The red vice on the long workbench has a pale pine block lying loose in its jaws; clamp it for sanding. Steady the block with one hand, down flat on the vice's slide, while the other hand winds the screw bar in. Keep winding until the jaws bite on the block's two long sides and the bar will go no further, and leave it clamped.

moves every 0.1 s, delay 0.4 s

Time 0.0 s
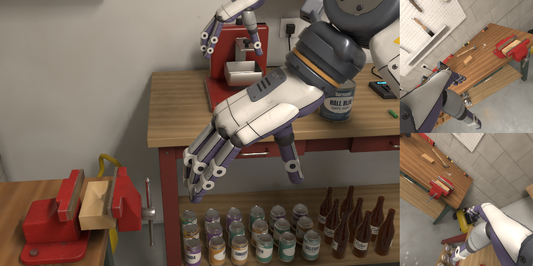C529 R517571472500600500400500492096t515488623i521606624m504606625r487607622l472604602e608510523 L512568346500600500600500508096t515512623i521394624m504394625r487393622l472396602e575563288

hold
Lt507496501i500497499m500499500
Lt537474501i501491496m500491499r500496499
Lt557443487i503475486m500478495r499487495l497496497
Lt548419466i505470479m500462483r497472485l494491493
Lt508414454i504473478m500466480r496470480l490484486
Lt485441465i503485485m500479484r496480485l491484485
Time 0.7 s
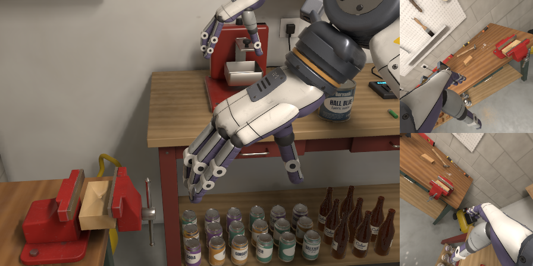C529 R517571472500600500400500492096t515488623i521606624m504606625r487607622l472604602e608510523 L512568346500600500600500508096t517511623i521394624m504394625r487393622l472396602e575563288

Li501495495r498491492l495493493
Lt488492497i501497497m501500499l498498497
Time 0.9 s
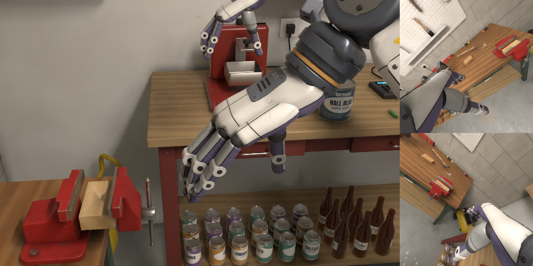C529 R517571472500600500400500492096t515488623i521606624m504606625r487607622l472604602e608510523 L512568346500600500600500508088t554486623i522384620m504383624r487387620l471395602e575563288

Lt494502506i501506506m501530519r501512510l499502501
Lt492511513i502518514m501585515r503561521l502526513
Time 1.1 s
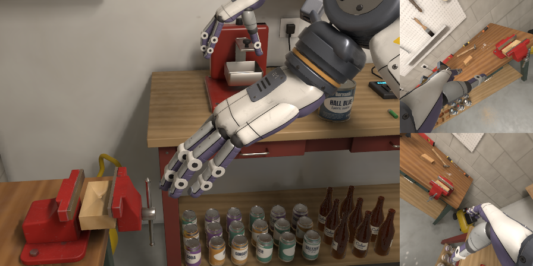C529 R517571472500600500400500492096t515488623i521606624m504606625r487607622l472604602e608510523 L512568346500600500600500508052t579427592i525365606m504355610r485366608l466388597e575563288

Lt485517515i502525517m501604473r506598492l511566504
Lt479517511i502515510m501572444r506584449l516576470
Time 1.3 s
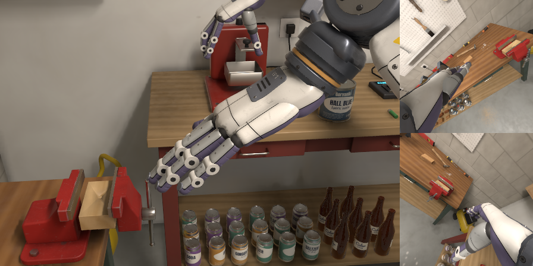C529 R517571472500600500400500492096t515488623i521606624m504606625r487607622l472604602e608510523 L512568346500600500600500508031t563401577i526360602m504348604r483357600l462380589e575563288

Lt483512507i501511505r503539440l511547450
Lt491506502i500508503l507513465
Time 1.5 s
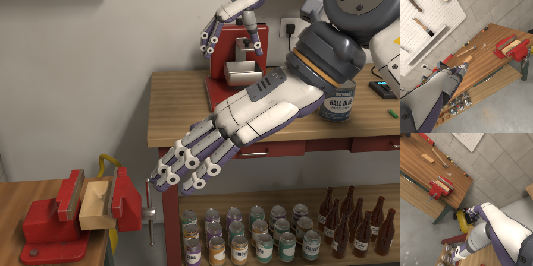C529 R517571472500600500400500492096t515488623i521606624m504606625r487607622l472604602e608510523 L512568346500600500600500508026t558399578i527361602m505357611r483360603l461383592e575563288

Lt497502500m500500493l503500488
Lt499502499m500499494l501499495
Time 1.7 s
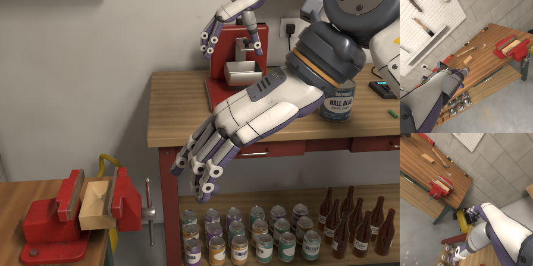C529 R517571472500600500400500492096t515488623i521606624m504606625r487607622l472604602e608510523 L512568346500600500600500508000t550409590i528377615m505436616r487423619l467416606e575563288

Rt507504501i500503499m500501500 Ll500498497
Rt537527501i501509496m500509499r500504499 Ll500499497
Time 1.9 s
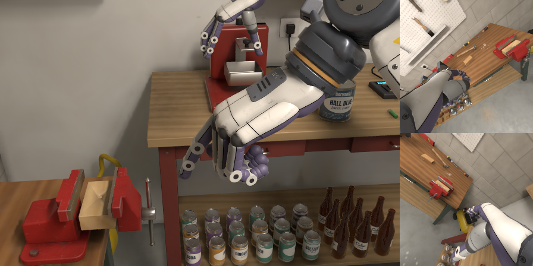C529 R517571472500600500400500492096t515488623i521606624m504606625r487607622l472604602e608510523 L512568346500600500600500508000t536418595i529384619m506460573r490463569l476464570e575563288

Rt557557487i503525486m500522495r499513495l497504497
Rt548581466i505530479m500538483r497528485l494509493
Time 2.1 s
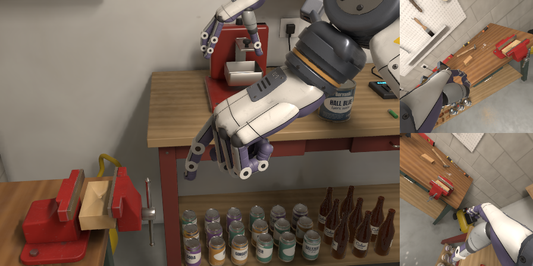C529 R517571472500600500400500492096t515488623i521606624m504606625r487607622l472604602e608510523 L512568346500600500600500508000t533420595i529390621m506460568r490462559l478464558e575563288

Rt508585454i504527478m500534480r496530480l490516486
Rt485559465i503515485m501520484l491516485
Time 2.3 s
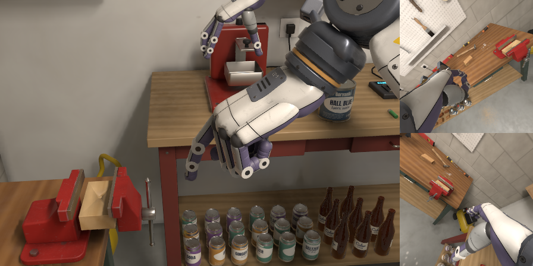C529 R517571472500600500400500492096t517489623i521606624m504606625r487607622l472604602e608510523 L512568346500600500600500508000t533421594i529390621m506460564r490462559l478463556e575563288

Rt480529482i501505495m501508492r498509492l495507493
Rt489509496i501503497m500501499l498502497
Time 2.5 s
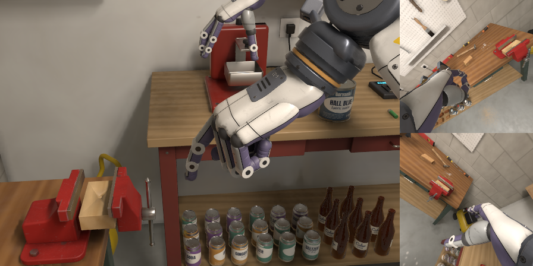C529 R517571472500600500400500492087t554514623i522616620m504618624r487612620l471605602e608510523 L512568346500600500600500508000t533422594i529390621m506459564r490462559l478463555e575563288

Rt495497506i501494506m500476517r500488510l499498501
Rt492489513i502482514m500418518r503439521l502474513
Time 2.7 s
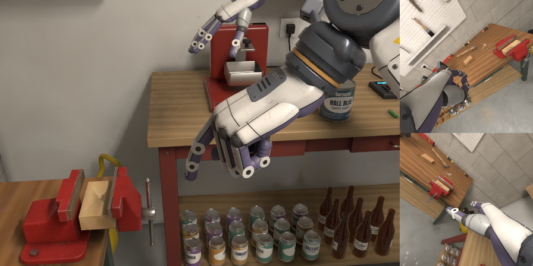C529 R517571472500600500400500492052t579573593i525635606m504645610r485634608l466612597e608510523 L512568346500600500600500508000t533422594i529390621m506459564r490462559l478463554e575563288

Rt484483516i502475517m501394477r506402492l511434504
Rt475485512i502485510m501424442r506416449l516424470
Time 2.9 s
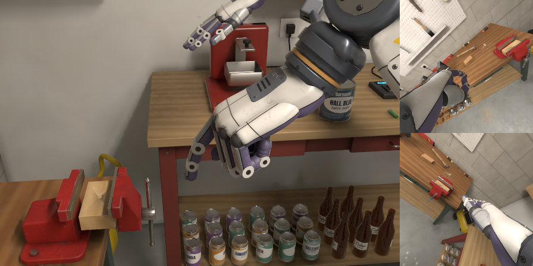C529 R517571472500600500400500492031t562600576i526640602m505651604r483642600l462620589e608510523 L512568346500600500600500508000t533422594i529390621m506459564r490462559l478463554e575563288

Rt478490505i501492504m501473447r503461440l511453450
Ri500496502l506488462
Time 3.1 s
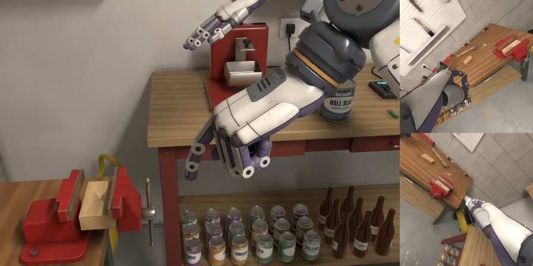C529 R517571472500600500400500492029t559601576i527640601m504651605r483643600l462618591e608510523 L512568346500600500600500508000t533422594i529390621m506459564r490462559l478463554e575563288

Ri500493503m500500493l502501485
Rl501501496
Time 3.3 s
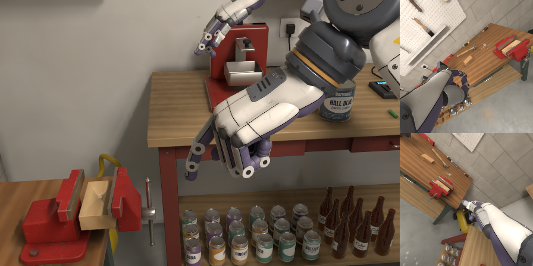C529 R517571472500600500400500492002t556592586i528627612m504591626r485600621l463600603e608510523 L512568346500600500600500508000t533422594i529390621m506459564r490462559l478463554e575563288

Ri500497501m500500499 B500500495
B500499483
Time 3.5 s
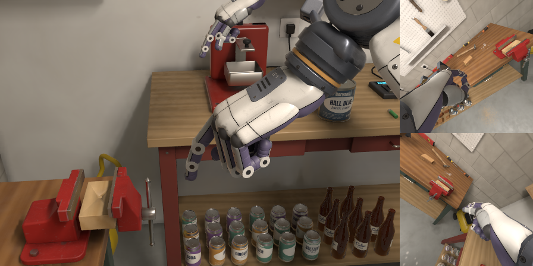C529 R517571472500600500400500492000t543584597i529617618m505540577r489537579l474539581e608510523 L512568346500600500600500508000t533422594i529390621m506459564r490462559l478463554e575563288

B500498467
B500497452
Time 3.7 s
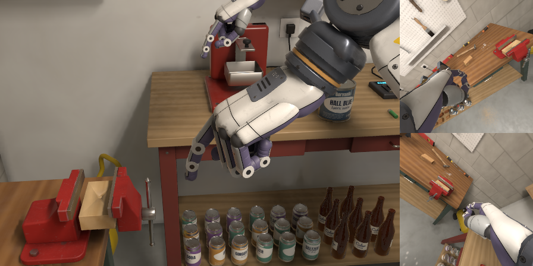C529 R517571472500600500400500492000t532581594i529613620m506540565r490538559l478537556e608510523 L512568346500600500600500508000t533422594i529390621m506459564r490462559l478463554e575563288

B500496440
B501495433
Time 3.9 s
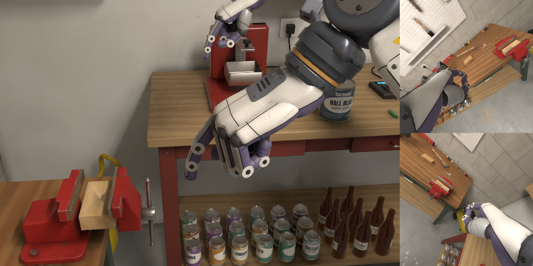C529 R517571472500600500400500492000t533579594i529610622m505540564r490538559l478537555e608510523 L512568346500600500600500508000t533422594i529390621m506459564r490462559l478463554e575563288

B501495430
B500496432
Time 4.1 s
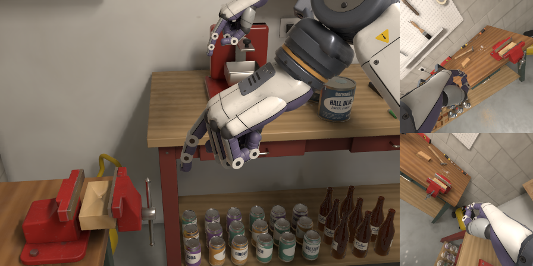C529 R519571476500600500400500495000t533578595i529610621m506540564r490538559l478538555e614510525 L510568350500600500600500505000t533422594i529390621m506459564r490462559l478463554e570563292

B501497439
B501497450
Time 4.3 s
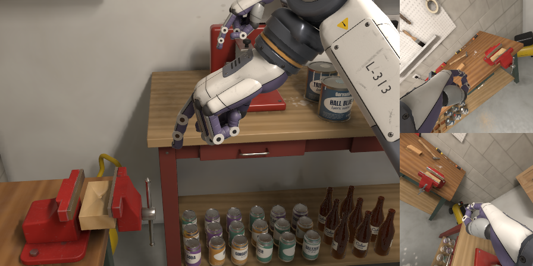C529 R528571491500600500400500506000t533578595i529610621m506540564r490538559l478538555e625510529 L506568367500600500600500494000t533422594i529390621m506459564r490462559l478463554e561563301

B500497464
B501499479
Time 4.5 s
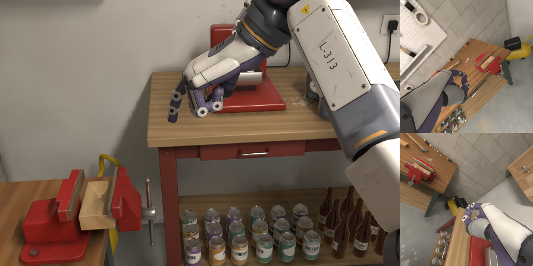C529 R538571505500600500401500516000t533578595i529610621m506540564r490538559l478538555e638510532 L503568384500600500599500484000t533422594i529390621m506459564r490462559l478463554e550563312

hold
hold
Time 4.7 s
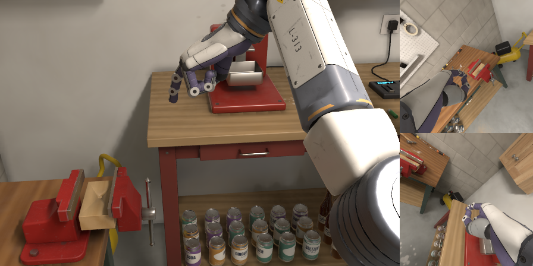C529 R548571517500600500403500526000t533578595i529610621m506540564r490538559l478538555e651510534 L502568400500600500597500474000t533422594i529390621m506459564r490462559l478463554e542563323

hold
hold
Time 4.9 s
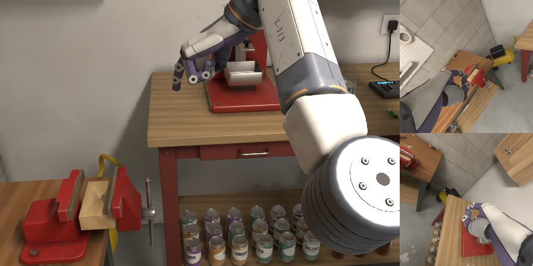C529 R555571523500600500405500531000t533578595i529610621m506540564r490538559l478538555e659510535 L502568409500600500595500469000t533422594i529390621m506459564r490462559l478463554e538563331

hold
hold
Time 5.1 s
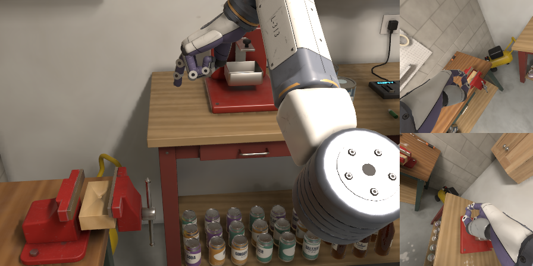C529 R557571525500600500405500533000t533578595i529610621m506540564r490538559l478538555e660510534 L502568411500600500595500467000t533422594i529390621m506459564r490462559l478463554e536563333

hold
hold
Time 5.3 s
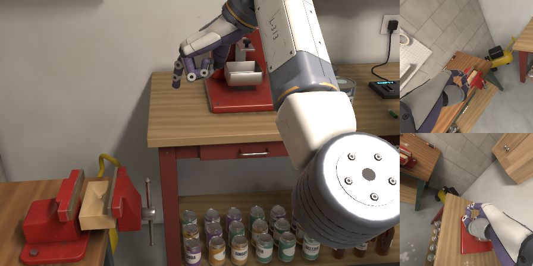C529 R556571524500600500405500532000t533578595i529610621m506540564r490538559l478538555e660510534 L502568410500600500595500468000t533422594i529390621m506459564r490462559l478463554e537563332

hold
hold
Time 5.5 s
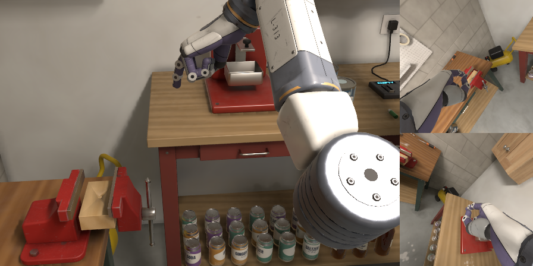C529 R556571524500600500405500532000t533578595i529610621m506540564r490538559l478538555e660510534 L502568410500600500595500468000t533422594i529390621m506459564r490462559l478463554e537563332

hold
R501501503497501502500 L498500501
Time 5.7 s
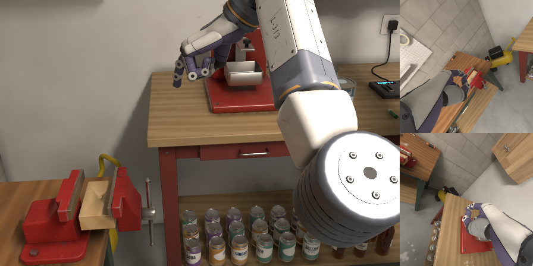C529 R556571524500600500405500532000t533578595i529610621m506540564r490538559l478538555e660510534 L502568411500600500595500468000t533422594i529390621m506459564r490462559l478463554e537563332

R503502506493502504500 L494501500
R505504511489504507500 L491502500499500499500
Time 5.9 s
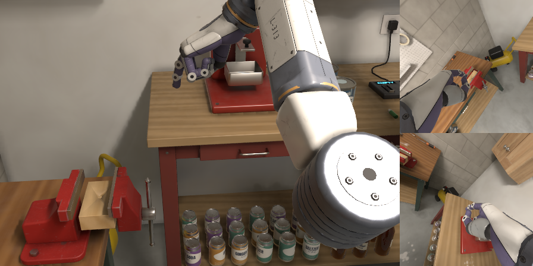C529 R556571524500600500405500532000t533578595i529610621m506540564r490538559l478538555e660510534 L502568410500600500595500468000t533422594i529390621m506459564r490462559l478463554e537563332

R506506515486505509500 L489502501
R506510519485506511500 L488502502499500499500
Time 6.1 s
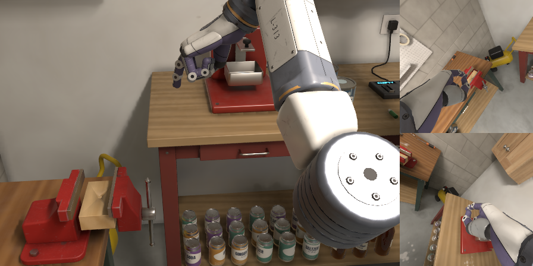C529 R556571524500600500405500532000t533578595i529610621m506540564r490538559l478538555e660510534 L502568411500600500595500468000t533422594i529390621m506459564r490462559l478463554e537563332

R506513521485507511500 L487502501499499499500
R504517522486507512500 L487502500498499499500
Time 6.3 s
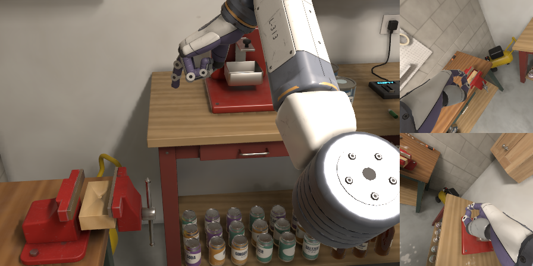C529 R557571525498600496406499534000t533578595i529610621m506540564r490538559l478538555e662513536 L501568410500600500595500468000t533422594i529390621m506459564r490462559l478463554e537563332

R502522524487507512500 L486502500
R499531524488508513500 L486502501499500499500
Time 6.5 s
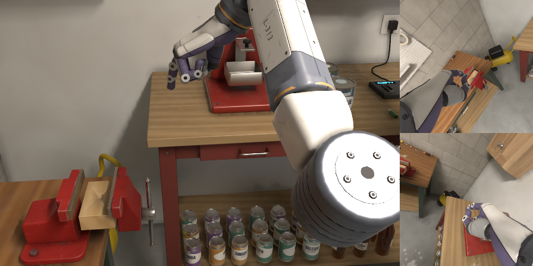C529 R558572527491599487407497537000t533578595i529610621m506540564r490538559l478538555e667520539 L499569410501600499595499468000t533422594i529390621m506459564r490462559l478463554e536563333

R495538524489509512500e506597498 L487502501499500499500
R490547520490509512500e502575492 L487502501
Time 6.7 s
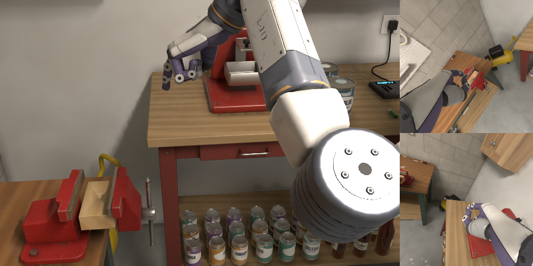C529 R559575531483596477409493542000t533578595i529610621m506540564r490538559l478538555e672530542 L496569411502600499595498468000t533422594i529390621m506459564r490462559l478463554e536563334

R486551515493508511500e501551490 L487503500499499500500
R482553507496507509500e496544490 L487503499499499499500
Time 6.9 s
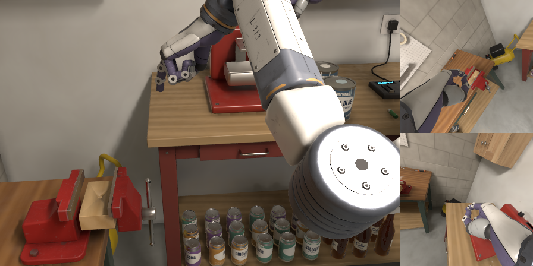C529 R559579536473591470412490547000t533578595i529610621m506540564r490538559l478538555e676544544 L494569411503600498595497469000t533422594i529390621m506459564r490462559l478463554e536562335

R478551499498505507500e488544489 L487502500499500499500
R475549492500504506500e482547486 L487502501499500499500
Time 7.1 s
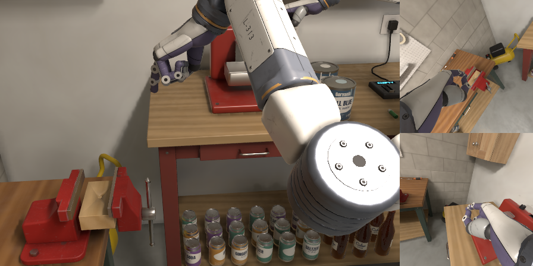C529 R558586540463586464416486553000t533578595i529610621m506540564r490538559l478538555e677565544 L491570411504600497595496468000t533422594i529390621m506459564r490462559l478463554e535562336

R471547485502503505500e477552481 L487503501499500499500
R469542479504501504500e473551478 L487502500499500499500
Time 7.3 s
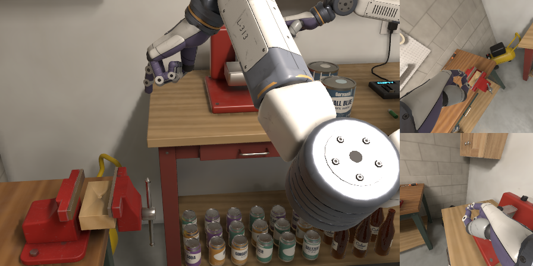C529 R555596544455581462421483559000t533578595i529610621m506540564r490538559l478538555e678576542 L488570411504600496595495469000t533422594i529390621m506459564r490462559l478463554e535562337

R467538473506500503500 L487502500499500499500
R467534468507499503500 L487502500
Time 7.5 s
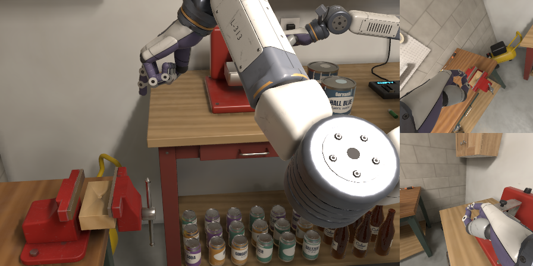C529 R550606544449578463424480562000t533578595i529610621m506540564r490538559l478538555e676584540 L486571411505600495595494469000t533422594i529390621m506459564r490462559l478463554e535561339

R466530465508498503500 L487502500499499500500
R466524462509496503500 L487502500498499500500
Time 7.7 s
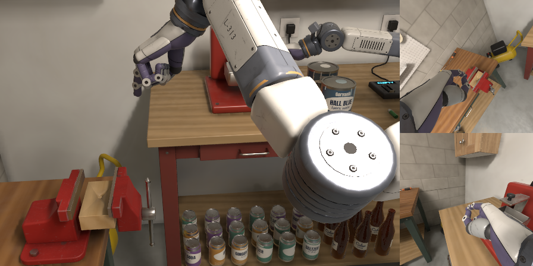C529 R545616541446576464426477563000t533578595i529610621m506540564r490538559l478538555e671594537 L483571411506600495595493469000t533422594i529390621m506459564r490462559l478463554e535561340

R466520460510496503500 L487502501
R466516457511495504500 L487502501499500499500
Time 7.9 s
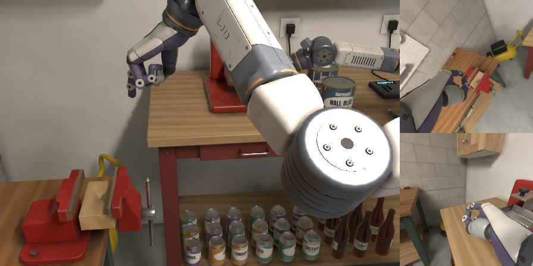C529 R538623537444576467426473562000t533578595i529610621m506540564r490538559l478538555e665604532 L481572411506600494595492469000t533422594i529390621m506459564r490462559l478463554e534560341

R467513455512494504500 L487502500
R468508452512494504500 L487502500499500499500
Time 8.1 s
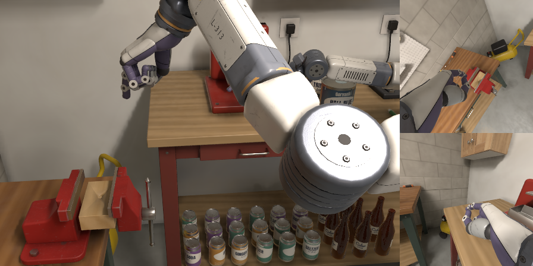C529 R533628531443577469426470560000t533578595i529610621m506540564r490538559l478538555e659612526 L479572412507600494595492469000t533422594i529390621m506459564r490462559l478463554e534560343

R470504452513494505500 L487503501499499499500
R471501450513493506500 L487502501499499499500
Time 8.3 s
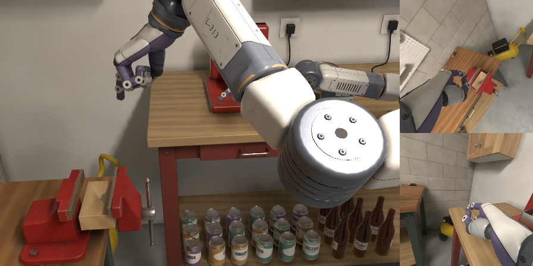C529 R524634522443577473425463555000t533578595i529610621m506540564r490538559l478538555e652618521 L476572412507599492595491470000t533422594i529390621m506459564r490462559l478463554e534559345

R473499450514492506500 L488503501499500499500
R474495449514492506500 L488502501499500499500
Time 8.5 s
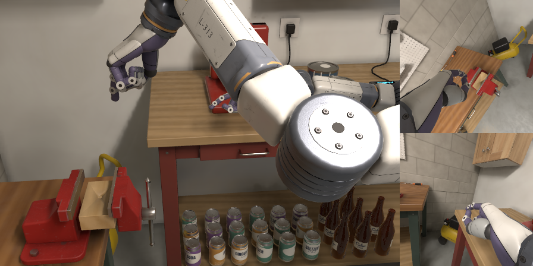C529 R517637513441578477424457548000t533578595i529610621m506540564r490538559l478538555e646623515 L473573412508599492595490470000t533422594i529390621m506459564r490462559l478463554e533558346

R476492448515492506500 L487502500
R478490447515491507500 L487502501499500500500
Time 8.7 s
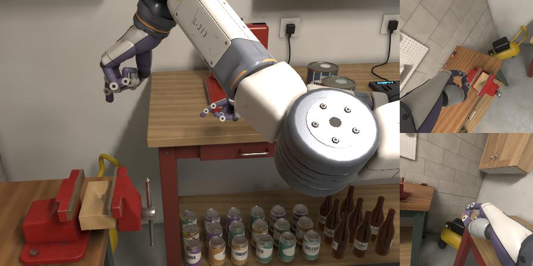C529 R511638504440578482423451541000t533578595i529610621m506540564r490538559l478538555e640626508 L470573412509599491595489471000t533422594i529390621m506459564r490462559l478463554e533558348

R480489448515491508500 L487502500498500500500
R482487449515491508500e480500478 L487502501498500499500
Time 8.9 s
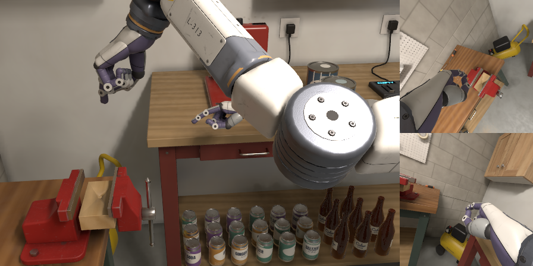C529 R505638494438577486423444532000t533578595i529610621m506540564r490538559l478538555e635629502 L468574412510599490595488471000t533422594i529390621m506459564r490462559l478463554e533557350

R484486449515492508500e481499479 L487502501499499499500
R487485449515492509500 L487502501499499499500
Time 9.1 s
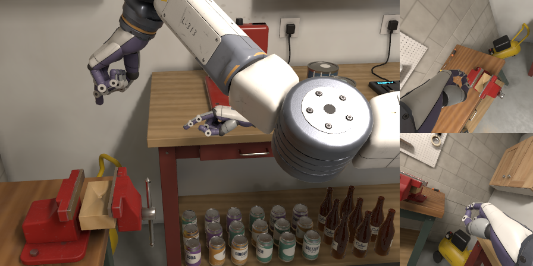C529 R500636484435576490424438521000t533578595i529610621m506540564r490538559l478538555e629630497 L465574412511599490595487471000t533422594i529390621m506459564r490462559l478463554e533556353

R489485450515491509500 L487502501
R492486456513492508500 L489502501499500500500
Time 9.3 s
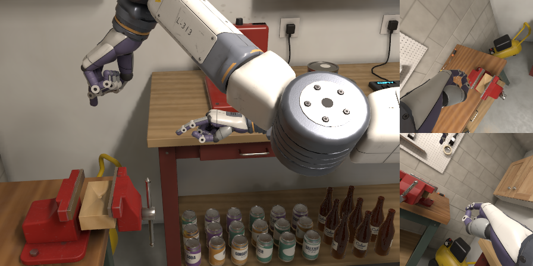C529 R495634473432573494427433510000t533578595i529610621m506540564r490538559l478538555e625630492 L463575412511599489595486471000t533422594i529390621m506459564r490462559l478463554e533555355

R494488465511494507500 L491502500
R496492475508496505500 L494501500499500500500
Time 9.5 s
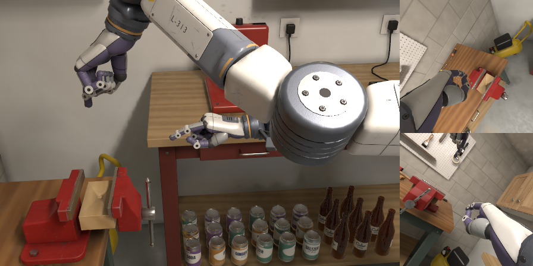C529 R492632466429571497429429501000t533578595i529610621m506540564r490538559l478538555e621630487 L461575412512599488595485472000t533422594i529390621m506459564r490462559l478463554e533554358

R498495483505497503500 L495500500
R499497491502498502500
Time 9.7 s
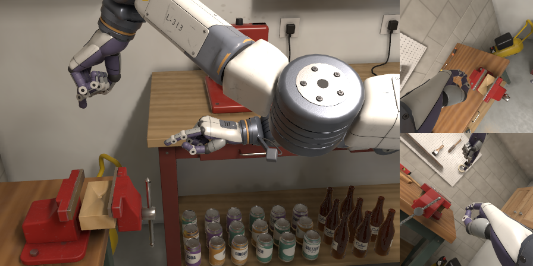C529 R489628453424565501435425486000t533578595i529610621m506540564r490538559l478538555e618630483 L457575413513598487595484472000t533422594i529390621m506459564r490462559l478463554e533552361

L499500501500500500500
hold
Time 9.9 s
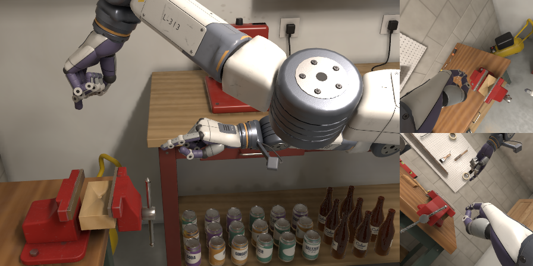C529 R488625447422563502439424479000t533578595i529610621m506540564r490538559l478538555e616630480 L456576413513598487595484472000t533422594i529390621m506459564r490462559l478463554e533551363

hold
hold
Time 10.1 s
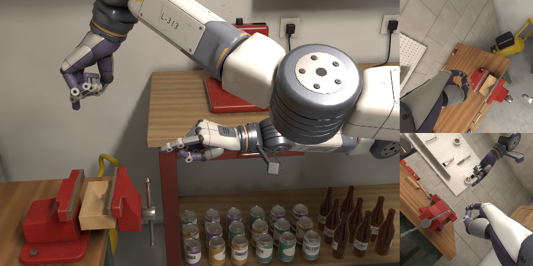C529 R487624442420560503442423473000t533578595i529610621m506540564r490538559l478538555e614630478 L455576413513598486595484473000t533422594i529390621m506459564r490462559l478463554e533550365

R500503500e500502502 L500503499e500501499
R500508500e499508502 L500509500e500507499
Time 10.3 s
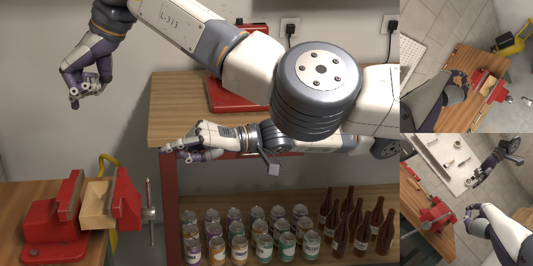C529 R487623441419559503443423472000t533578595i529610621m506540564r490538559l478538555e614629478 L454576413513598486595484473000t533422594i529390621m506459564r490462559l478463554e533550365

R500515500e500515501 L500515500e500514500
R500521500e500520500 L500521500e500520500
R500526500e501523498 L500525500e500524499
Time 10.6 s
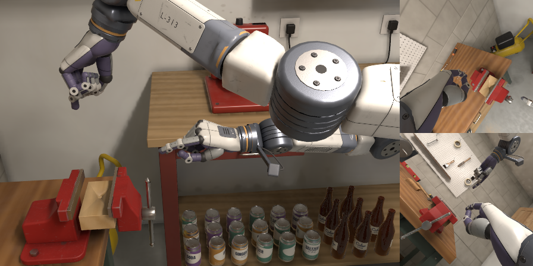C529 R487623441419559503443423472000t533578595i529610621m506540564r490538559l478538555e614630478 L454576413513598486595484473000t533422594i529390621m506459564r490462559l478463554e533550365

R500529500e502525497 L500529500e500527499
R500526500e501524498 L500527500e500525500
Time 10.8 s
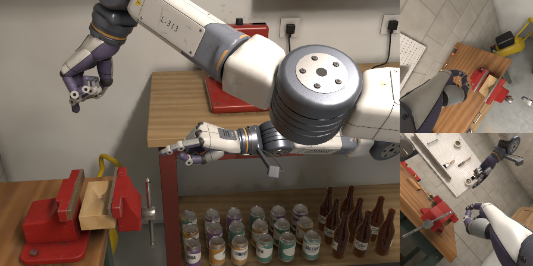C529 R487625441419559503443423472000t533578595i529610621m506540564r490538559l478538555e614631478 L454578413513598486595484473000t533422594i529390621m506459564r490462559l478463554e533551365

R500523500e500522499 L500523500e500522500
R500522500e500521500 L500521500e500521500
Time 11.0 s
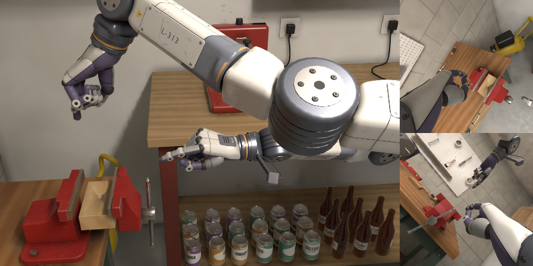C529 R487630441419559503443423472000t533578595i529610621m506540564r490538559l478538555e614635478 L454583413513598486595484473000t533422594i529390621m506459564r490462559l478463554e533555365

R500521500e500521500 L500520500e500521501
R500521500e500522500 L500521500e500522501
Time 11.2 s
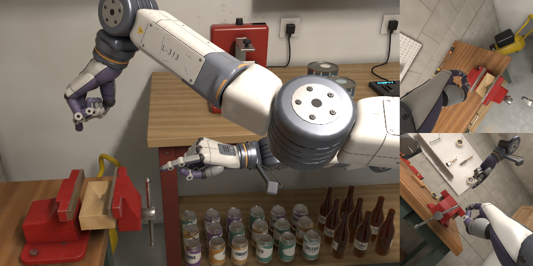C529 R487636441419559503443423472000t533578595i529610621m506540564r490538559l478538555e615640477 L454589413513598486595484473000t533422594i529390621m506459564r490462559l478463554e533561365

R500522500e500522500 L500522500e500522500
R500522500e500522500 L500522500e500521500
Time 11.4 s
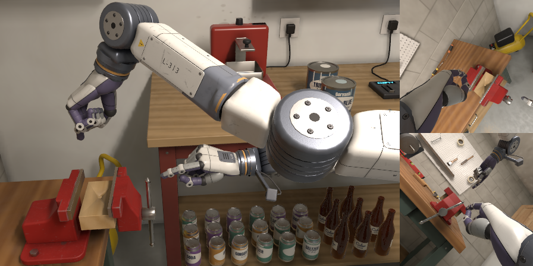C529 R487639441419559503443423472000t533578595i529610621m506540564r490538559l478538555e615644477 L454592413513598486595484473000t533422594i529390621m506459564r490462559l478463554e533565365

R500521500e499522500 L500521500e500521500
R500521500e499522501 L500521500e500521501
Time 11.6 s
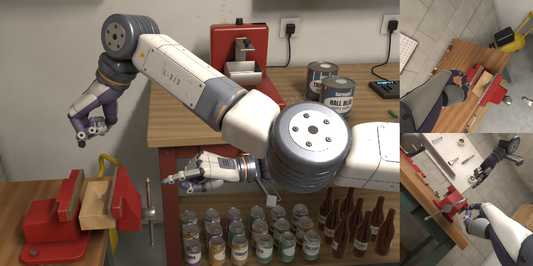C529 R487645441419559503443423472000t533578595i529610621m506540564r490538559l478538555e615648477 L454597413513598486595484473000t533422594i529390621m506459564r490462559l478463554e533570365

R500522500e499522500 L501522501e500522501
R500523500e500522500 L500522500e500522500
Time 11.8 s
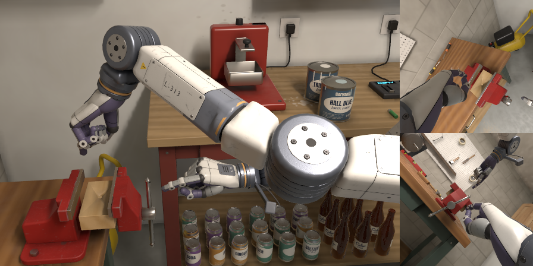C529 R487648441419559503443423472000t533578595i529610621m506540564r490538559l478538555e615653477 L454601413513598486595484473000t533422594i529390621m506459564r490462559l478463554e533574365

R500523500e500522500 L500523500e500522500
R500521500e500522500 L500522500e500522500
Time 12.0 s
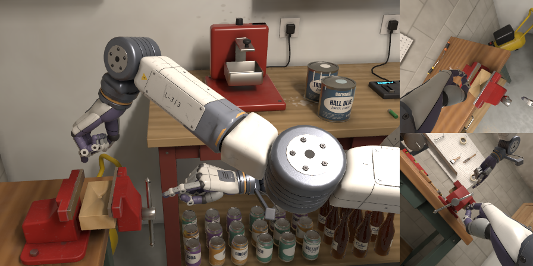C529 R487654441419559503443423472000t533578595i529610621m506540564r490538559l478538555e615657477 L454606413513598486595484473000t533422594i529390621m506459564r490462559l478463554e533578365

R500520500e499522501 L500520500e500521501
R500516500e498521503 L500516500e500518502
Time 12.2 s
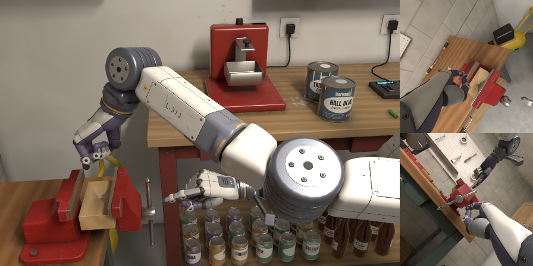C529 R487658441419559503443423472000t533578595i529610621m506540564r490538559l478538555e615662477 L454611413513598486595484473000t533422594i529390621m506459564r490462559l478463554e533583365

R500510500e498514503 L500510500e500512502
Re499506502
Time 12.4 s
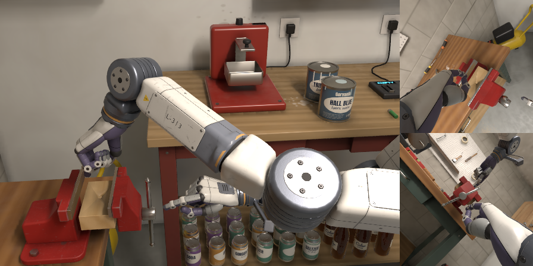C529 R487663441419559503443423472000t533578595i529610621m506540564r490538559l478538555e615666477 L454615413513598486595484473000t533422594i529390621m506459564r490462559l478463554e533587365

R500500500
hold
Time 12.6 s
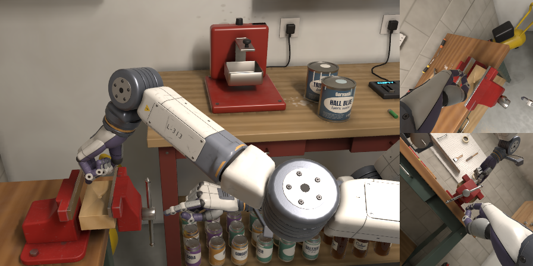C529 R487667441419559503443423472000t533578595i529610621m506540564r490538559l478538555e615671477 L454619413513598486595484473000t533422594i529390621m506459564r490462559l478463554e533592365

hold
hold
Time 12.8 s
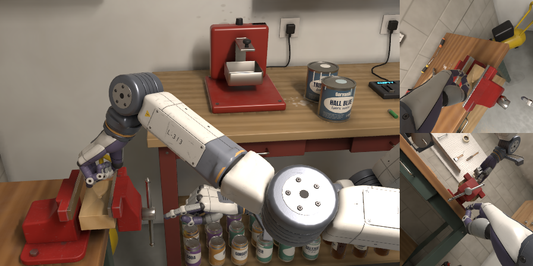C529 R487668441419559503443423472000t533578595i529610621m506540564r490538559l478538555e614674478 L454621413513598486595484473000t533422594i529390621m506459564r490462559l478463554e533594365

L500504500
L502508500
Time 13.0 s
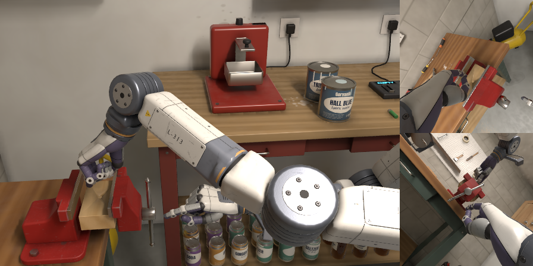C529 R487668441419559503443423472000t533578595i529610621m506540564r490538559l478538555e614674478 L454621413513598486595484473000t533422594i529390621m506459564r490462559l478463554e534595365

L502512500
L502513500
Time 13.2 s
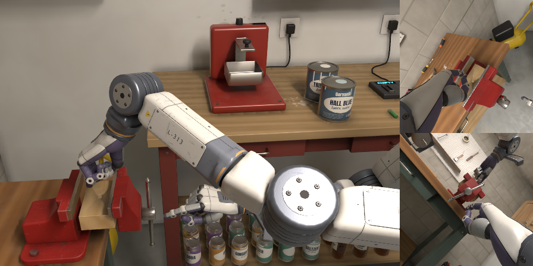C529 R487668441419559503443423472000t533578595i529610621m506540564r490538559l478538555e614674478 L454621413513598486595484473000t533422594i529390621m506459564r490462559l478463554e533595365

L501511500
L501508500
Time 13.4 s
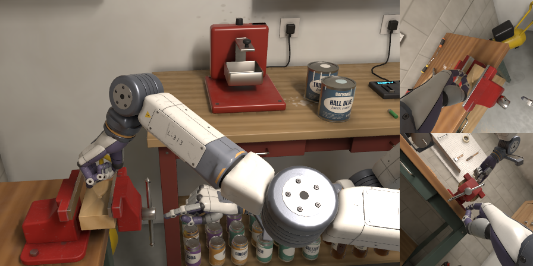C529 R487668441419559503443423472000t533578595i529610621m506540564r490538559l478538555e614674478 L454622413513598486595484473000t533422594i529390621m506459564r490462559l478463554e533595365

L500505499
L500503500
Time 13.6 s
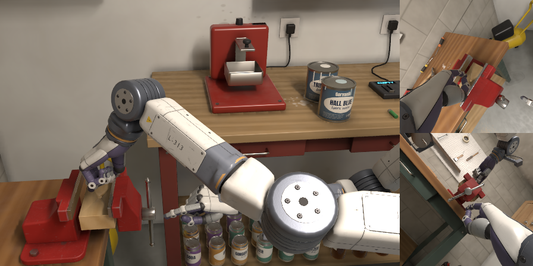C529 R487668441419559503443423472000t533578595i529610621m506540564r490538559l478538555e614674478 L455624413513598486595484473000t533422594i529390621m506459564r490462559l478463554e533597364

L500503500
hold
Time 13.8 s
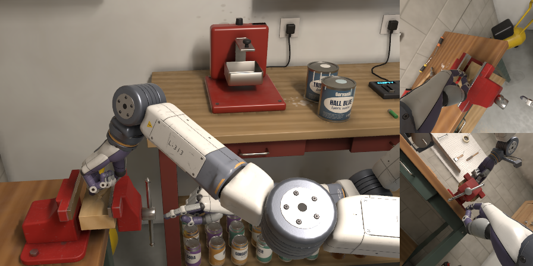C529 R487668441419559503443423472000t533578595i529610621m506540564r490538559l478538555e614674478 L455626413513598486595484473000t533422594i529390621m506459564r490462559l478463554e533598363

Li500501501
hold
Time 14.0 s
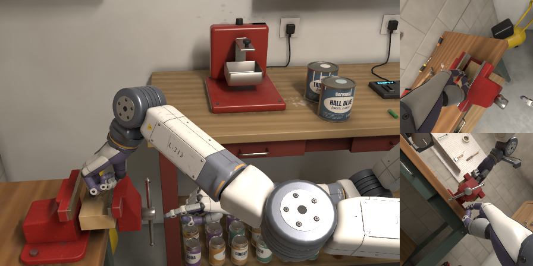C529 R487668441419559503443423472000t533578595i529610621m506540564r490538559l478538555e614674478 L455627413513598486595484473000t533422594i529390621m506459564r490462559l478463554e533599362

Li500500501
hold
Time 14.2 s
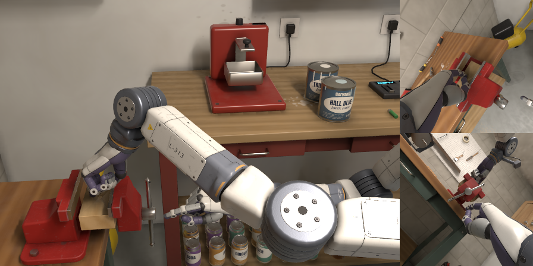C529 R487668441419559503443423472000t533578595i529610621m506540564r490538559l478538555e614674478 L455627413512598486595484473000t533422594i529390621m506459564r490462559l478463554e533599362

hold
R492501498 Li500499499
R484501495501500499500 L499504500
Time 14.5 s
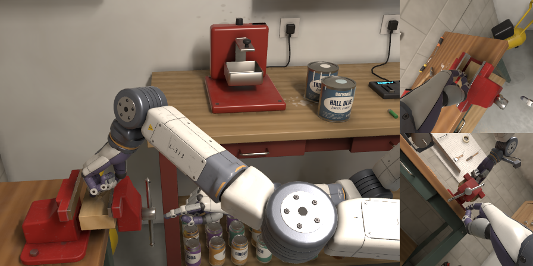C529 R487668441419559503443423472000t533578595i529610621m506540564r490538559l478538555e614674478 L455627413512598486595485473000t533422594i529390622m506459564r490462559l478463554e533600362

R477503491
R475506487
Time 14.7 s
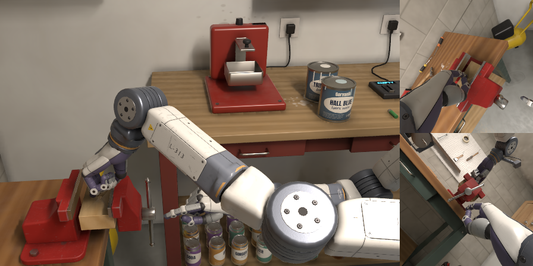C529 R487668441419559503443423472000t533578595i529610621m506540564r490538559l478538555e614674478 L455627413512598487595485473000t533422594i529390622m506459564r490462559l478463554e533600362

R481509481e485494477
R489509475e491497478
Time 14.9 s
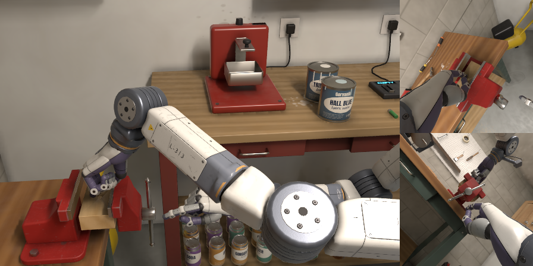C529 R485668441419559503443423472000t533578595i529610621m506540564r490538559l478538555e613674478 L455627413512598486595485473000t533422594i529390622m506459564r490462559l478463554e533600362

R497504468e495498479 L500504500
R501496463e494496482
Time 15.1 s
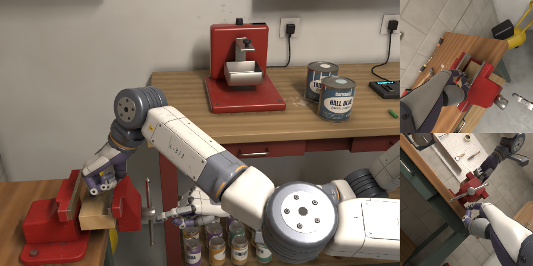C529 R481669439420559503442424471000t533578595i529610621m506540564r490538559l478538555e610672475 L455627413512598487595485473000t533422594i528390621m506459564r490462559l478463554e533600362

R503482460e488491492
R502467457i503503499e478483503 Li501499500
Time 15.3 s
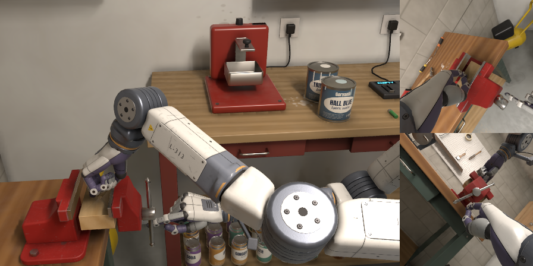C529 R477670436420559503442424471000t533578595i529610621m506540564r490538559l478538555e606670471 L455627413512598487595485472000t533422594i529391621m506459564r490462559l478463554e533600362

R501451467i504505498e470473520
R500443483i505510496e466464534 Li502500500
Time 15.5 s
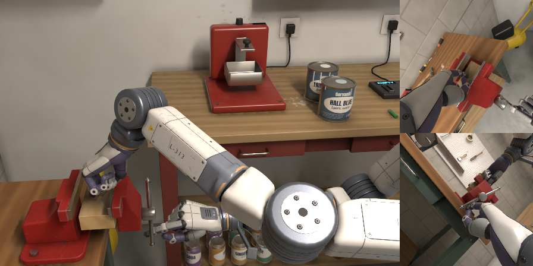C529 R477671429420559504442424472000t533578595i527608622m506540564r490538559l478538555e605670466 L455627413512598487595485472000t533422594i528390621m506459564r490462559l478463554e533600362

R498443507i506513495e468459546 L500504499
R496450528e478463548
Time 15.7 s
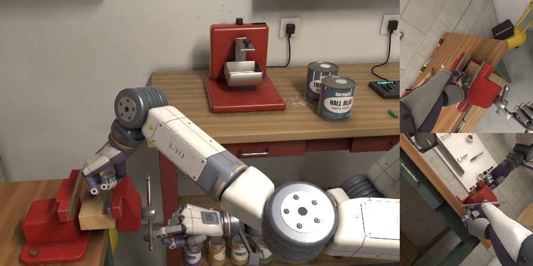C529 R477669424420560504442424472000t533578595i524605623m506540564r490538559l478538555e603669464 L455627413512598486595485473000t533422594i528390621m506459564r490462559l478463554e533600362

R495466546i501510496e491474548 L500504500
R494484555i500508497e503485544
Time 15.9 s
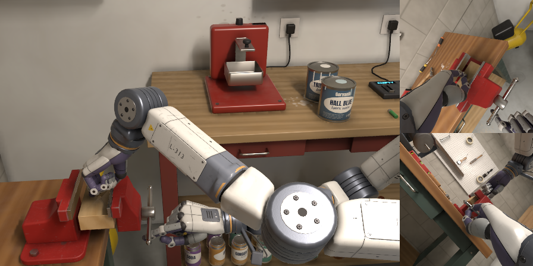C529 R477658416420560504442424472000t533578595i526600625m506540564r490538559l478538555e598665467 L455627413512598487595485473000t533422594i529389621m506459564r490462559l478463554e533600362

R493506557i497506498e512497537 Li500503501
R493525553i495504499e517507526
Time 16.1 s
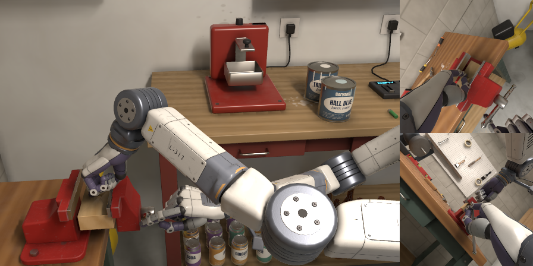C529 R477650416420559503442423471000t533578595i530604623m506540564r490538559l478538555e592657475 L455627413512598487595485473000t533422594i530388621m506459564r490462559l478463554e533600362

R495544539i494502500e520519509 Li499504501
R496555523i495496502e520527491 Li499505501
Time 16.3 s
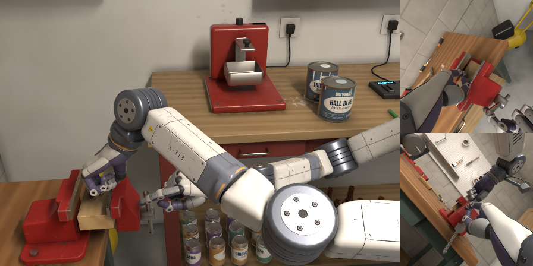C529 R476642426420559503443424470000t533578595i534611620m506540564r490538559l478538555e589651484 L455627412512598487595485473000t533422594i530388620m506459564r490462559l478463554e533600362

R498559500i495494503e518532473 Li499505502
R500557480i497491505e515531459 L499505500
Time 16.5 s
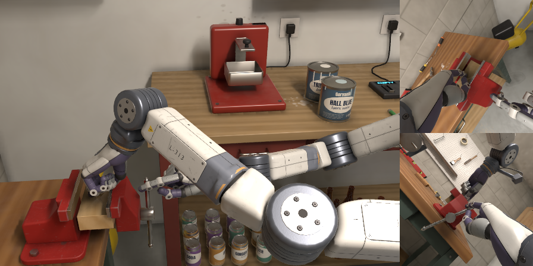C529 R475643436419559503443423470000t533578595i535618617m506540564r490538559l478538555e591650491 L455627412512598487595485473000t533422594i530387620m506459564r490462559l478463554e533600362

R502544459i499488507e509525451 Li500505502
R504527446i501487507e502513455 Li501505502
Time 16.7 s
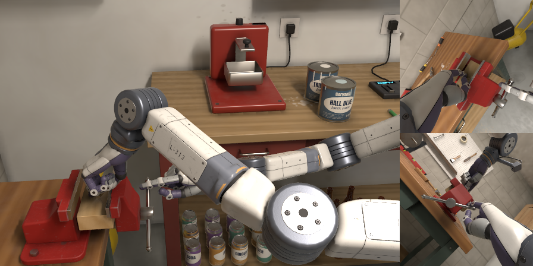C529 R475651443419559503443423471000t533578595i531624615m506540564r490538559l478538555e595653494 L455627413512598487595485473000t533422594i529388620m506459564r490462559l478463554e533600362

R504504440i505488505e489497472 L500505499
R504483442i507491503e477481491 Li502505502
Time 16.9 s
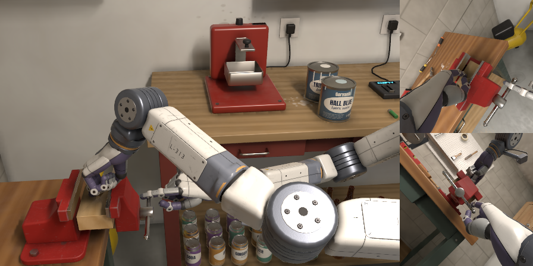C529 R474661443419559503443423472000t533578595i525624614m506540564r490538559l478538555e598659490 L455627413512598487595485473000t533422594i528389621m506459564r490462559l478463554e533600362

R503463455502498500500i509495501e469468508 Li502506502
R502449470i509499500e465457519
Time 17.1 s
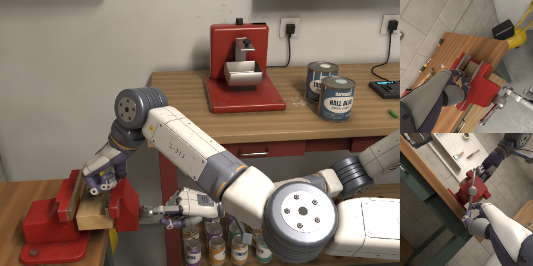C529 R475669435419559503443423473000t533578595i520617618m506540564r490538559l478538555e600664481 L455627413511598487595485473000t533422594i527389621m506459564r490462559l478463554e533600362

R499443493i508507498e470455528 Li502507502
R497445514i509513497e479461532
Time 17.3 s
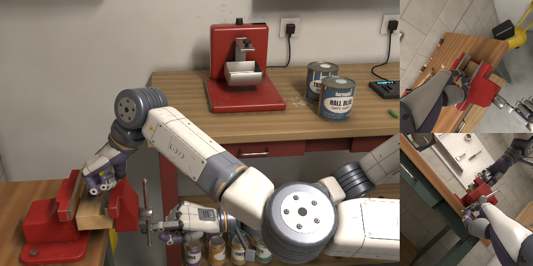C529 R475669425420559503442423474000t533578595i519606622m506540564r490538559l478538555e599665474 L455627413511598487595485473000t533422594i528389621m506459564r490462559l478463554e533600362

R495457535i507515496e491471537 L501504500i501507502
R493471550i505515495e500479540
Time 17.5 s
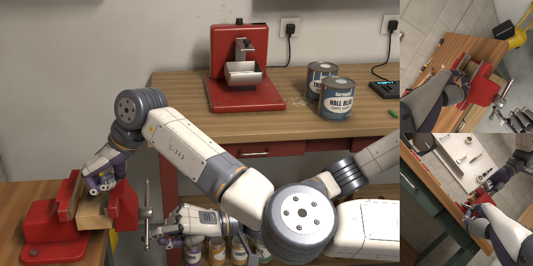C529 R476661417419559503442423473000t533578595i523595625m506540564r490538559l478538555e594660474 L455627413511599487595486473000t533422594i528389621m506459564r490462559l478463554e533600362

R491492558i502510497e509490538
R492511558i498509497e515501531 Li500506502
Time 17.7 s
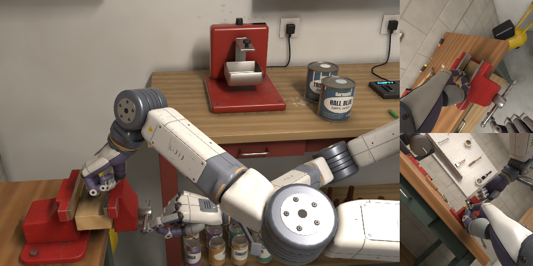C529 R476651416419559503443423471000t533578595i529594625m506540564r490538559l478538555e588651479 L455627413511599487595486473000t533422594i529389621m506459564r490462559l478463554e533600362

R493532549i495506499e518514518 Li499506502
R494548536i493502500e519524504
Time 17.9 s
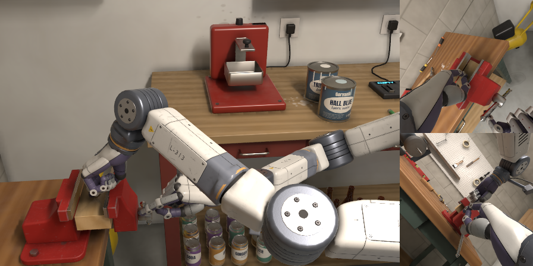C529 R475643423419559503443423470000t533578595i536601624m506540564r490538559l478538555e586646486 L455627412511599487595486473000t533422594i530390621m506459564r490462559l478463554e533600362

R496558515i492499501e517533486
R498561495i493493504e515535471 L500505500
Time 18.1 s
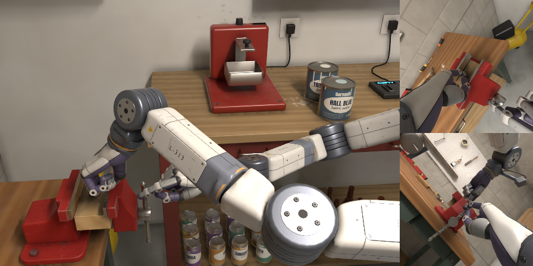C529 R474642433419559502443423470000t533578595i540610620m506540564r490538559l478538555e587643494 L455627412511599487595485473000t533422594i530391621m506459564r490462559l478463554e533600362

R501553472i493489506e509531460 Li500505502
R503540455i496486507e504523455
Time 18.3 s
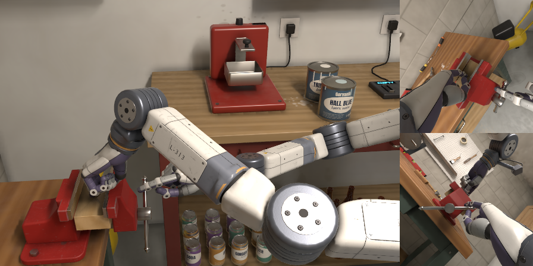C529 R473648441419558502444423470000t533578595i539619616m506540564r490538559l478538555e591645498 L455627413511598487595485473000t533422594i529391621m506459564r490462559l478463554e533600362

R504519444i499486507e497511459
R504499441i503490505e487496470 Li501503501
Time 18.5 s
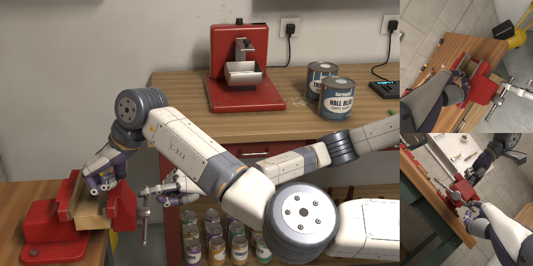C529 R473658443419558502444422471000t533578595i532624614m506540564r490538559l478538555e594651496 L455627413511598487595485473000t533422594i529391621m506459564r490462559l478463554e533600362

R503476447i506493503e477478488
R502459458i508497501e469463503
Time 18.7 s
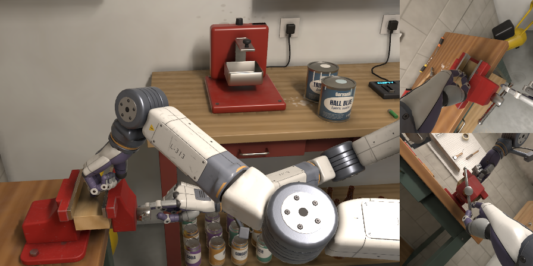C529 R473667438419558503443422473000t533578595i523620616m506540564r490538559l478538555e596657489 L455627413511598487595485473000t533422594i528392622m506459564r490462559l478463554e533600362

R501446478i509501500e470456516 Li501502501
R499443498i507506499e477460522
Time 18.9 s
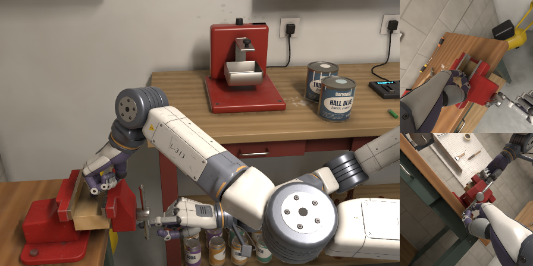C529 R474669428419559503443422474000t533578595i518610621m506540564r490538559l478538555e596660480 L455627413511598487595485473000t533422594i528392622m506459564r490462559l478463554e533600362

R495448522i507508498e487467530
R492460539i506511497e495474534 L500504500i500503501
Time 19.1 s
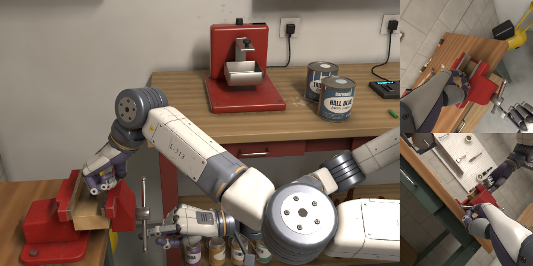C529 R474664419419559503442423473000t533578595i519599625m506540564r490538559l478538555e592658477 L455627413511599487595486473000t533422594i528392622m506459564r490462559l478463554e533600362

R490476549i504513497e502482535
R490492549i501514496e507490530
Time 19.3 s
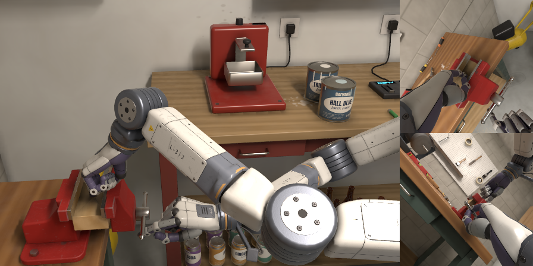C529 R475654415419559503443423472000t533578595i525594626m506540564r490538559l478538555e587650479 L455627413511599487595486473000t533422594i529391622m506459564r490462559l478463554e533600361

R492505544i499515495 L500505500i499504501
R494512535i497511496
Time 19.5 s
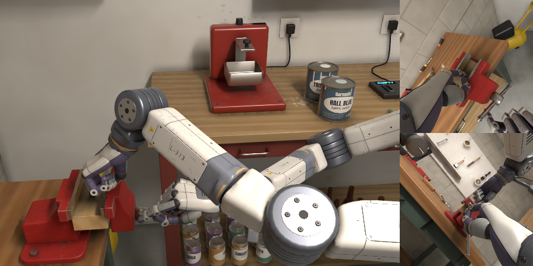C529 R474645419419559503443423471000t533578595i531593626m506540564r490538559l478538555e584643485 L455627412511599487595486473000t533422594i530390621m506459564r490462559l478463554e533600361

R496515526i496507497
R497515520i495504499 L500504500
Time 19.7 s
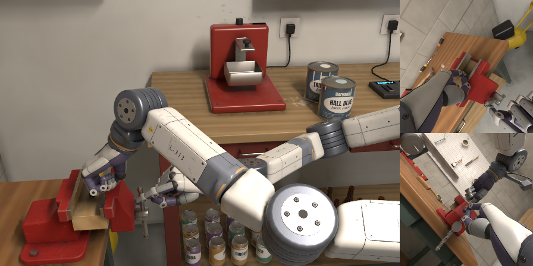C529 R473641428419559502443423470000t533578595i536603623m506540564r490538559l478538555e584639491 L455627412511598487595485473000t533422594i530390621m506459564r490462559l478463554e533600362

R498514515i494501500 Li500505502
R498513513i495496502
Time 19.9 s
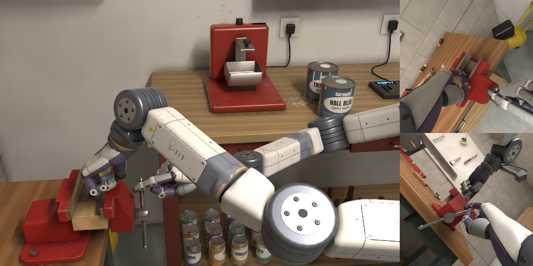C529 R471642436419559502443423470000t533578595i536613620m506540564r490538559l478538555e586639496 L455627413511598487595485473000t533422594i529389621m506459564r490462559l478463554e533600362

R498512513i494492504 L500505500
R497513513i493489506
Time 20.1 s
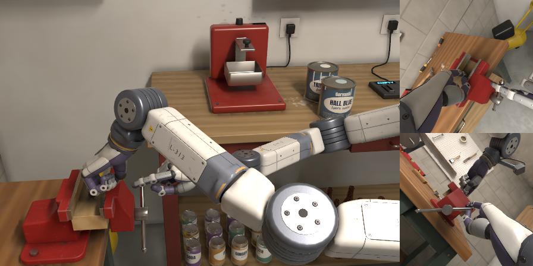C529 R471645440419559502443423470000t533578595i535618617m506540564r490538559l478538555e588640498 L455627413511598487595485473000t533422594i529389621m506459564r490462559l478463554e533600362

R497514512i492488507 Li499506502
R498515512i492485508
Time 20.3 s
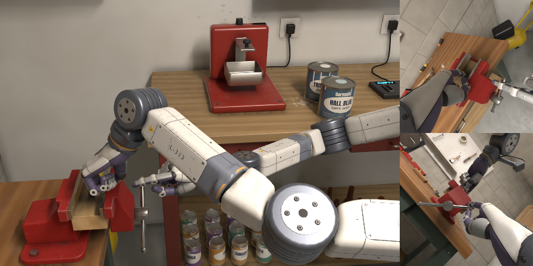C529 R471646441419558502444423470000t533578595i534623615m506540564r490538559l478538555e589641499 L455627413512598487595485473000t533422594i529389621m506459564r490462559l478463554e533600362

R497516513i491483509
R497516514i490478511 Li499506502
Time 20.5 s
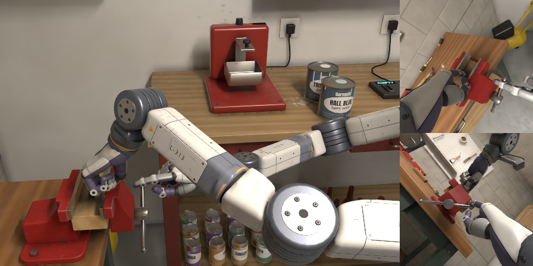C529 R471647442419558502444423470000t533578595i535624613m506540564r490538559l478538555e590642499 L455627412511598487595485472000t533422594i529389621m506459564r490462559l478463554e533600362

R497517514
R497518514i490473513
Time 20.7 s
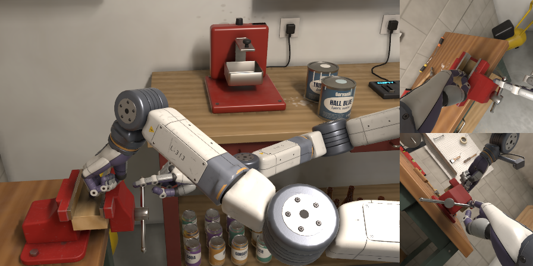C529 R471648442418558502444423470000t533578595i534625613m506540564r490538559l478538555e590643499 L455627412511598487595485472000t533422594i529389621m506459564r490462559l478463554e533600362

R497518515i490472513 Li499506502
R497519515i490468514
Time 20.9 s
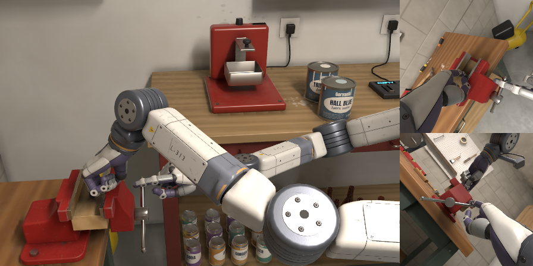C529 R471649442418558501445422469000t533578595i534627611m506540564r490538559l478538555e590644499 L455627412511599487595485472000t533422594i529390621m506459564r490462559l478463554e533600362

R497520516i490467514 L498506502
R497520516i490463515
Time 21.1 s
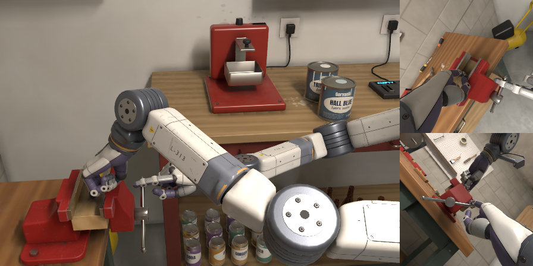C529 R471649442418557501445422469000t533578595i532627611m506540564r490538559l478538555e590644498 L455627412511599487595485472000t533422594i529390621m506459564r490462559l478463554e533600362

R497520517i491462515 Li499505502
Ri491458515
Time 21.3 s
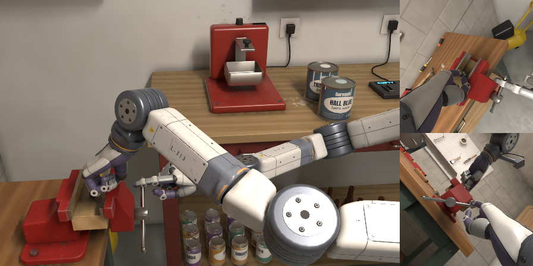C529 R471649442418557501445422469000t533578595i532628611m506540564r490538559l478538555e591645498 L455627412511599487595485472000t533422594i529390621m506459564r490462559l478463554e533600362

Ri491458515
Ri491454515
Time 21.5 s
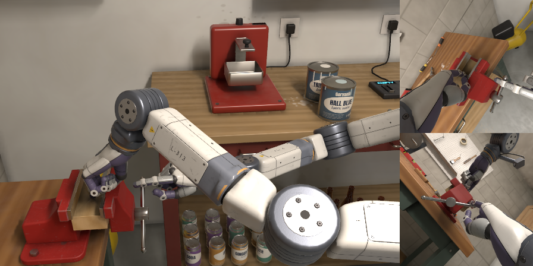C529 R471649442418557501446422469000t533578595i531628612m506540564r490538559l478538555e591645498 L455627412511599487595485472000t533422594i529391621m506459564r490462559l478463554e533600362

Ri491456515
R497517515i491453514
R497512510i491455515e500498503
R498507506i491455514e498495502
R499503502i492457511e497495501 L498504502i499504501
R501502500e498496501 L499499502
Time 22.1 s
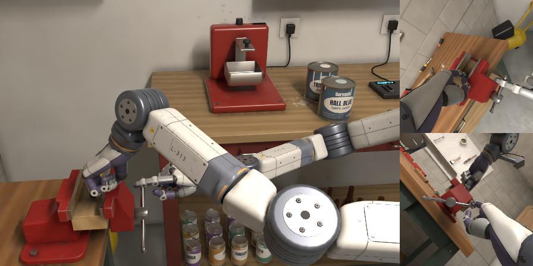C529 R471649442418557501446422469000t533578595i530627612m506540564r490538559l478538555e591645498 L455627412511599487595486472000t533422594i529391622m506459564r490462559l478463554e533600362

R505500499i495465506 L499491502
R515499498 L500479501i500502501
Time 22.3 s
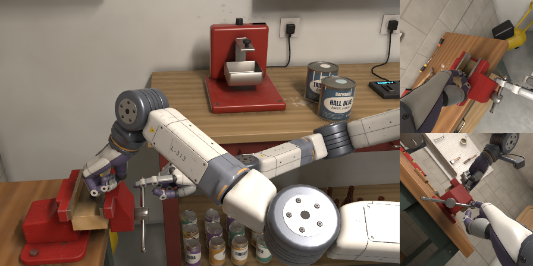C529 R471648442418557501445422469000t533578595i529622615m506540564r490538559l478538555e590644498 L455627412511599487595486472000t533422594i529391622m506459564r490462559l478463554e533600362

R527499498i498472503 L503465501i501497499
R539500497i498475503 L509457498i501496499
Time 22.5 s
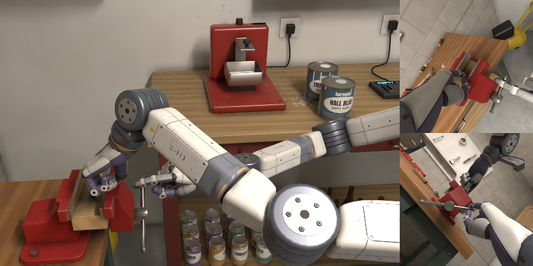C529 R471646440418557502445422470000t533578595i527613620m506540564r490538559l478538555e589642498 L455627412511599487595485472000t533422594i528392622m506459564r490462559l478463554e533600362

R544502495i498482502e517510517 L516454496
R542500487i502509500e514509512 L522459492
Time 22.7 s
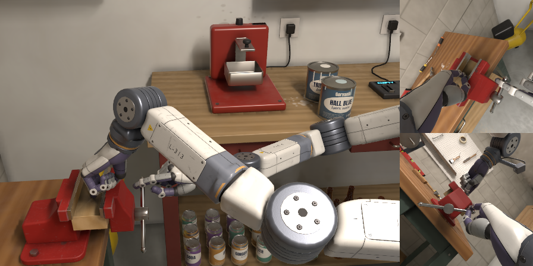C529 R471645439419558502444423471000t533578595i524606622m506540564r490538559l478538555e588641498 L455626412512598487595484473000t533422594i528394623m506459564r490462559l478463554e533599362

R539501484i504519498e512510507 L527465486
R533501485i503518498e510510503 L527473485
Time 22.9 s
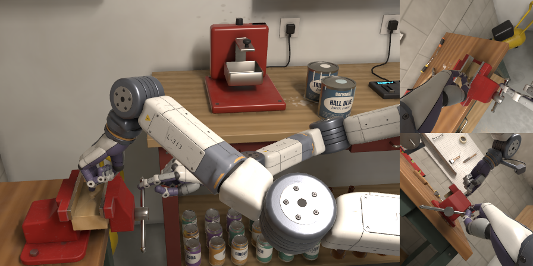C529 R475644437419559502443423471000t533578595i524599624m506540564r490538559l478538555e589641500 L455620412513598486595484473000t533422594i528394623m506459564r490462559l478463554e533595364

R524500489i504512498e506506501 L522481490
R513501494i503510497 L513490496
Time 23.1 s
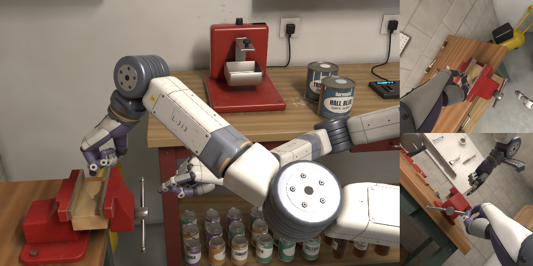C529 R484644437419559503443423471000t533578595i522582626m506540564r490538559l478538555e593644503 L458610412513598486595484473000t533422594i529391622m506459564r490462559l478463554e534591363

Ri502507497
Ri501505498
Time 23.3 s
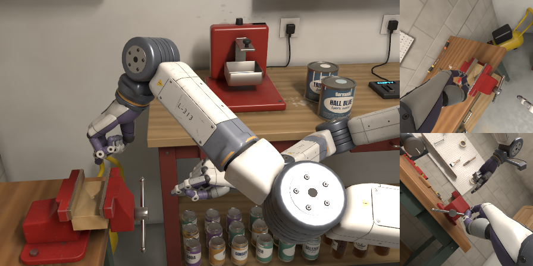C529 R492644434419559503443423471000t533578595i524592626m506540564r490538559l478538555e595646505 L463603409513598486595484473000t533422594i529390622m506459564r490462559l478463554e534589359

hold
hold
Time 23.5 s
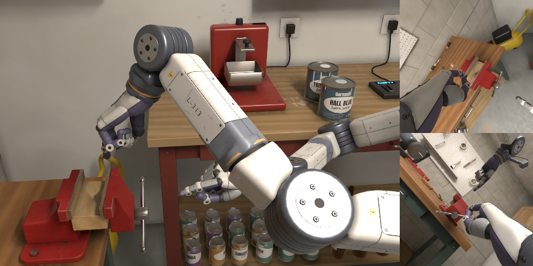C529 R497644431419559503443423471000t533578595i526602624m506540564r490538559l478538555e597647505 L468599407512598486595484473000t533422594i529390622m506459564r490462559l478463554e534589355

hold
hold
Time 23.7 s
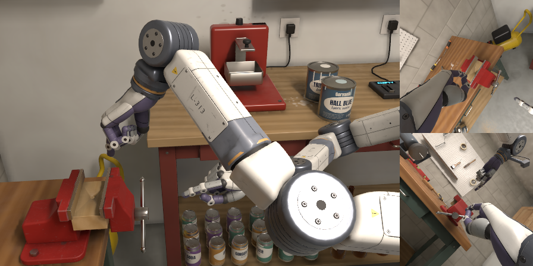C529 R498644430419559503443423471000t533578595i528608622m506540564r490538559l478538555e597647505 L469598406513598486595484473000t533422594i529390622m506459564r490462559l478463554e534589354

hold
hold
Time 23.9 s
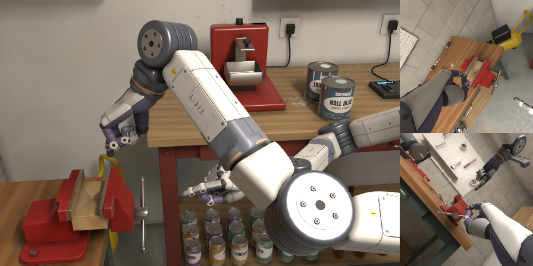C529 R498644430419559503443423471000t533578595i529610621m506540564r490538559l478538555e597647505 L469598406513598486595484473000t533422594i529390622m506459564r490462559l478463554e534588354

hold
hold
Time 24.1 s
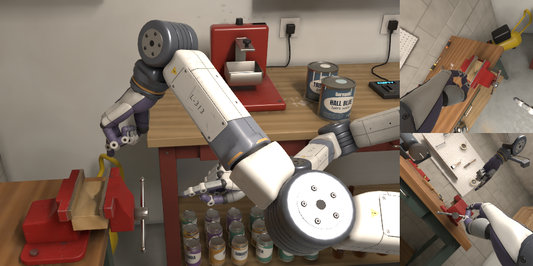C529 R498644430419559503443423471000t533578595i529610621m506540564r490538559l478538555e597647505 L469598406513598486595484473000t533422594i529390622m506459564r490462559l478463554e534588354

hold
hold
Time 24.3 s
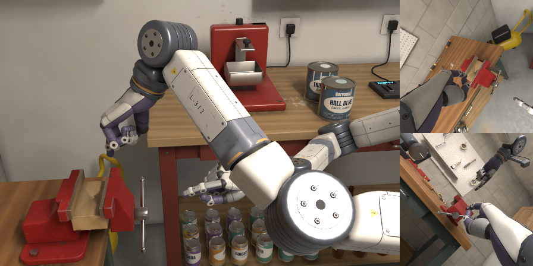C529 R498644430419559503443423471000t533578595i529610621m506540564r490538559l478538555e597647505 L469598406513598486595484473000t533422594i529390622m506459564r490462559l478463554e534588354

hold
hold
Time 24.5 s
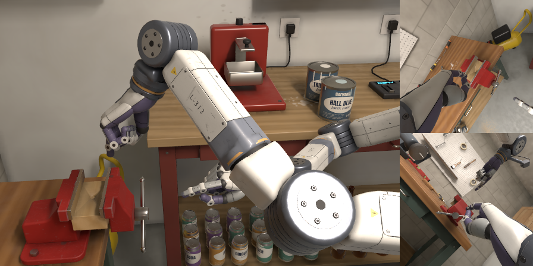C529 R498644430419559503443423471000t533578595i529610621m506540564r490538559l478538555e597647505 L469598406513598486595484473000t533422594i529390622m506459564r490462559l478463554e534588354

hold
hold
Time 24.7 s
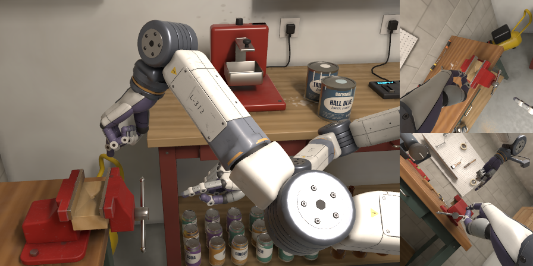C529 R498644430419559503443423471000t533578595i529610621m506540564r490538559l478538555e597647505 L469598406513598486595484473000t533422594i529390622m506459564r490462559l478463554e534588354

done
